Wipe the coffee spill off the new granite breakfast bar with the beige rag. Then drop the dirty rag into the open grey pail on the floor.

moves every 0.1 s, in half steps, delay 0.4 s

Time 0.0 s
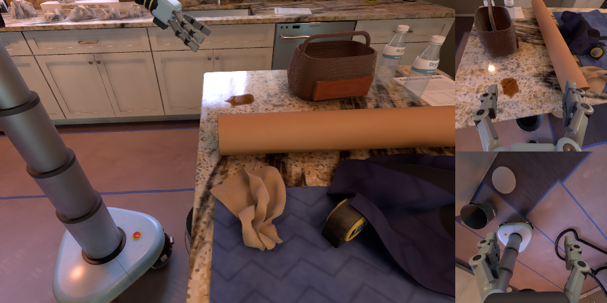C540 R405558276499600499432499427104e349528327 L484547433579560486486496401104e420502517

hold
L504502487500502502500
L510508467499504504500
L516514442499506506500
L522518418499508508500
L526520403498510510500
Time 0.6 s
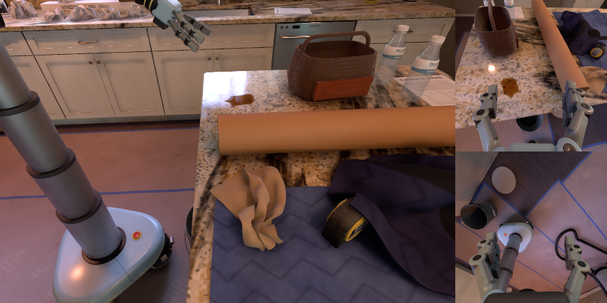C540 R405558276499600499432499427104e349528327 L484547433579560486486496401104e420502517

L529520399498512512500
L529520399498514512500
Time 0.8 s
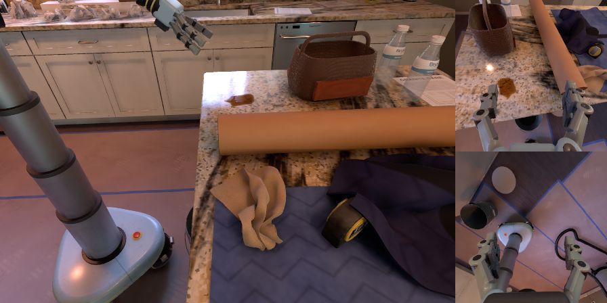C540 R405558276499600499432499427104e349528327 L487549426577562484484495401104e414515509

L529520401498514512500
L527520401498512510500
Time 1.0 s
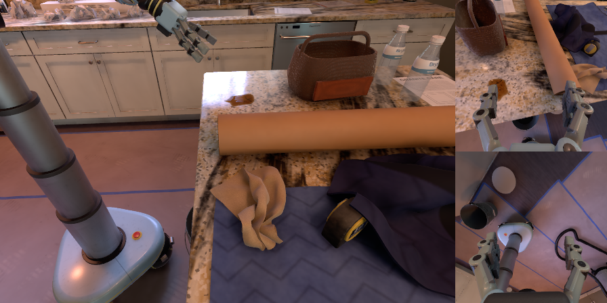C540 R405558276499600499432499427104e349528327 L489551419575564482482495402104e411522502

L527520401496512510500
L526524403496512512500
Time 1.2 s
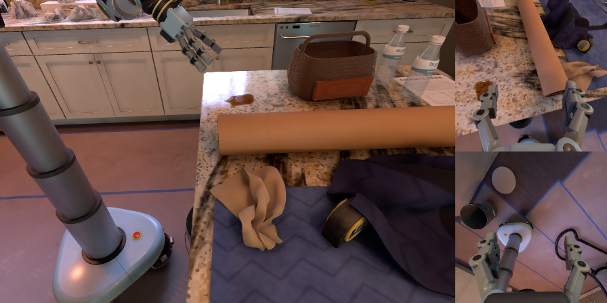C540 R405558276499600499432499427104e349528327 L493554406570568478476493403104e408536480

L528526405498512512500
L528530405498512510500
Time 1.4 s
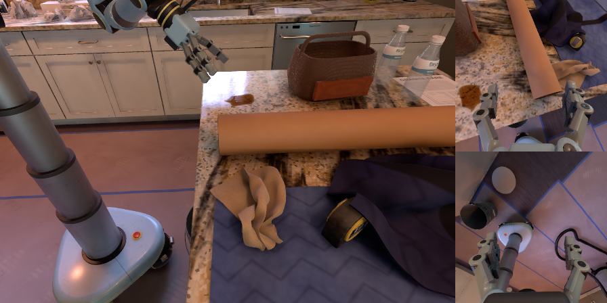C540 R405558276499600499432499427104e349528327 L497556395567570475472492404104e409540466

L526532407498512510500
L525536409498510510500
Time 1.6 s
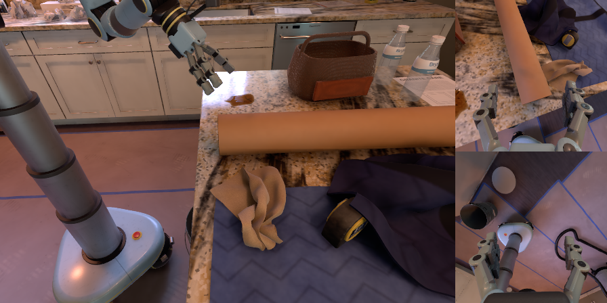C540 R405558276499600499432499427104e349528327 L500559384563573471469490406104e411541455

L527538411498510512500
L524540415498510512500
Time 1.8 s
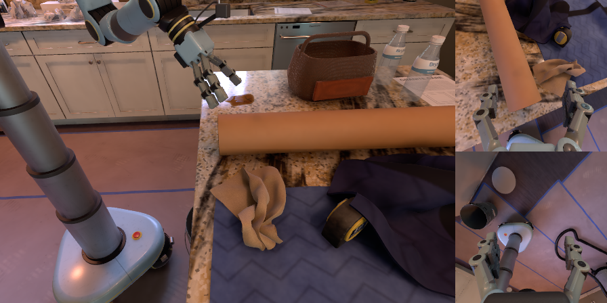C540 R405558276499600499432499427104e349528327 L503562374558575469465488407104e414541444

L523540421498510510500
L519536436499510508500
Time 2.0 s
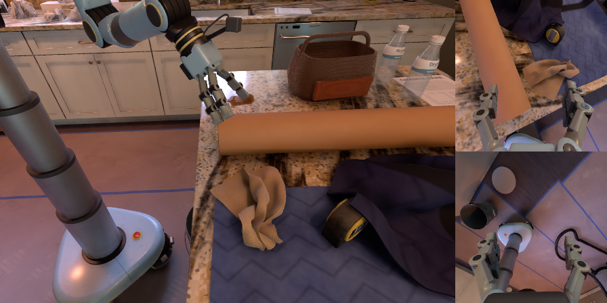C540 R405558276499600499432499427104e349528327 L506566363554577466462487408104e418539435

L513526456497506506500
L508514479497502504500
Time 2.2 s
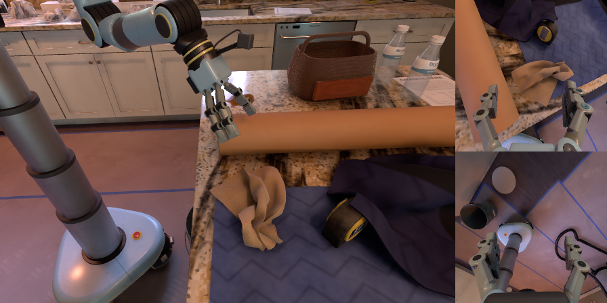C540 R405558276499600499432499427104e349528327 L509571354549579464459485410104e423535427

L503506494
hold
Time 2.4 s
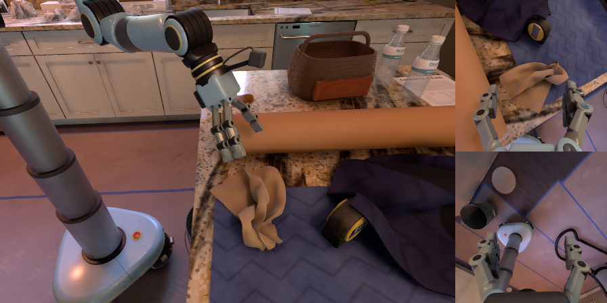C540 R405558276499600499432499427104e349528327 L511575346545581462456483412104e427532421

hold
hold
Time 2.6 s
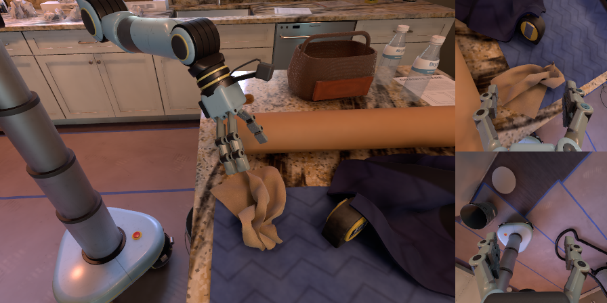C540 R405558276499600499432499427104e349528327 L512576343544581461456482412104e428531419

hold
hold
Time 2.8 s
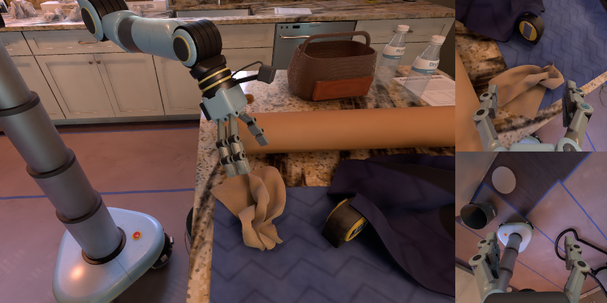C540 R405558276499600499432499427104e349528327 L512577342544581461455481412104e429530418

L499500504
hold
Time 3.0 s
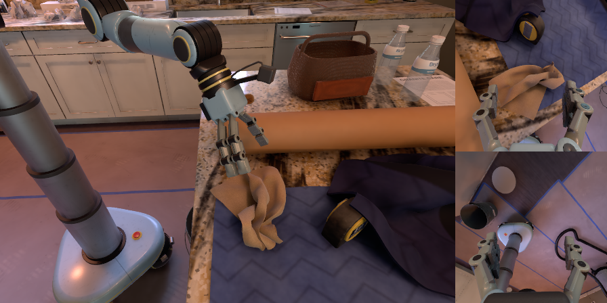C540 R405558276499600499432499427104e349528327 L513577343544581461456481412104e429530418

hold
L502502498
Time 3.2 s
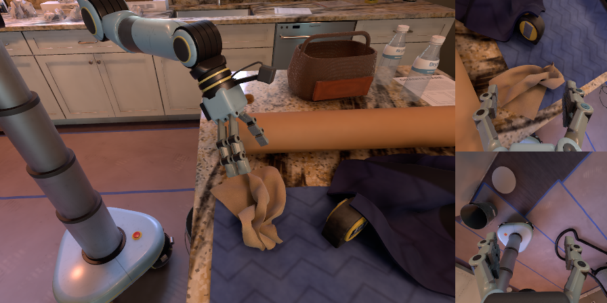C540 R405558276499600499432499427104e349528327 L513577343544581461456481412104e429530418

L508518491
L513536484500502498500
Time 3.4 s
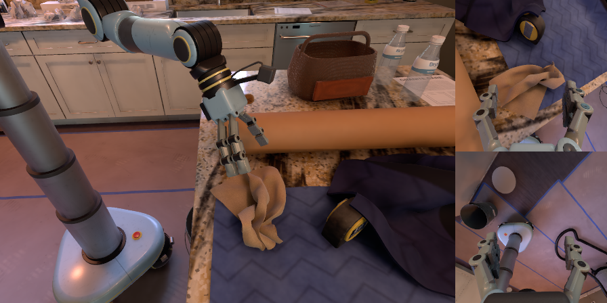C540 R405558276499600499432499427104e349528327 L512577343544581461456481412104e429530419

L516550478
L516556478
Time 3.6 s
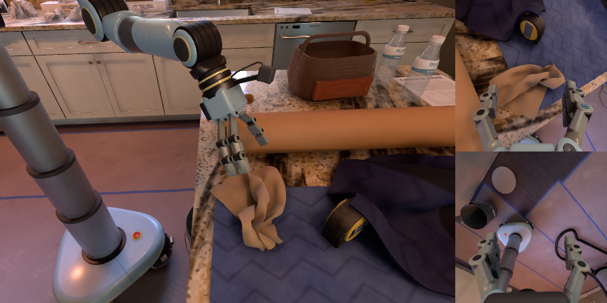C540 R405558276499600499432499427104e349528327 L513577343544581461456481412104e429530418

L509554485500500500500
L503546492
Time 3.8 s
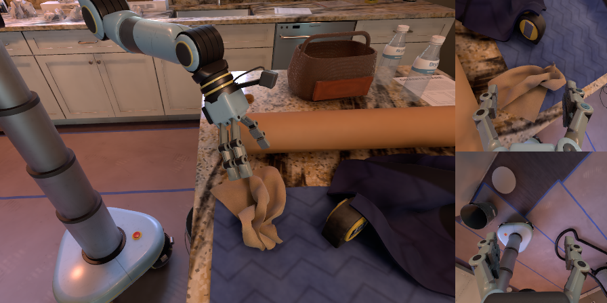C540 R405558276499600499432499427104e349528327 L514581341544581461455482413104e431528416

L501538496
L500534498
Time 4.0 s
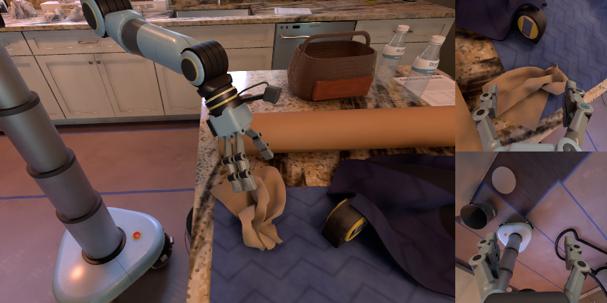C540 R405558276499600499432499427104e349528327 L516588339544581461455482413104e434525413

L500520500
hold
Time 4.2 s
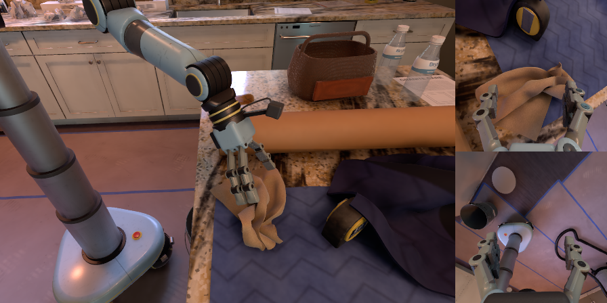C540 R405558276499600499432499427104e349528327 L517593338544581461455482413104e436522411

hold
L498500502500500500490
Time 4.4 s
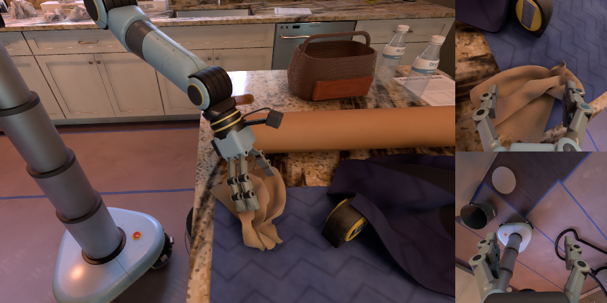C540 R405558276499600499432499427104e349528327 L517597337544581461455482413104e438520409

L498500500500500500490
L500500500500500500490
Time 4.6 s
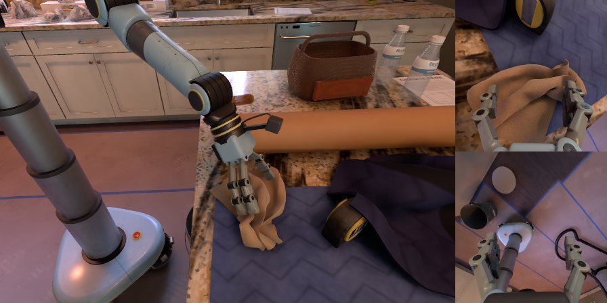C540 R405558276499600499432499427104e349528327 L517598337544581461455482413104e438520409

L500498500500500500490
L500498502500500500490
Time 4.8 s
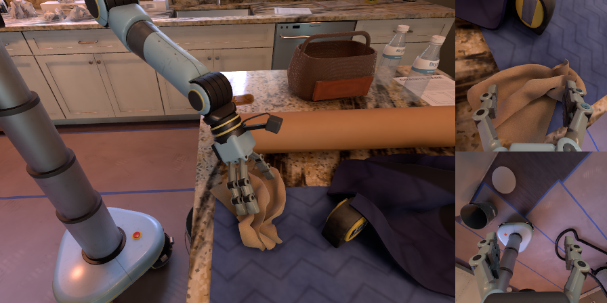C540 R405558276499600499432499427104e349528327 L517598337544581461455482413104e438520409

L498498502500500500490
L500498500500500500460
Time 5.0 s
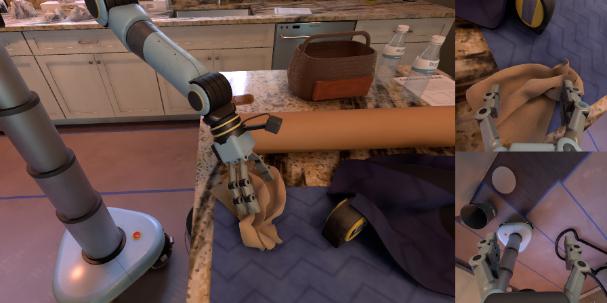C540 R405558276499600499432499427104e349528327 L517598337544581461455482413094e438520409

L500500500500500500460
L500500500500500500490
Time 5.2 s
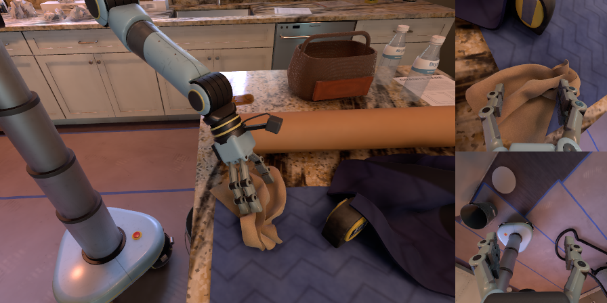C540 R405558276499600499432499427104e349528327 L517598337544581461455482413085e438520409

L500500502500500500490
L500498500500500500490
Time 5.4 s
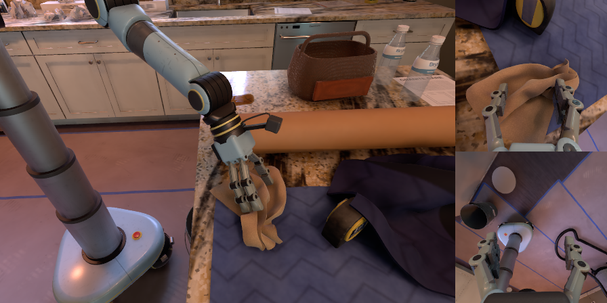C540 R405558276499600499432499427104e349528327 L517598337544581461455482413071e438520409

L498498500500500500490
L498498500500500500490
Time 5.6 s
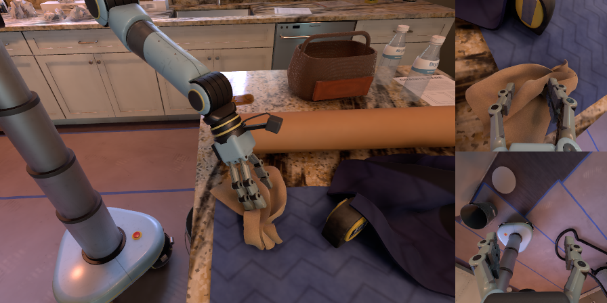C540 R405558276499600499432499427104e349528327 L517598337544581461455482413053e438520409

L500500502500500500490
L500500502500500500490
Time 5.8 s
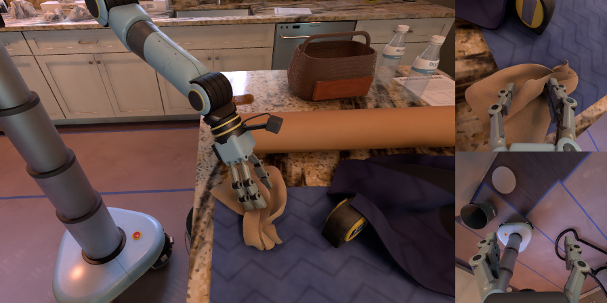C540 R405558276499600499432499427104e349528327 L517598337544581461455482413049e438520409

L500500500500500500490
L500500500500500500490
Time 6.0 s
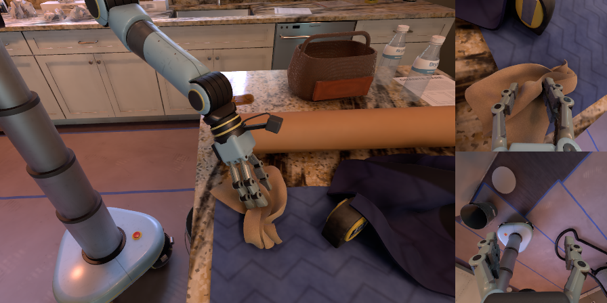C540 R405558276499600499432499427104e349528327 L517598337544581461455482413046e438520409

L500498500500500500490
L500498502500500500490
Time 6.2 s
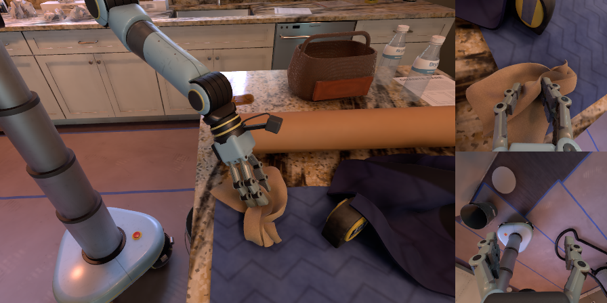C540 R405558276499600499432499427104e349528327 L517598337544581461455482413036e438520409

L500500502500500500490
L498500500500500500492
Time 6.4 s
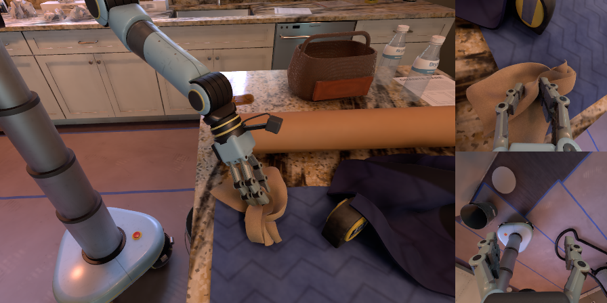C540 R405558276499600499432499427104e349528327 L517598337544581461455482413026e438519409

L498498500500500500494
hold
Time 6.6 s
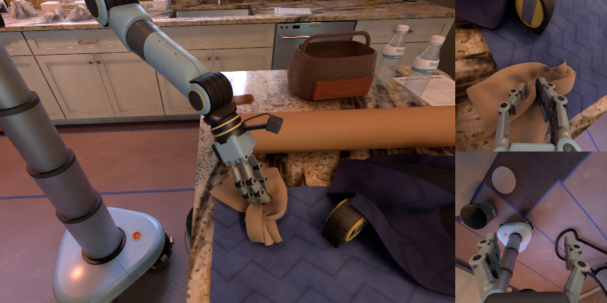C540 R405558276499600499432499427104e349528327 L517598337544581461455482413017e438520409

hold
hold
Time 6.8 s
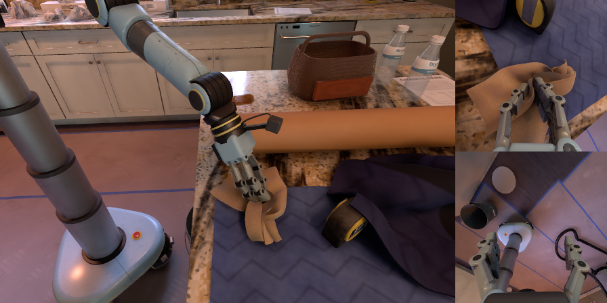C540 R405558276499600499432499427104e349528327 L517598337544581461455482413007e438520409

hold
L500500500500500500490
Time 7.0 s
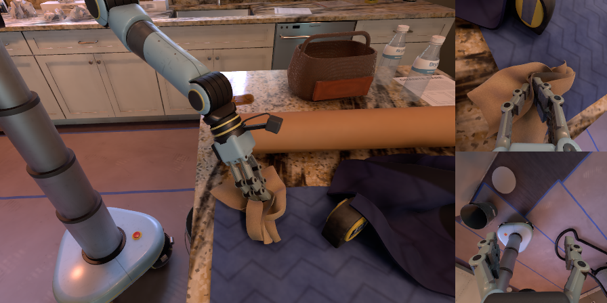C540 R405558276499600499432499427104e349528327 L517598337543581461455482413004e438520409

hold
hold
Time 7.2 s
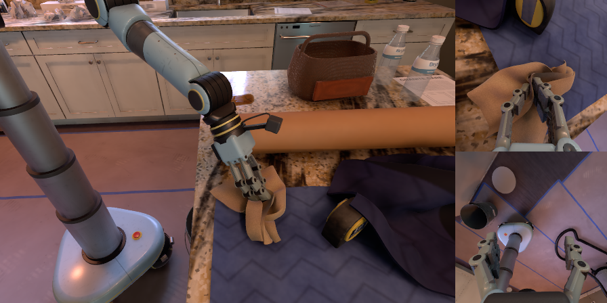C540 R405558276499600499432499427104e349528327 L517598337543581461455482413004e438520409

hold
hold
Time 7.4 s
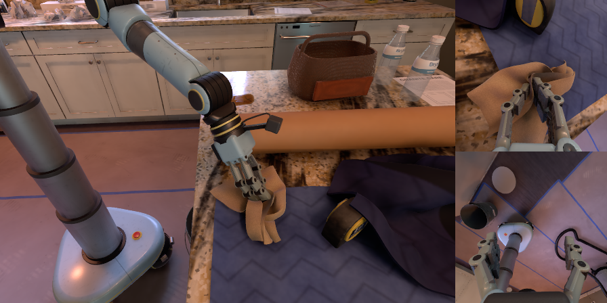C540 R405558276499600499432499427104e349528327 L517598337543581461455482413004e438520409

L500476500502498500500
L502448500502496498500
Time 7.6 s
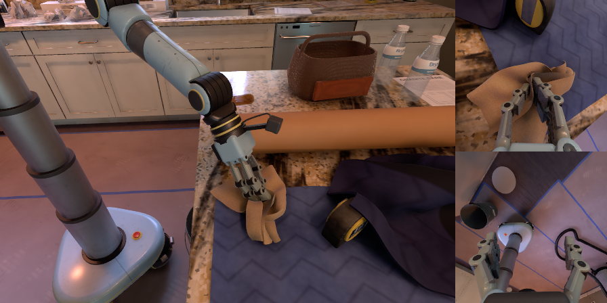C540 R405558276499600499432499427104e349528327 L517598337543581461455482413003e438520409

L502420502502492498500
L499404506502490500500
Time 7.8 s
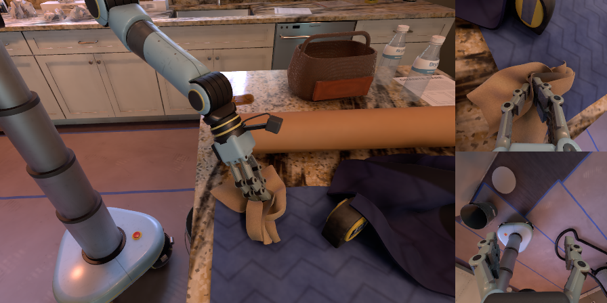C540 R405558276499600499432499427104e349528327 L517598337543581461455482413003e438520409

L500396512504490501500
L503396519504490501500
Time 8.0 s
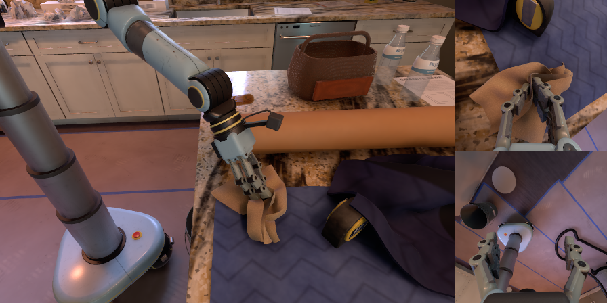C540 R405558276499600499432499427104e349528327 L517592337544581462456483412003e436522410

L502400527504490501500
L503406533504490501500
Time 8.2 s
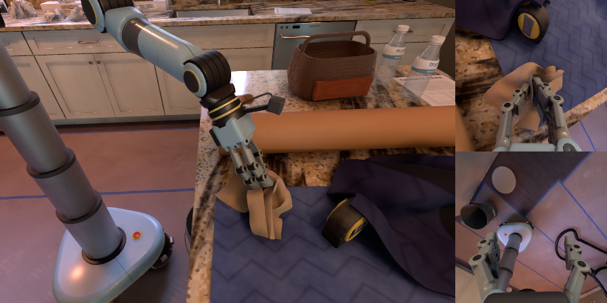C540 R405558276499600499432499427104e349528327 L517582338546581464459483410003e433525412

L501428531502492500500
L500452522502494500500
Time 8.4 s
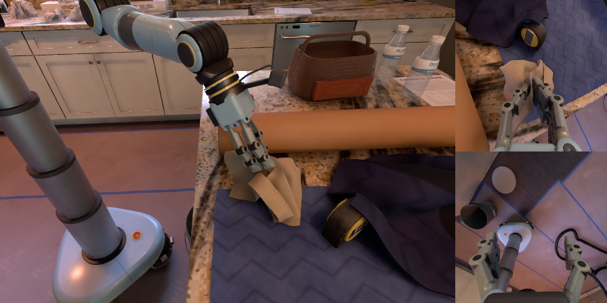C540 R405558276499600499432499427104e349528327 L517571340547582467462485409003e432526413

L500476512
L501490504
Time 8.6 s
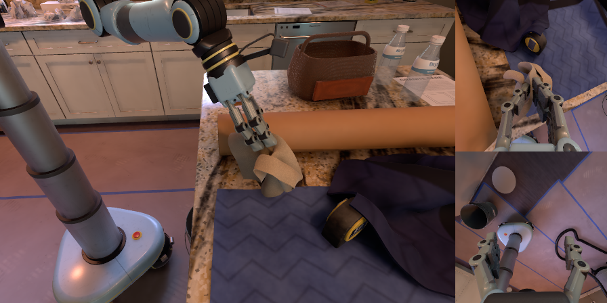C540 R405558276499600499432499427104e349528327 L517561343548582469465486407003e432526414

hold
hold
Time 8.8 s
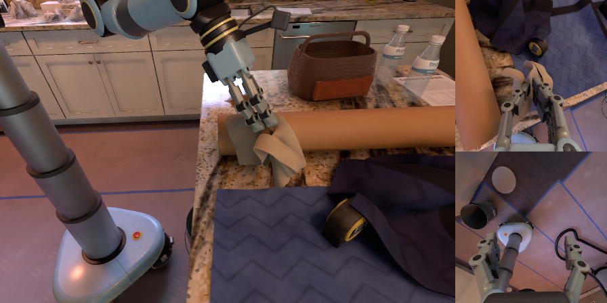C540 R405558276499600499432499427104e349528327 L517556346548583471467486407003e432526414

hold
hold
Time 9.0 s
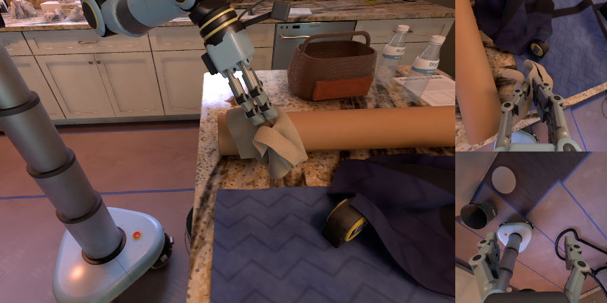C540 R405558276499600499432499427104e349528327 L517555346548583471468486406003e433526414

hold
L498498500
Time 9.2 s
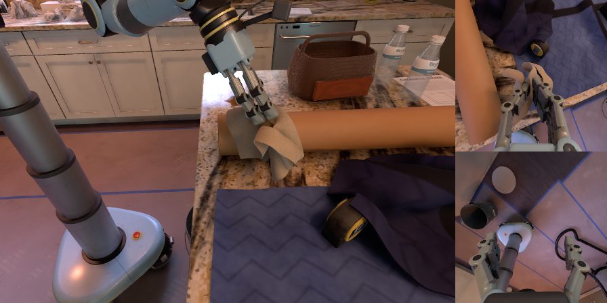C540 R405558276499600499432499427104e349528327 L517555346548583471468486406003e433526414

hold
hold
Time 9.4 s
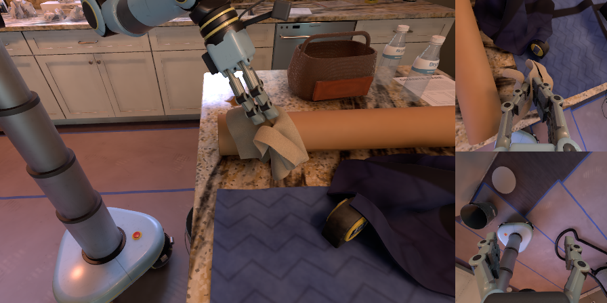C540 R405558276499600499432499427104e349528327 L517555346548583471468486406003e433526414

L500498500
hold
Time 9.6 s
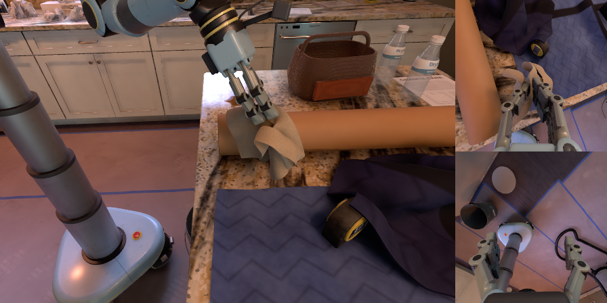C540 R405558276499600499432499427104e349528327 L517555346548583471468486406003e433526414

hold
hold
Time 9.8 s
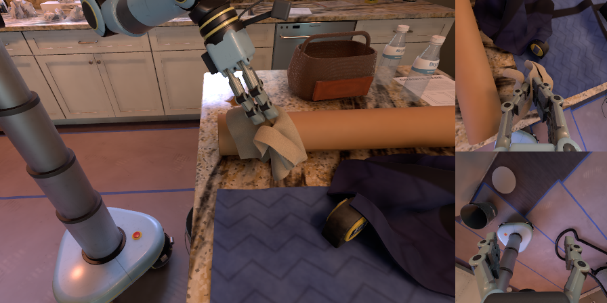C540 R405558276499600499432499427104e349528327 L517555346548583471468486406003e432526414

hold
hold
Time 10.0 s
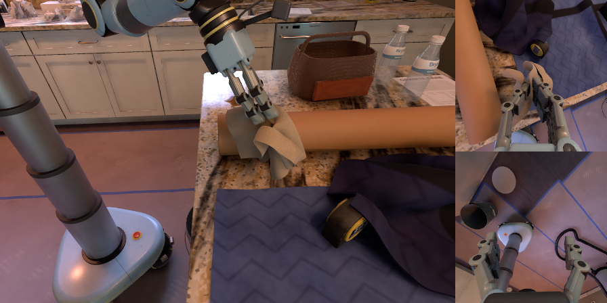C540 R405558276499600499432499427104e349528327 L517554346548583471468486406003e433526414

hold
L499480516502496500500
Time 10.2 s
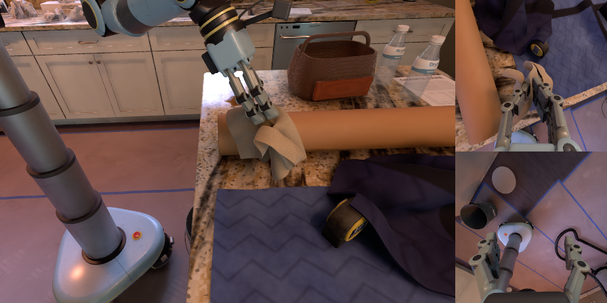C540 R405558276499600499432499427104e349528327 L517554346548583471468486406003e433526414

L499460532502492498500
L497448554502490500500
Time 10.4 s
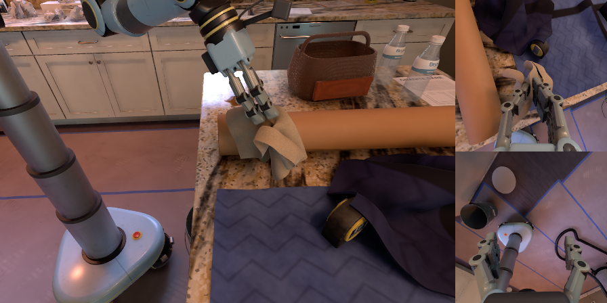C540 R405558276499600499432499427104e349528327 L517554346548583471468486406003e433526414

L498444573504488501500
L499454589506486501500
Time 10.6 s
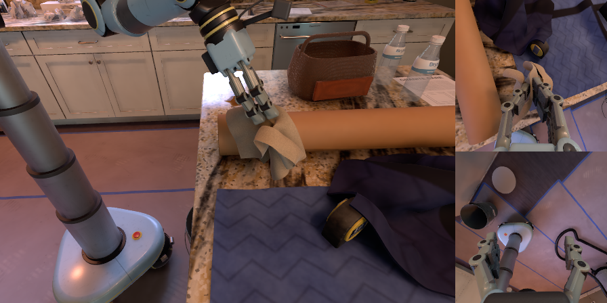C540 R405558276499600499432499427104e349528327 L517553347549583472469487406003e433526415

L500470599506486501500
L501486606506486501500
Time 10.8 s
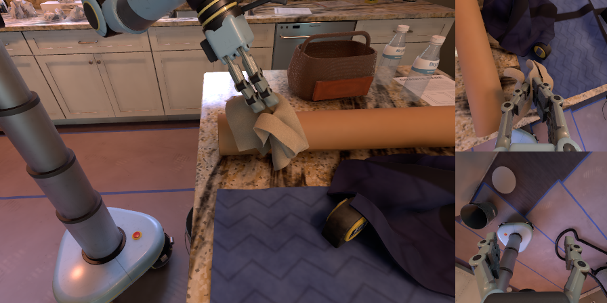C540 R405558276499600499432499427104e349528327 L517547353550583474472487405003e433527417

L498496609506484501500
L498504609504484501500
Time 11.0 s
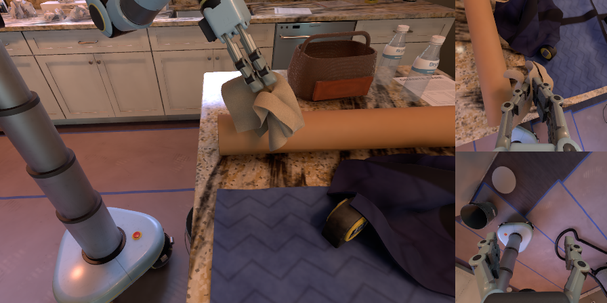C540 R405558276499600499432499427104e349528327 L516542362551583478477489403003e434529422

L498510609504486501500
L498518607506486501500
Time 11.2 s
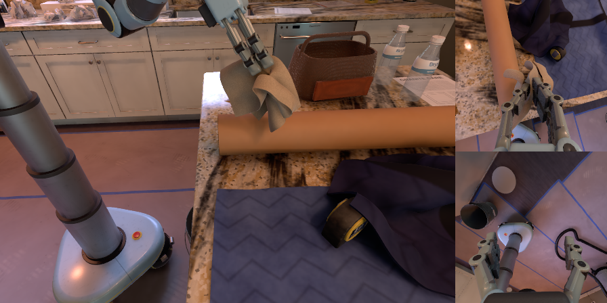C540 R405558276499600499432499427104e349528327 L516540370552583481480490403003e435530426

L499528605506486501500
L498542599506486503500
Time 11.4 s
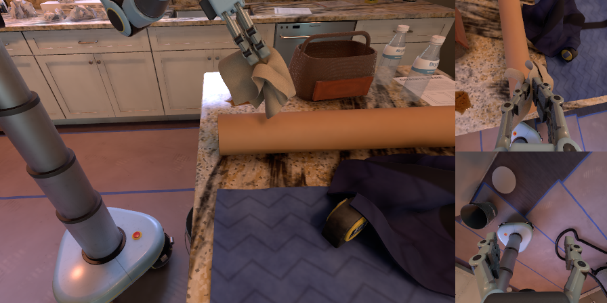C540 R405558276499600499432499427104e349528327 L516540384553584486487492401003e437531441

L499554593504484501500
L498562585504484501500
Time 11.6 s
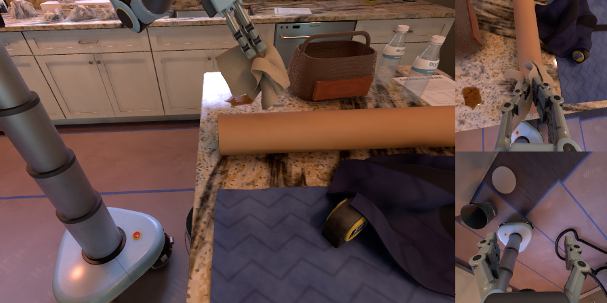C540 R405558276499600499432499427104e349528327 L515542393553584489490493401003e438531448

L497570579506486501500
L496576570506486501500
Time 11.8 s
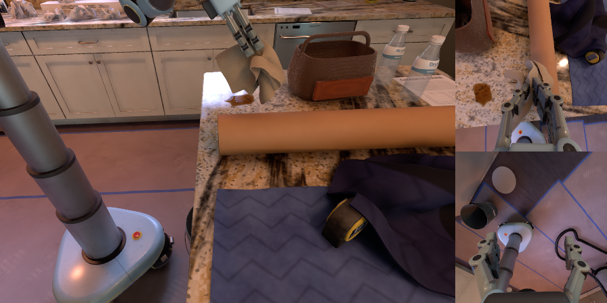C540 R405558276499600499432499427104e349528327 L515547406553584494497495400003e438529466

L497580564504488501500
L497580554502492500500
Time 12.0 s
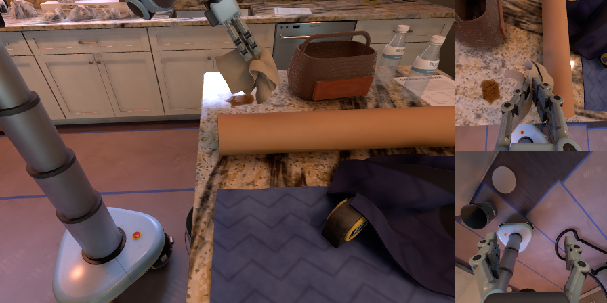C540 R405558276499600499432499427104e349528327 L515552413554584498501496400003e438528471

L497578544502496498500
L496576534
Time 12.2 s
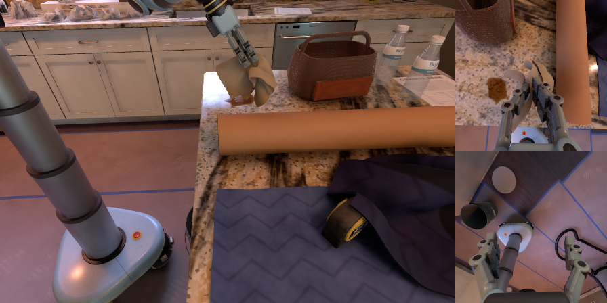C540 R405558276499600499432499427104e349528327 L515562423553585503508499400003e434526481

L498576526
L497578520
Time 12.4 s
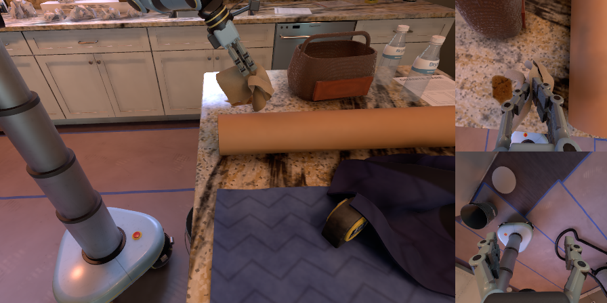C540 R405558276499600499432499427104e349528327 L514571429553585505511500401003e431526485

L497576518
L498562514500500500500
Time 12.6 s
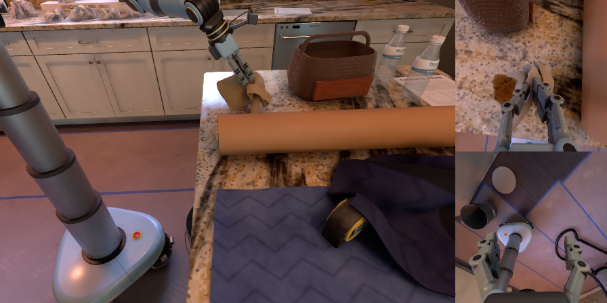C540 R405558276499600499432499427104e349528327 L514579433553585506512500401003e428527486

L497544508
L497522504
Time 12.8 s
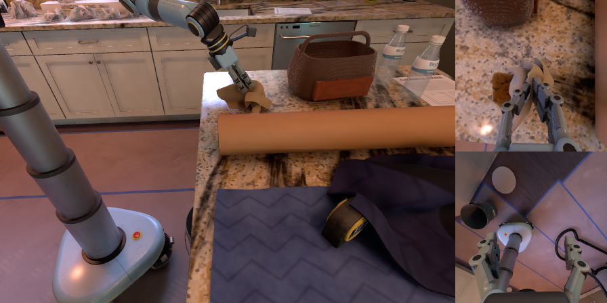C540 R405558276499600499432499427104e349528327 L514588436553585507512500401003e426529485

hold
hold
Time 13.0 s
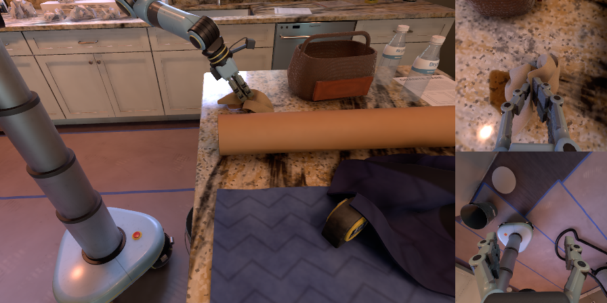C540 R405558276499600499432499427104e349528327 L514595437553585507512500401003e424530483

hold
hold
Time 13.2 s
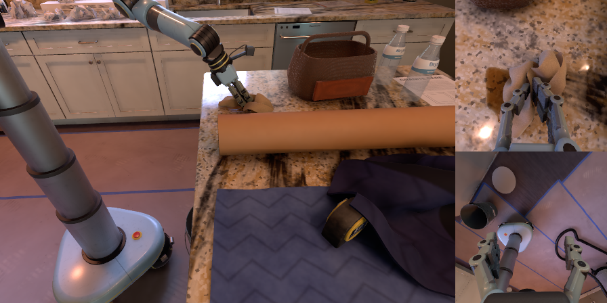C540 R405558276499600499432499427104e349528327 L514598438553584507512500401003e424531482

hold
L517502505
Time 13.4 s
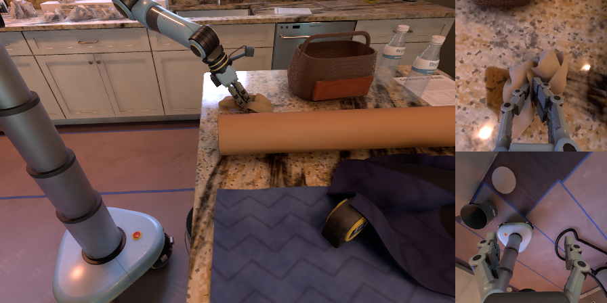C540 R405558276499600499432499427104e349528327 L514598438553585506512500401003e423531482

L550506516
L565508535498500502500
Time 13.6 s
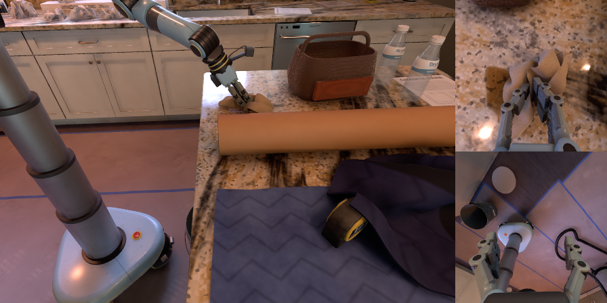C540 R405558276499600499432499427104e349528327 L514598438553585506512500401003e423531482

L560506557
L537504573
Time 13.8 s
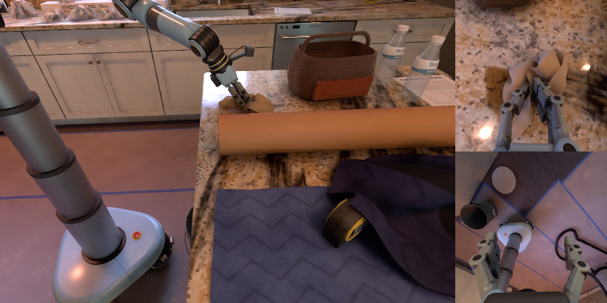C540 R405558276499600499432499427104e349528327 L514598438553585506512500401003e423531482

R498498502 L513504583
L488504583
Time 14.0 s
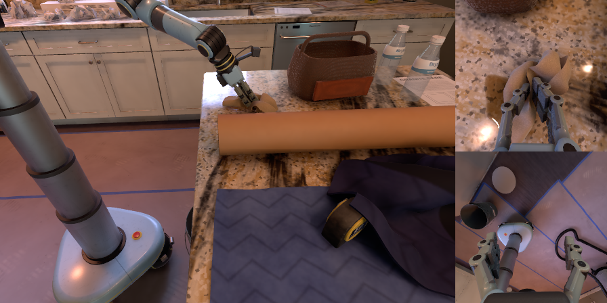C540 R405558276499600499432499427104e349528327 L521599440553585506512500401003e427530481

L465504577
L443504562
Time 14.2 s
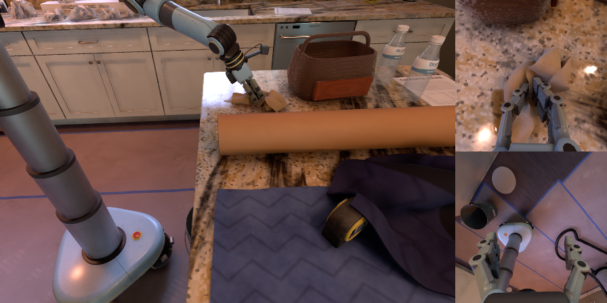C540 R405558276499600499432499427104e349528327 L527599449552585505512499401003e432526484

L426504540502500500500
L418506517
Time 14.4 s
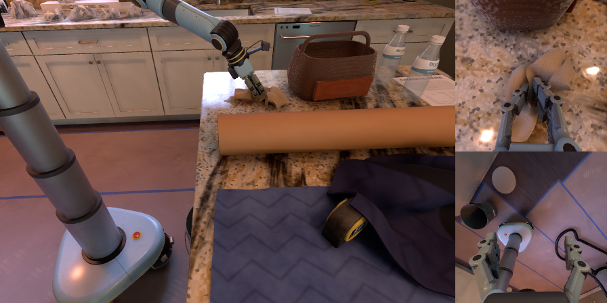C540 R405558276499600499432499427104e349528327 L526599457553585505511499401003e432522491

L418506490
L427506465
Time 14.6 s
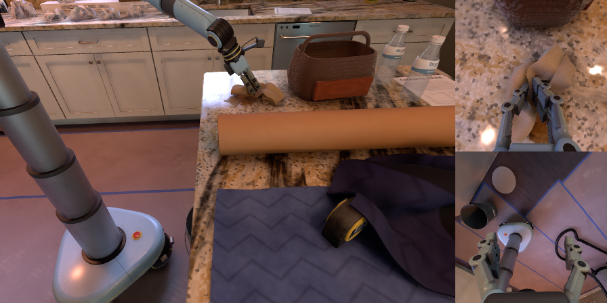C540 R405558276499600499432499427104e349528327 L521599464553585505511499401003e429517499

L438506443
L459506428
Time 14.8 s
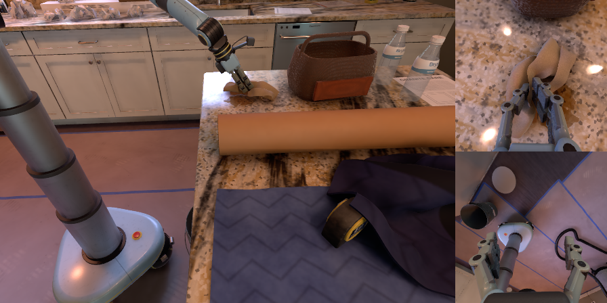C540 R405558276499600499432499427104e349528327 L515599466553584506511499401003e428516502

L483504418
L510504416
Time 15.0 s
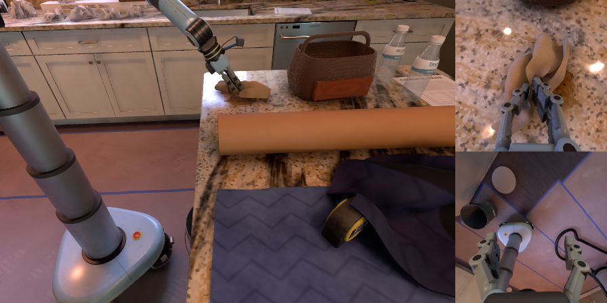C540 R405558276499600499432499427104e349528327 L505599463553584506511500401003e421515506

R502500500 L535504425
L555504440
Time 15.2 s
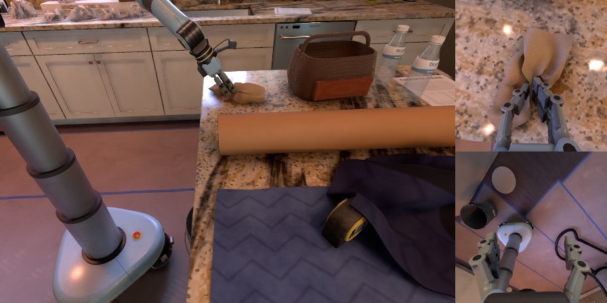C540 R405558276499600499432499427104e349528327 L500599456553584506511500401003e417520502

L570504459
L578502485
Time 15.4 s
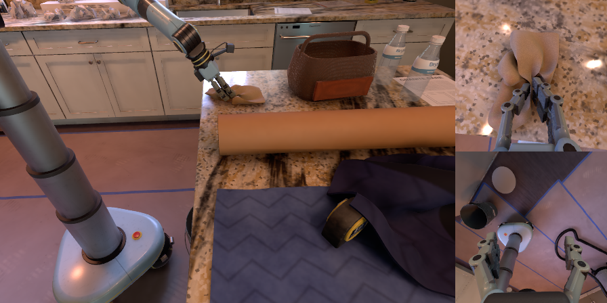C540 R405558276499600499432499427104e349528327 L500599449553585506512500401003e416523499

L579504511
L571504538
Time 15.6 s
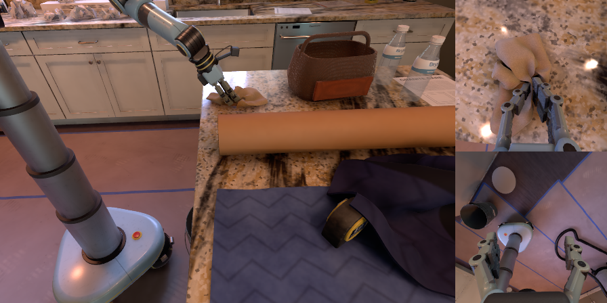C540 R405558276499600499432499427104e349528327 L505599442553585506512500401003e417529491

L555504562
L530504578
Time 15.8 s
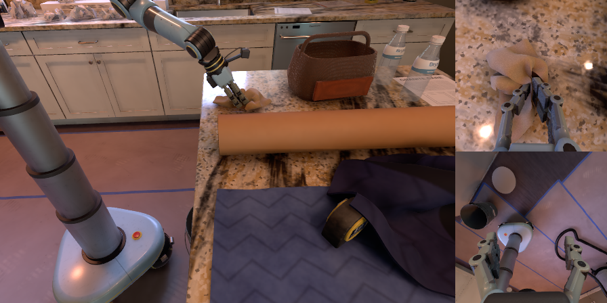C540 R405558276499600499432499427104e349528327 L513599438553585506512500401003e421531484

L504504586
L478504582
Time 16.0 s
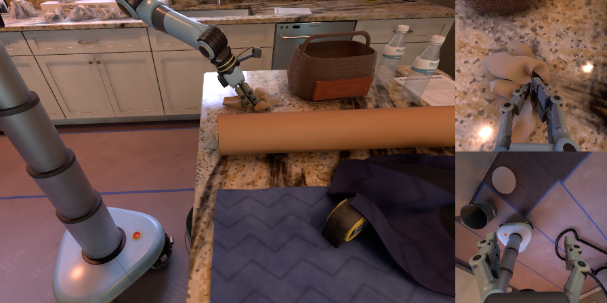C540 R405558276499600499432499427104e349528327 L521599440553585506512500401003e427530480

R498498500 L454504569
L435504550
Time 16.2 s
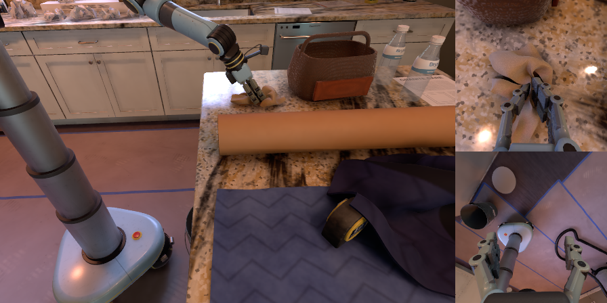C540 R405558276499600499432499427104e349528327 L527600449553585506511499401003e432526485

L421506525
L420506495
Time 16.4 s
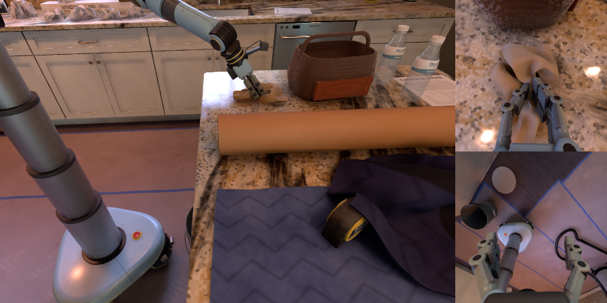C540 R405558276499600499432499427104e349528327 L525600458553585505511499401003e431522492

R500500500 L425506465
L445506442
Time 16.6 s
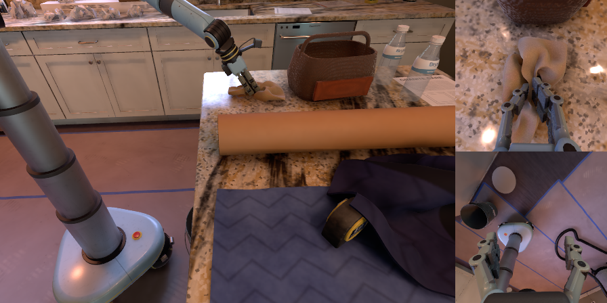C540 R405558276499600499432499427104e349528327 L519600463553584505511499401003e428518500

L470506426
L499506421
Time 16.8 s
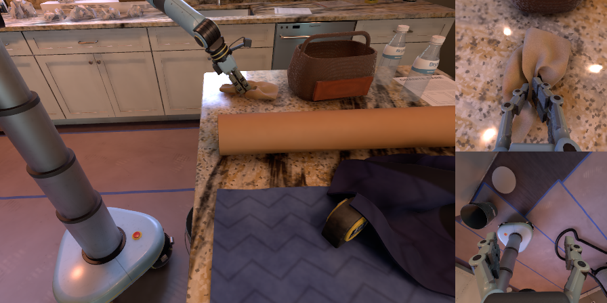C540 R405558276499600499432499427104e349528327 L512600464554584506511500401003e426516502

L531504426
R502500500 L555504448
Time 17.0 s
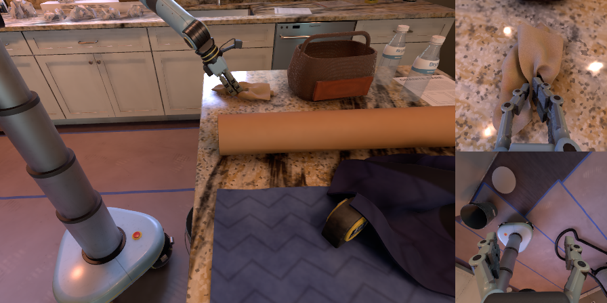C540 R405558276499600499432499427104e349528327 L504600458553584506511500401003e420519502

L573504476
L571504510
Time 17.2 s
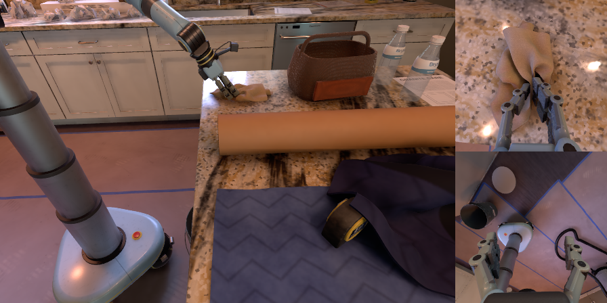C540 R405558276499600499432499427104e349528327 L504600450553584506511500401003e418525496

L560504544
L533504568
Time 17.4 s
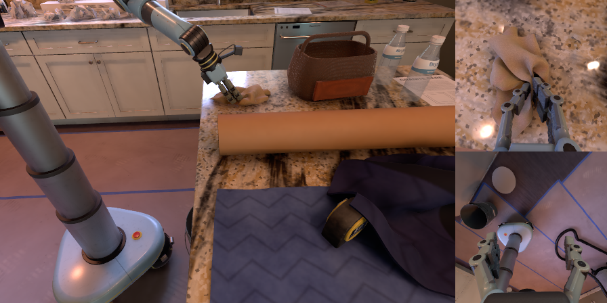C540 R405558276499600499432499427104e349528327 L508600445553585506512500401003e419527492

L499504579
L463504565
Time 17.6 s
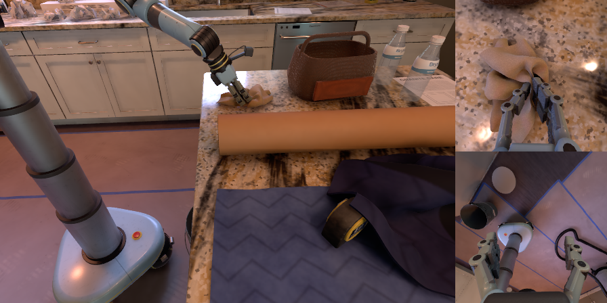C540 R405558276499600499432499427104e349528327 L516600443553585506512500401003e424529486

L435504538
L431506499
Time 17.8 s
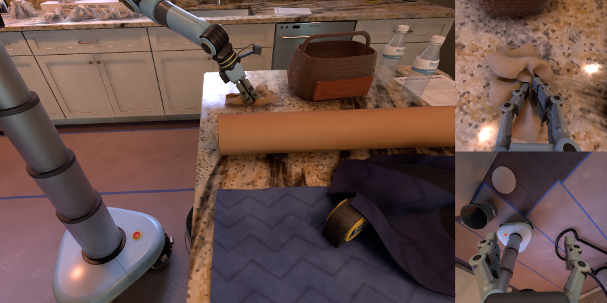C540 R405558276499600499432499427104e349528327 L521600448553585506511500401003e428527486

L446506459
L480506440
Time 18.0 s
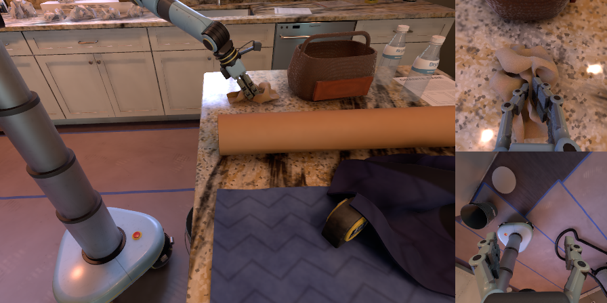C540 R405558276499600499432499427104e349528327 L520600456553585506511499401003e429523492

L524506443
L539504460
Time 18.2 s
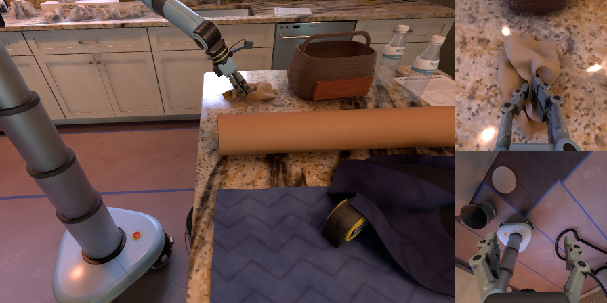C540 R405558276499600499432499427104e349528327 L511600458554584505511499401003e424520500

L524504480
hold
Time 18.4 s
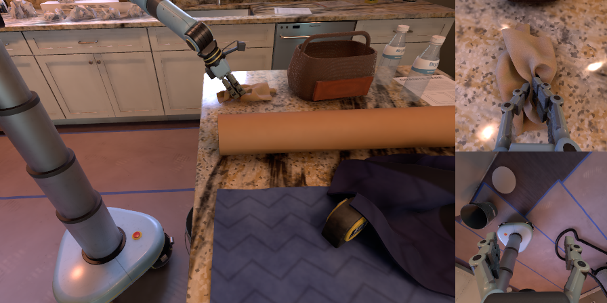C540 R405558276499600499432499427104e349528327 L509600452553584506511500401003e421524496

hold
hold
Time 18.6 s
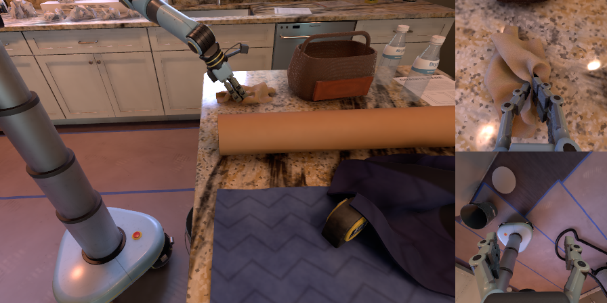C540 R405558276499600499432499427104e349528327 L512600448553585506512500401003e422525493

hold
L491484492500502502500
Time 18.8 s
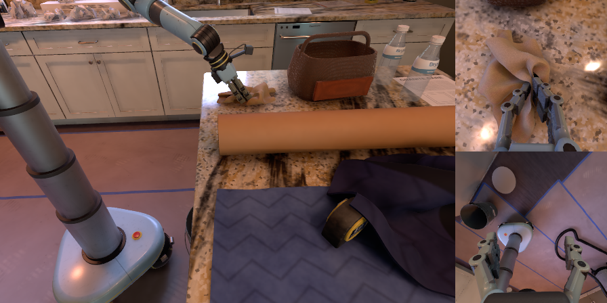C540 R405558276499600499432499427104e349528327 L514600447553585506511500401003e424527489

L480460485500506500500
L472434475500508500500
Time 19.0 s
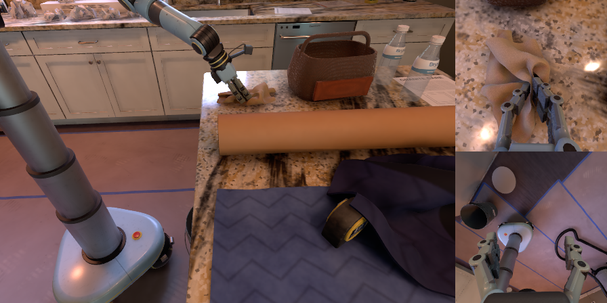C540 R405558276499600499432499427104e349528327 L514600447553585506511500401003e424527489

L464416470500510500500
L458412463500512500500
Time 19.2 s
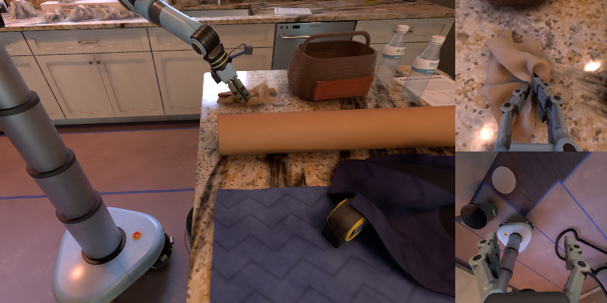C540 R405558276499600499432499427104e349528327 L513598446553585506511500401003e424526490

L450416457500512500500
L443424452500512500500
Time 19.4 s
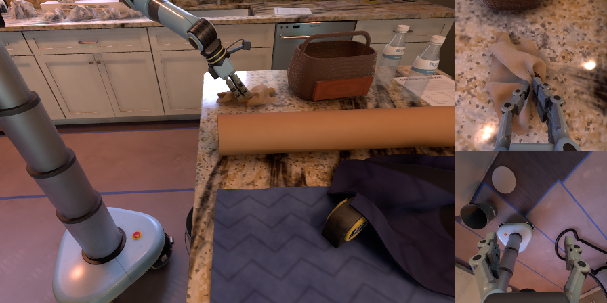C540 R405558276499600499432499427104e349528327 L511594445553585505509500400003e424525492

L438430447500512500500
L434440444500512500500
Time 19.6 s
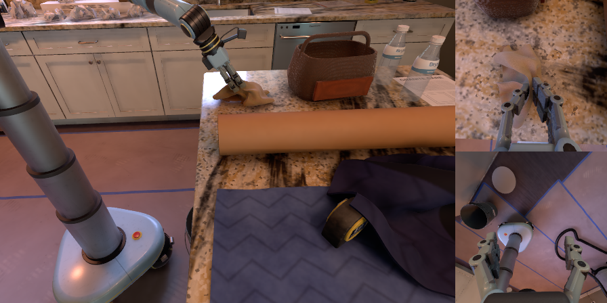C540 R405558276499600499432499427104e349528327 L506582440553584502503500400003e425520498

L434452444500510500500
L447466455500508500500
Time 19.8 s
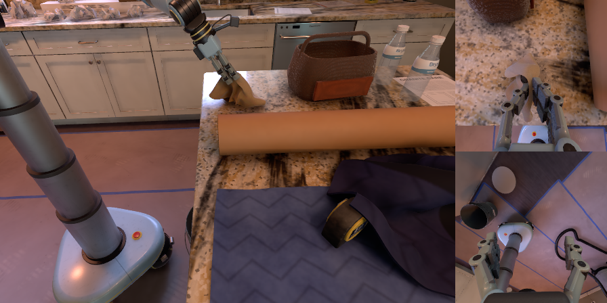C540 R405558276499600499432499427104e349528327 L500574435554584499499500400003e424519501

L463478467500506500500
L481490483500504500500
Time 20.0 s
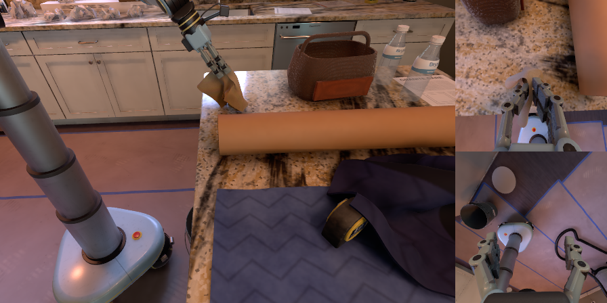C540 R405558276499600499432499427104e349528327 L493567429554584497495500400003e422521499

hold
hold
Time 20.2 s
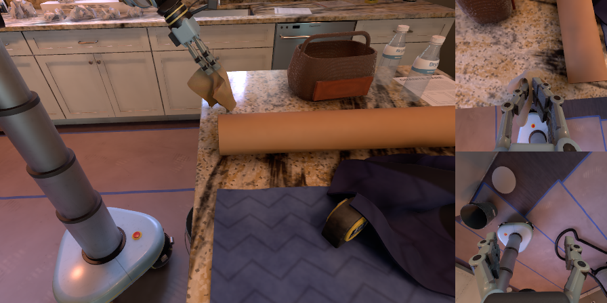C540 R405558276499600499432499427104e349528327 L487563424554584495492500400003e417526495

hold
hold
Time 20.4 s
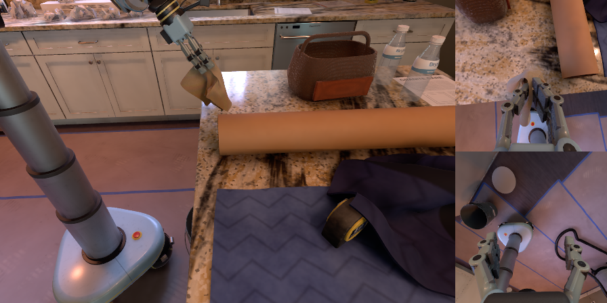C540 R405558276499600499432499427104e349528327 L485562422554584494490500400003e415528493

hold
hold
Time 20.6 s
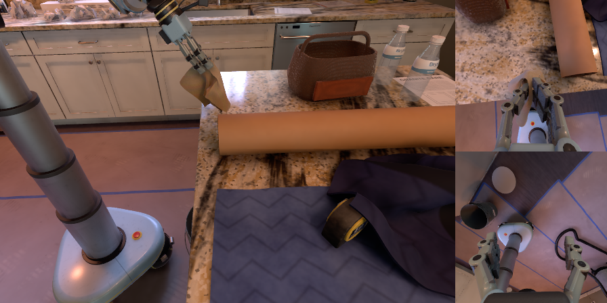C540 R405558276499600499432499427104e349528327 L485562422554584494490500401003e415528493

hold
hold
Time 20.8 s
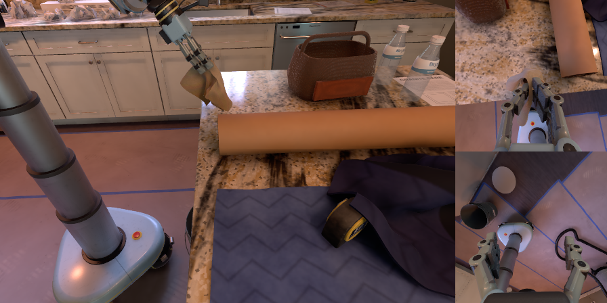C540 R405558276499600499432499427104e349528327 L485562422554584494490500401003e415528493

hold
hold
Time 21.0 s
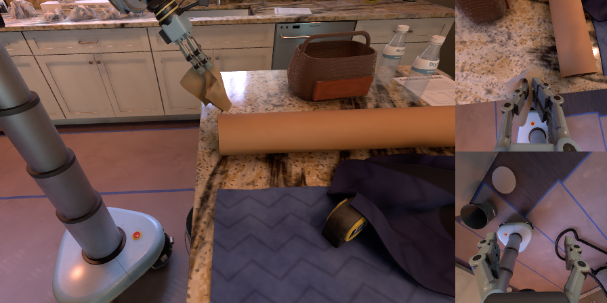C540 R405558276499600499432499427104e349528327 L485562422554584494490500401003e415528493

hold
hold
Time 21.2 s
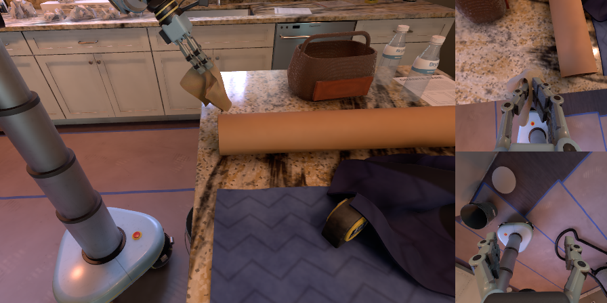C540 R405558276499600499432499427104e349528327 L485562422554584494490500401003e415528493

hold
hold
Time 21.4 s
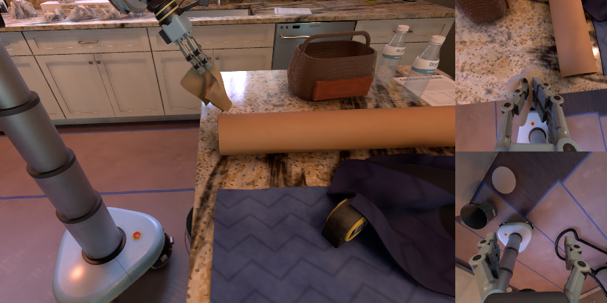C540 R405558276499600499432499427104e349528327 L485562422554584494490500401003e415528493

hold
hold
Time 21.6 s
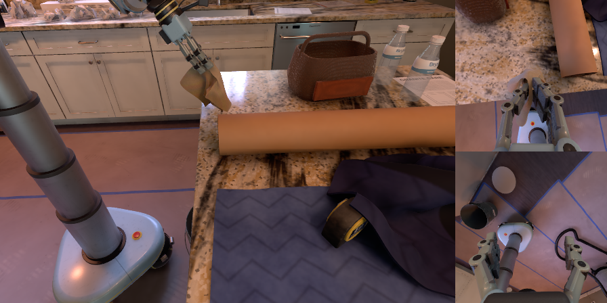C540 R405558276499600499432499427104e349528327 L485562422554584494490500401003e415528493

hold
hold
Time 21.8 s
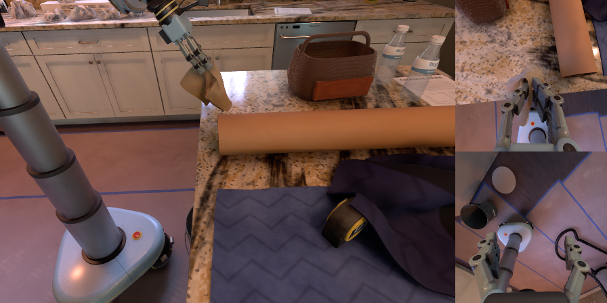C540 R405558276499600499432499427104e349528327 L485562422554584494490500401003e415528493

hold
L478508496500502500500
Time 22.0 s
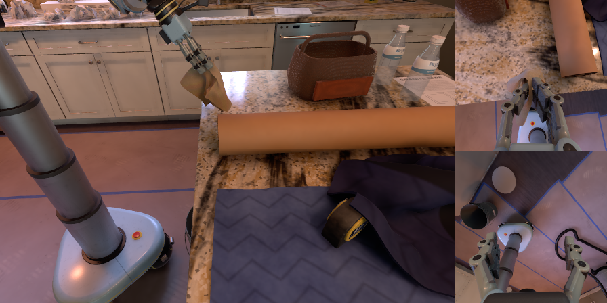C540 R405558276499600499432499427104e349528327 L485562422554584494490500401003e415528493

L457520491500506500500
L434532485502508502500
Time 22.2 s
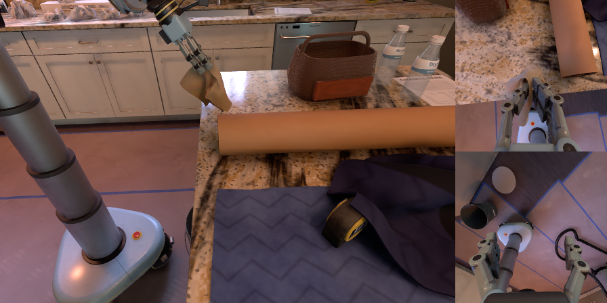C540 R405558276499600499432499427104e349528327 L485562422554584494490500401003e415528493

L420544481501510504500
L416552478501510504500
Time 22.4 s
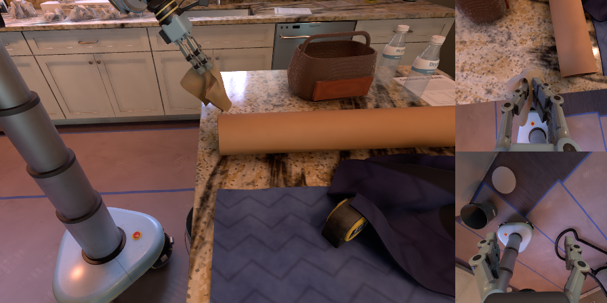C540 R405558276499600499432499427104e349528327 L483563422553584494489500401003e413529492

L418560480499510504500
L428570484499508504500
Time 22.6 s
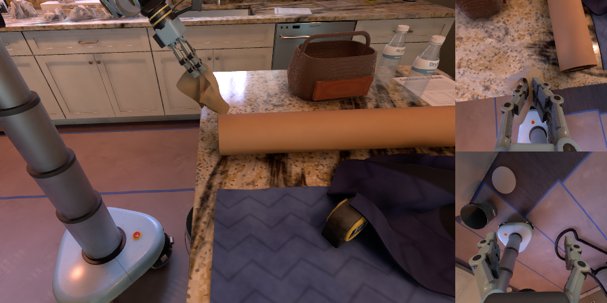C540 R405558276499600499432499427104e349528327 L479565421553584493487500401003e409530491

L439580488500508502500
L455588490
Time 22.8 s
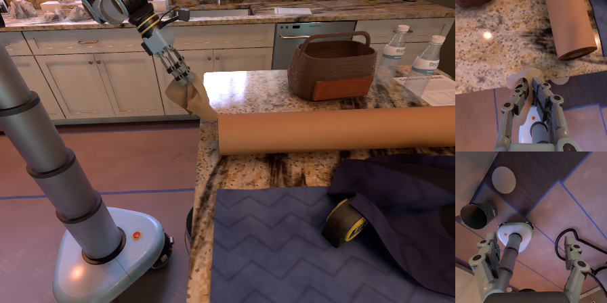C540 R405558276499600499432499427104e349528327 L468572418551586491483500401003e389535484

L467594492
L478598496500500502500
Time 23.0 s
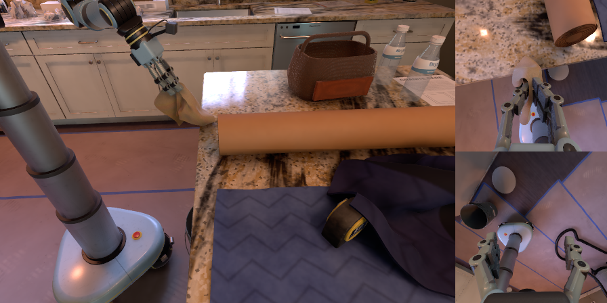C540 R405558276499600499432499427104e349528327 L460579416550586490480500402003e377536479

L488600500
L496600501
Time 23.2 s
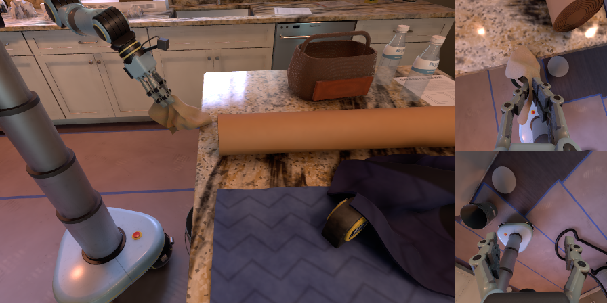C540 R405558276499600499432499427104e349528327 L455589415550586489478500402003e369535475

L498600502
L498598502
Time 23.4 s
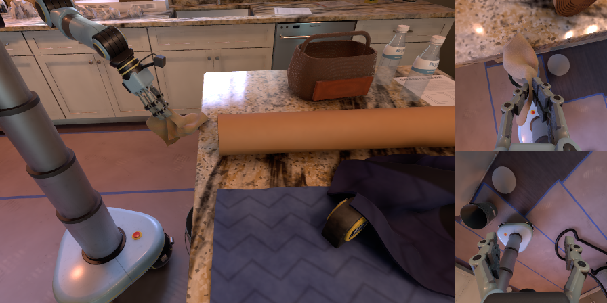C540 R405558276499600499432499427104e349528327 L452600414549586489478500402003e366535472

L498598502
L498594502
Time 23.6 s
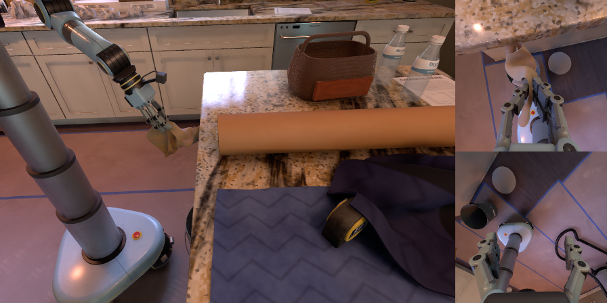C540 R405558276499600499432499427104e349528327 L451611414549587489478500402003e368536470

L498586502
L498566502
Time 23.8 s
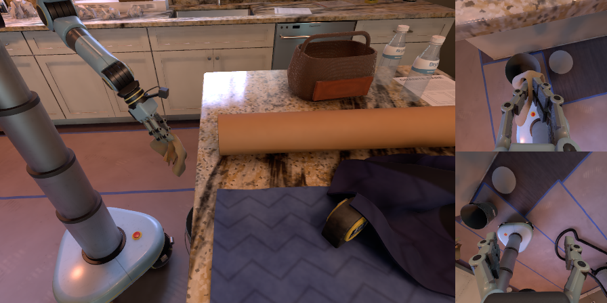C540 R405558276499600499432499427104e349528327 L451619414549587489478500402003e369537469

L500544502
L500522502
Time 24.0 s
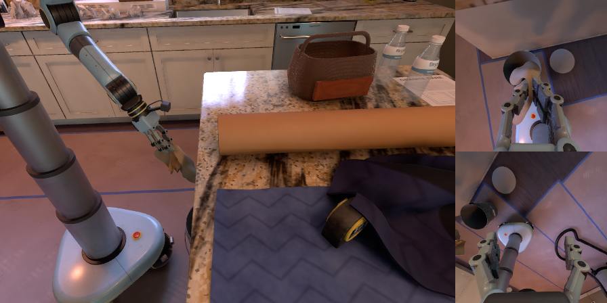C540 R405558276499600499432499427104e349528327 L451630414549586489478500402003e372538466

hold
hold
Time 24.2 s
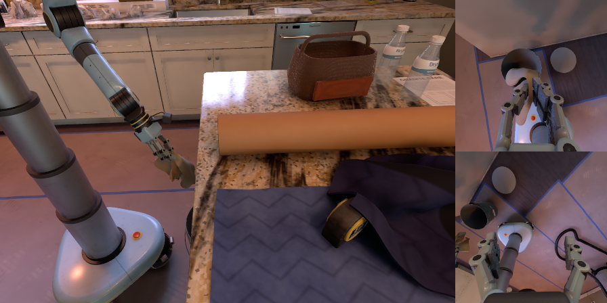C540 R405558276499600499432499427104e349528327 L450641414549586489478500402003e378540461

hold
hold
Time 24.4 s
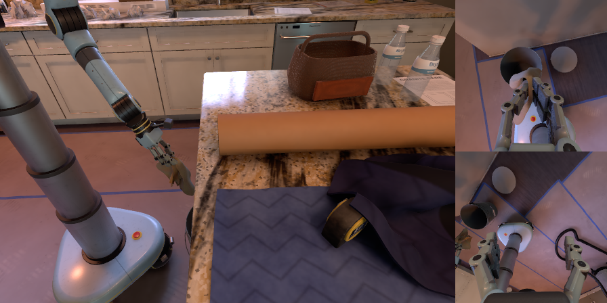C540 R405558276499600499432499427104e349528327 L450643414549586489478500402003e379541460

hold
hold
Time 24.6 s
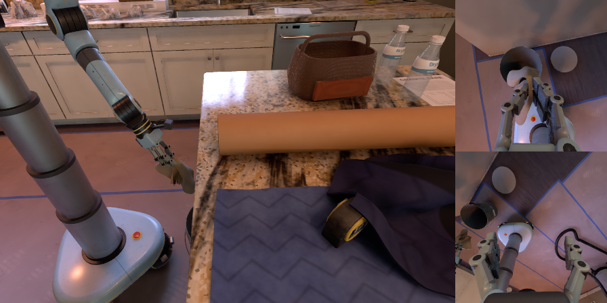C540 R405558276499600499432499427104e349528327 L450643414549587489478500402003e379541460

L500502500
R500508500e500510500 L500508500e500508500
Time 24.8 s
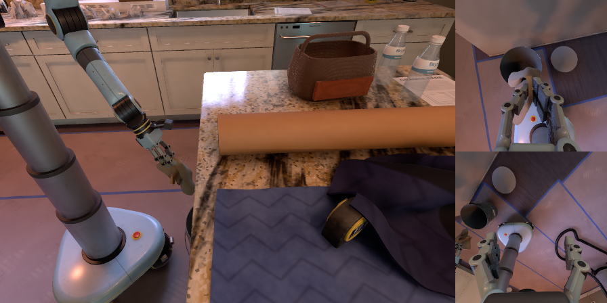C540 R405558276499600499432499427104e349528327 L450643414549587489478500402003e379541460

R500522500e500522500 L500520500e500522502
R498534500e500536500 L500534502e500534502
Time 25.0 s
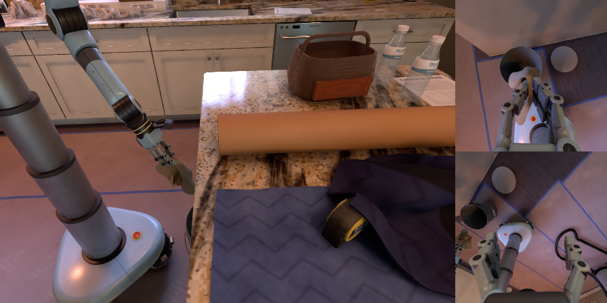C540 R405558276499600499432499427104e349528327 L450643414549587489478500402003e379541460

R498544500e498542502 L500544502e502542498
R500554502e497544504 L500552500e507544495
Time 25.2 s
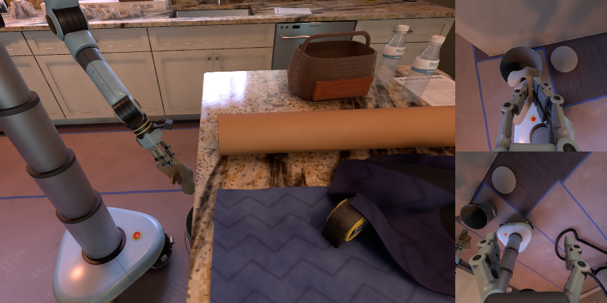C540 R405559276499600499432499427104e349528327 L450644414549587489478500402003e380541460

R500548502e500544502 L500548500e505542497
R500540500e500542500 L500540500e500542500
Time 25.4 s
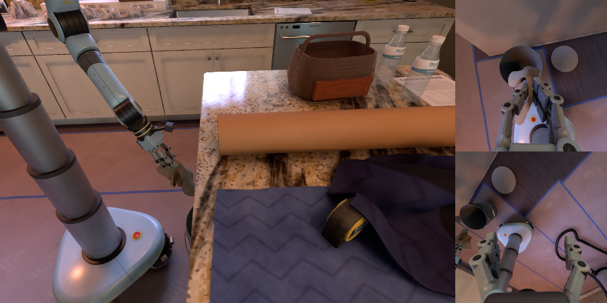C540 R405562276499600499432499427104e349532327 L450648414549587489478500402003e380545460

R500538500e500542500 L500538500e498540502
R500540500e500542500 L500540500e500542500
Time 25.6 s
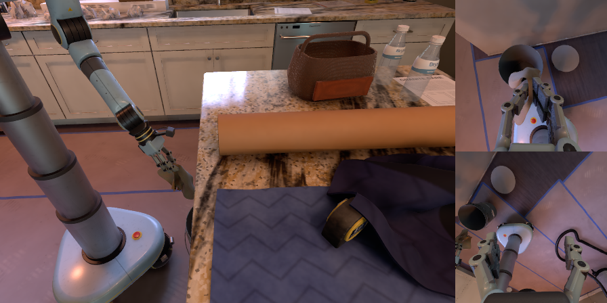C540 R405568276499600499432499427104e349537327 L450654414549587489478500402003e380550459

R500544500e500542500 L500544500e500542498
R500542500e500542500 L500542500e500542500
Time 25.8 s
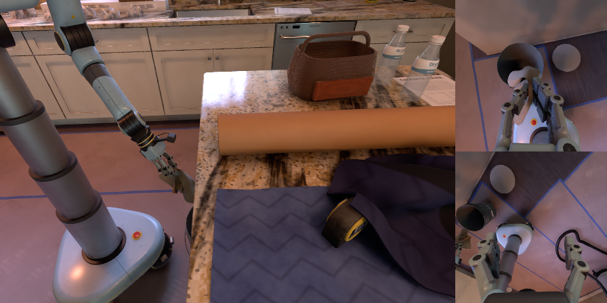C540 R405573276499600499432499427104e349542327 L451659414549587489478500402003e380554459

R500540500e500542500 L500538500e498542502
R500538500e500542500 L500538500e498542502
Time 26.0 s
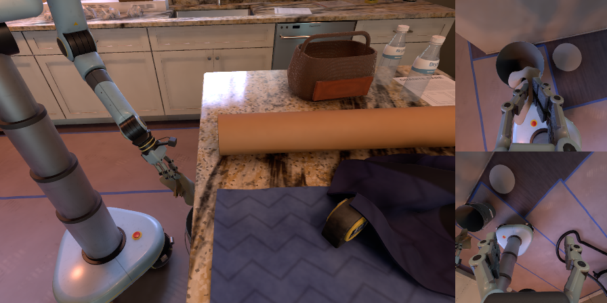C540 R405578276499600499432499427104e349546327 L450663414549587489478500402003e381559459

R500540500e500542500 L500540500e500542500
R500542500e500542500 L500542500e500542500
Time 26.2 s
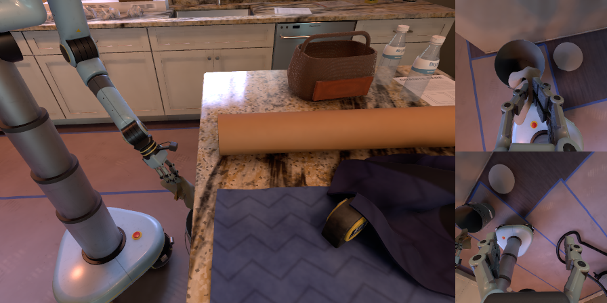C540 R405583276499600499432499427104e349551327 L451668414549587489478500402003e381564459

R500540500e500542500 L500538500e498540502
R500530500e502540498 L500528500e493538507
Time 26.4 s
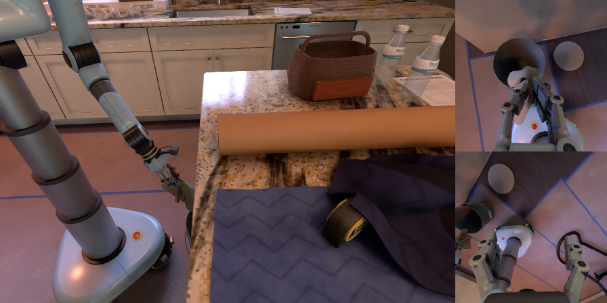C540 R405586276499600499432499427104e349553327 L451671414549587489478500402003e381566459

R500514500e502528498 L498516500e493526507
hold
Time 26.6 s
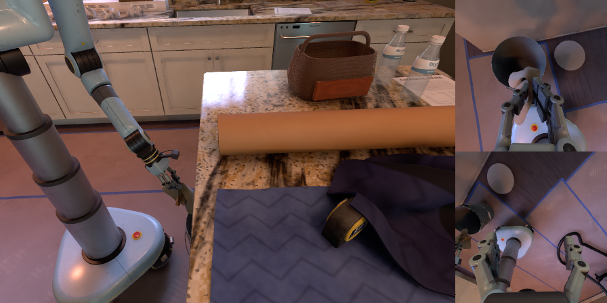C540 R405590276499600499432499427104e349558327 L451676414549587489478500402003e381570459

hold
hold
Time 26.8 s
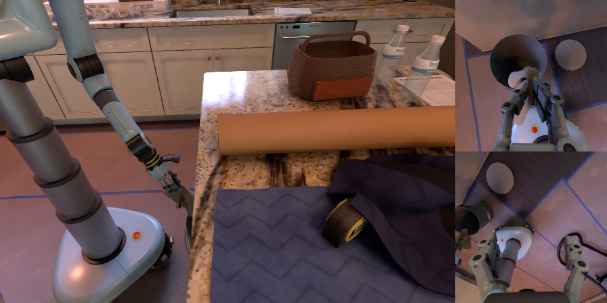C540 R405595276499600499432499427104e349565327 L451680414549587489478500402003e380577460

hold
hold
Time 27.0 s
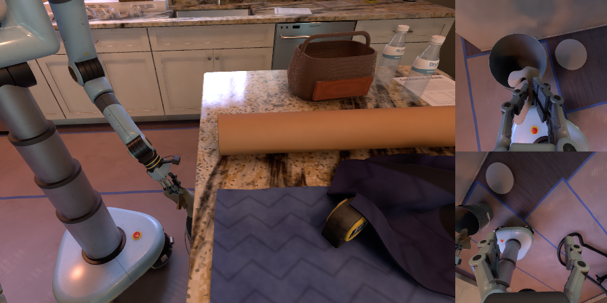C540 R405595276499600499432499427104e349566327 L450681414549587489478500402003e379578460

hold
hold
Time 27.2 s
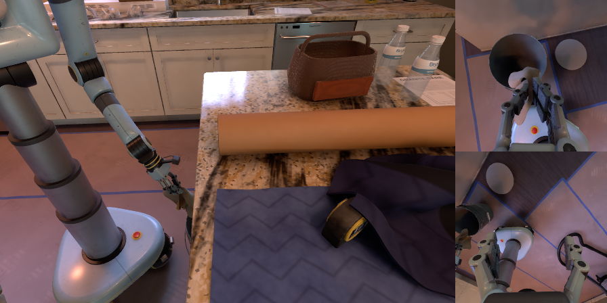C540 R405595276499600499432499427104e349566327 L450681414549587489478500402003e379578460

hold
hold
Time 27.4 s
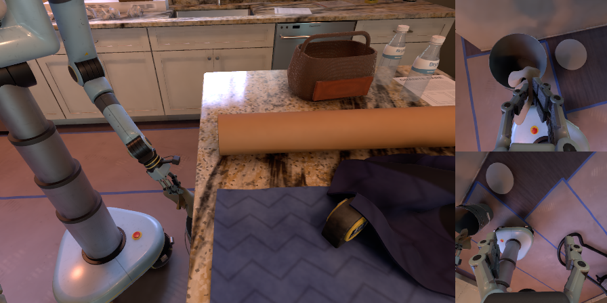C540 R405596276499600499432499427104e349566327 L450681414549587489478500402003e379578460

hold
hold
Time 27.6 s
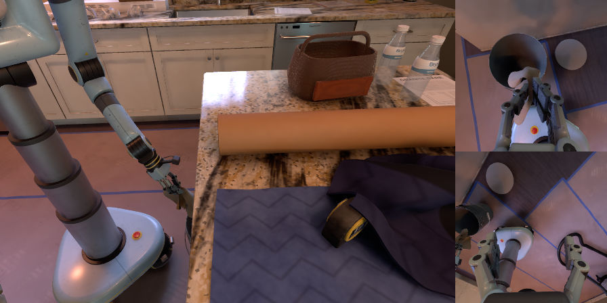C540 R405596276499600499432499427104e349566327 L450681414549587489478500402003e379578460

hold
L519506505
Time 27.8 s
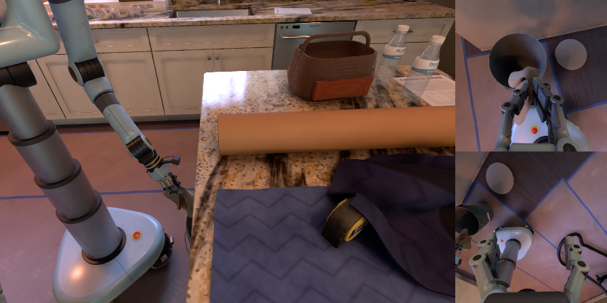C540 R405596276499600499432499427104e349566327 L450681414549587489478500402003e379578460

L541512511
L560518516500498500500
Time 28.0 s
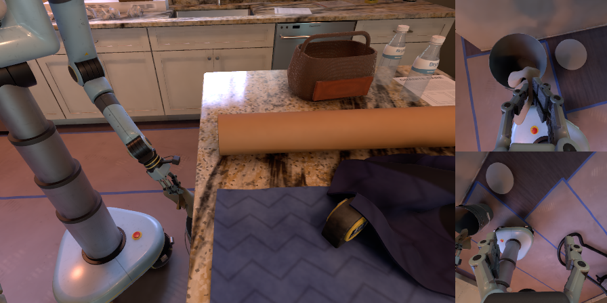C540 R405596276499600499432499427104e349566327 L450681414549587489478500402003e379578460

L574524518
L586528520500498500500
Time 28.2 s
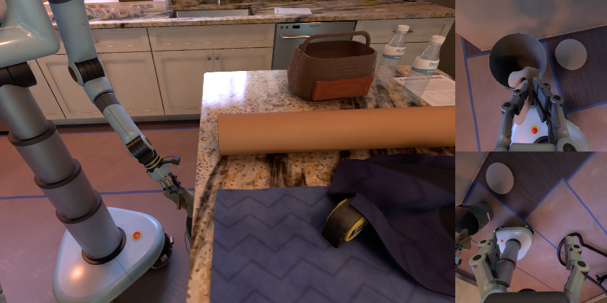C540 R405596276499600499432499427104e349566327 L452682414549586489478500402003e381579460

L589528523500498500500
L580524521500498500500
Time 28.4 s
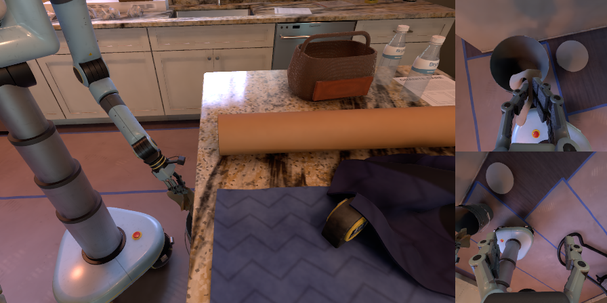C540 R405596276499600499432499427104e349566327 L458684416549586490479500402003e387579460

L564518517500498500500
L543512511
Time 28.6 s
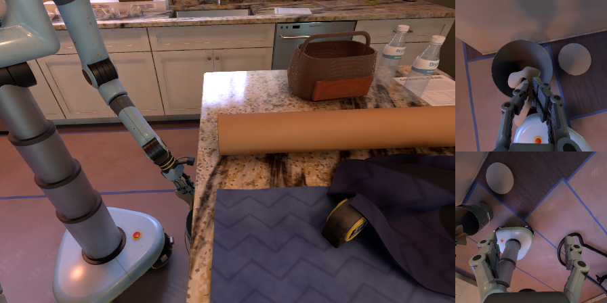C540 R405596276499600499432499427104e349566327 L467687418549586490480500402003e396580458

L527508507
L513504504
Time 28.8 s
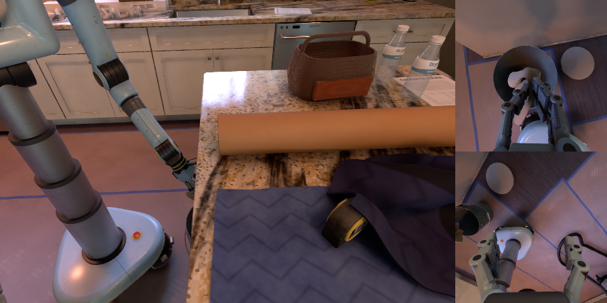C540 R405596276499600499432499427104e349566327 L477690421550586490480500402003e406580454

L504500501500498500500
hold
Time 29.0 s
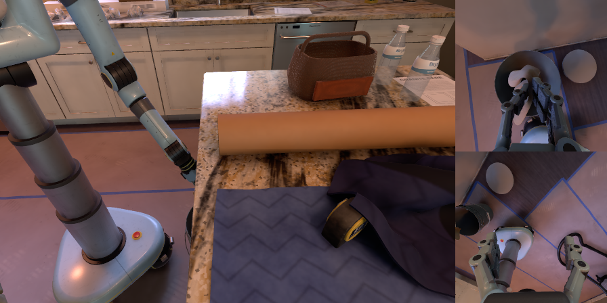C540 R405596276499600499432499427104e349566327 L481691422550586490481500402003e409579453

hold
hold
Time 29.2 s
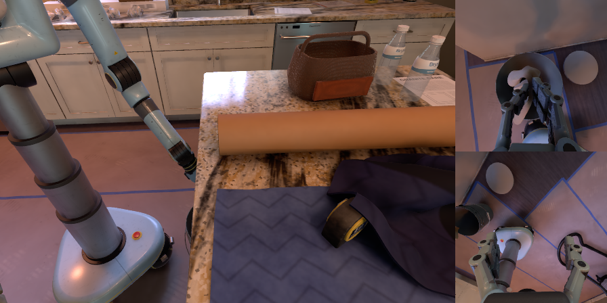C540 R405596276499600499432499427104e349566327 L483692422550586490481500402003e414579450

L500500500500500500540
L500500500500500500540
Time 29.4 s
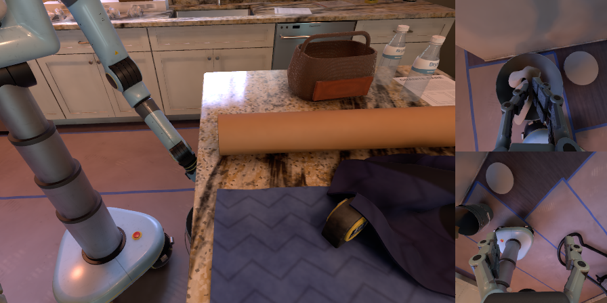C540 R405596276499600499432499427104e349566327 L484692423550586491482500402003e414578450

L500498500500500500540
L500498500500500500540
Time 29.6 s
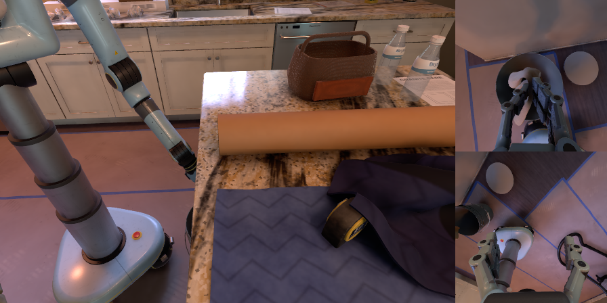C540 R405596276499600499432499427104e349566327 L484692423550586491482500402003e414578450

L500500500500500500537
L500500500
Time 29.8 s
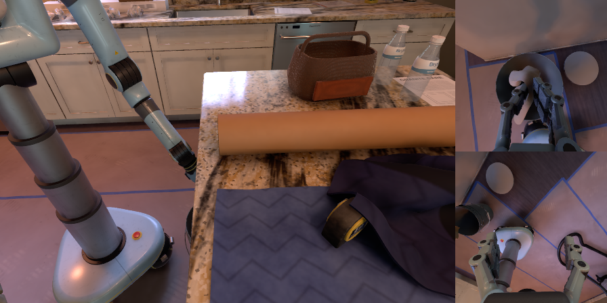C540 R405596276499600499432499427104e349566327 L484692423550586491482500402012e414578450

hold
hold
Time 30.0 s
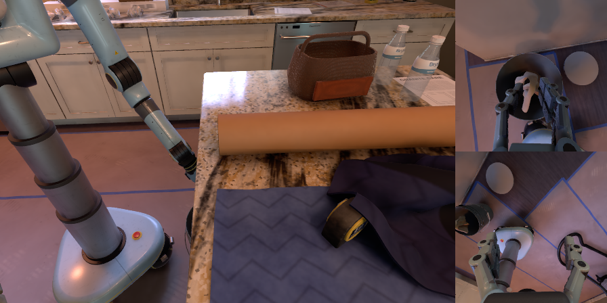C540 R405596276499600499432499427104e349566327 L484692422550586491482500402038e414578450

L500498500500500500536
L493488503
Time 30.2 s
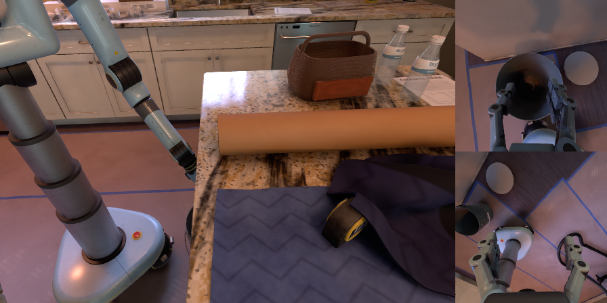C540 R405596276499600499432499427104e349566327 L484692422550586491482500402068e414578450

L485474504
L474456508
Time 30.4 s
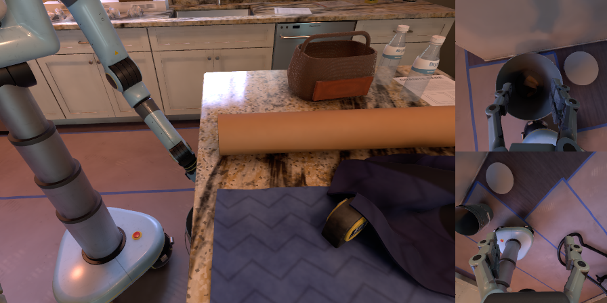C540 R405596276499600499432499427104e349566327 L484692422550586491482500402068e414578450

L466440509
L462434508
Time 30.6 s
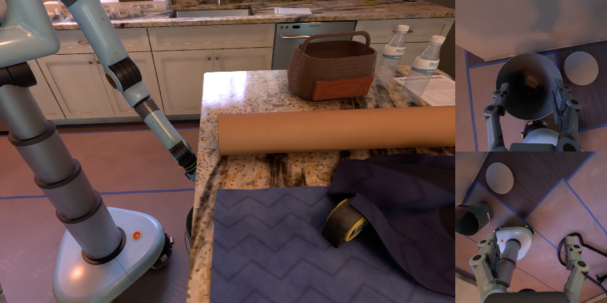C540 R405596276499600499432499427104e349566327 L483691422550586491482500402086e413579451

L464434508
L470448507
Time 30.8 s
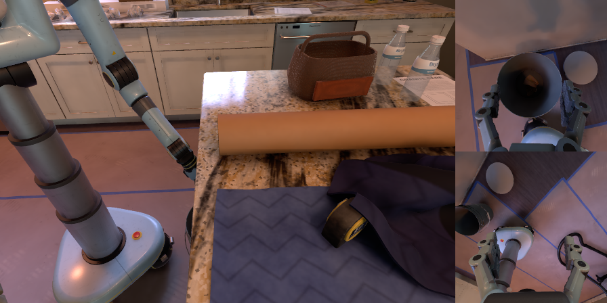C540 R405596276499600499432499427104e349566327 L481687423549586491482500402104e407579457

L479464505
L489480502
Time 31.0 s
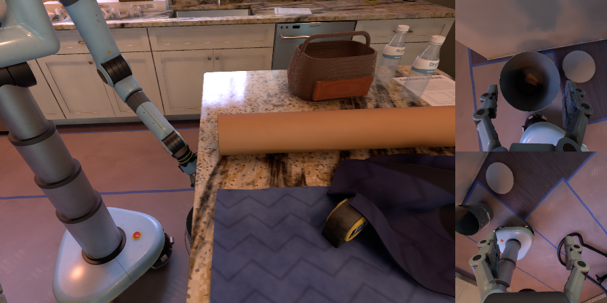C540 R405596276499600499432499427104e349566327 L476679424549587491482500402104e399579465

hold
hold
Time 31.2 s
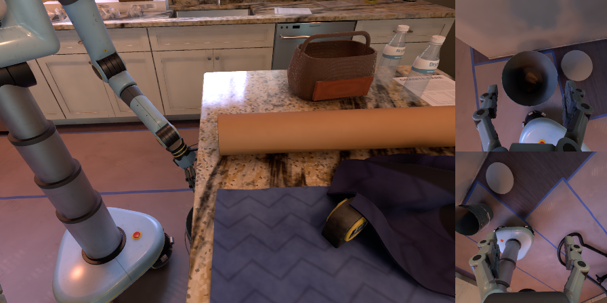C540 R405596276499600499432499427104e349566327 L473674424549587491482500402104e396578468

hold
L500498500
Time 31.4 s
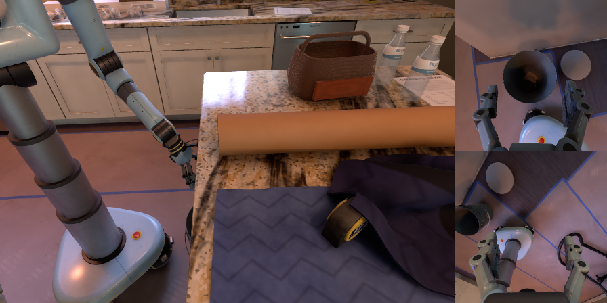C540 R405596276499600499432499427104e349566327 L471671425549586491482500402104e392577472

hold
hold
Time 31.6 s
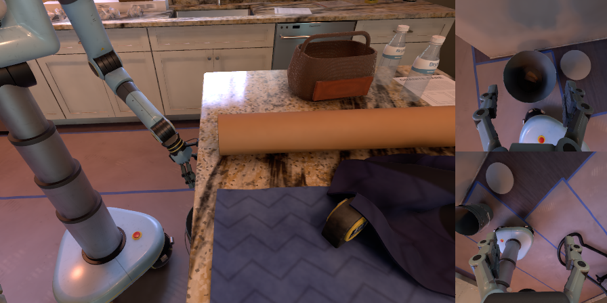C540 R405596276499600499432499427104e349566327 L471671425549586491482500402104e392577472

hold
hold
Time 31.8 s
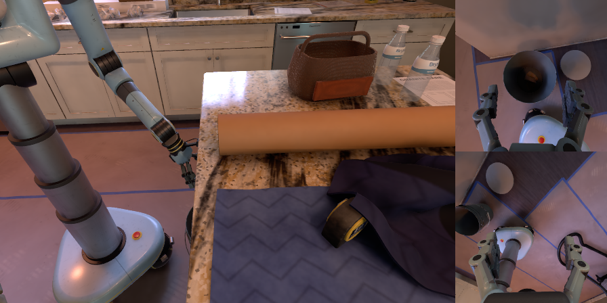C540 R405596276499600499432499427104e349566327 L471671425549586491482500402104e392577472

hold
hold
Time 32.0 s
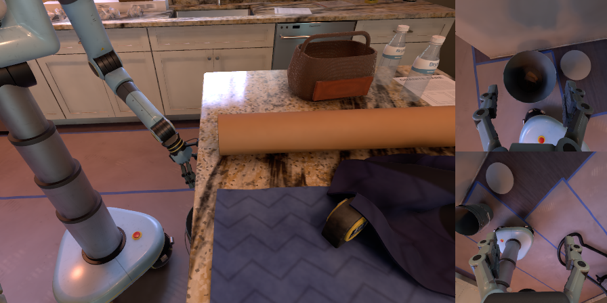C540 R405596276499600499432499427104e349566327 L471671425549586491482500402104e392577472

hold
hold
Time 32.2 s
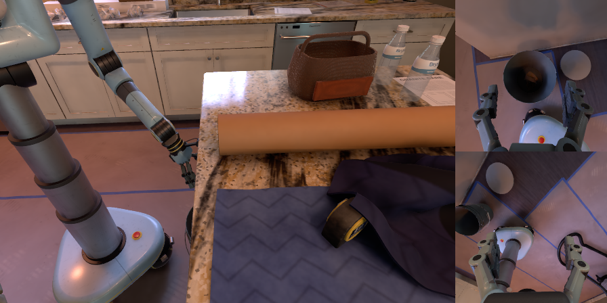C540 R405596276499600499432499427104e349566327 L471671425549586491482500402104e392577472

hold
hold
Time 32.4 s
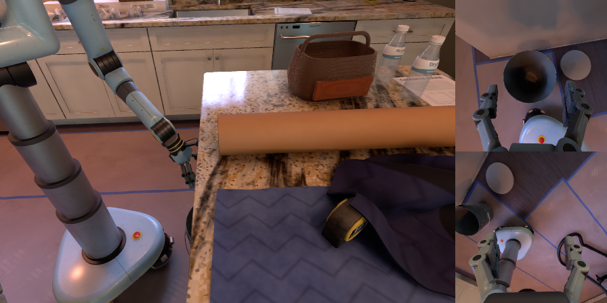C540 R405596276499600499432499427104e349566327 L471671425549586491482500402104e392577472

hold
hold
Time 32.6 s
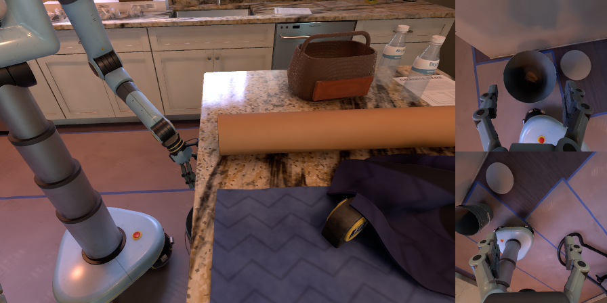C540 R405596276499600499432499427104e349566327 L471671425549586491482500402104e392577472

hold
hold
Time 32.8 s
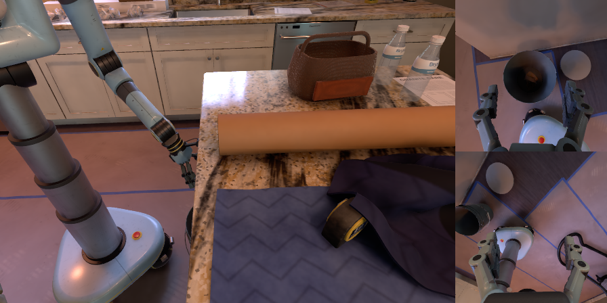C540 R405596276499600499432499427104e349566327 L471671425549586491482500402104e392577472

hold
hold
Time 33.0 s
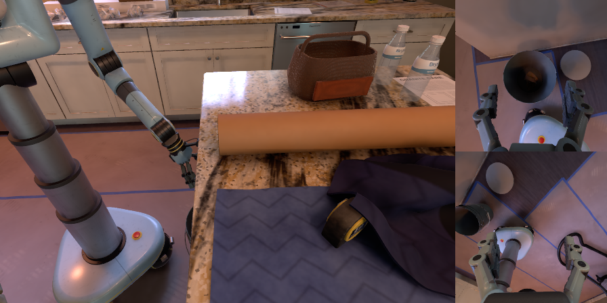C540 R405596276499600499432499427104e349566327 L471671425549586491482500402104e392577472

done
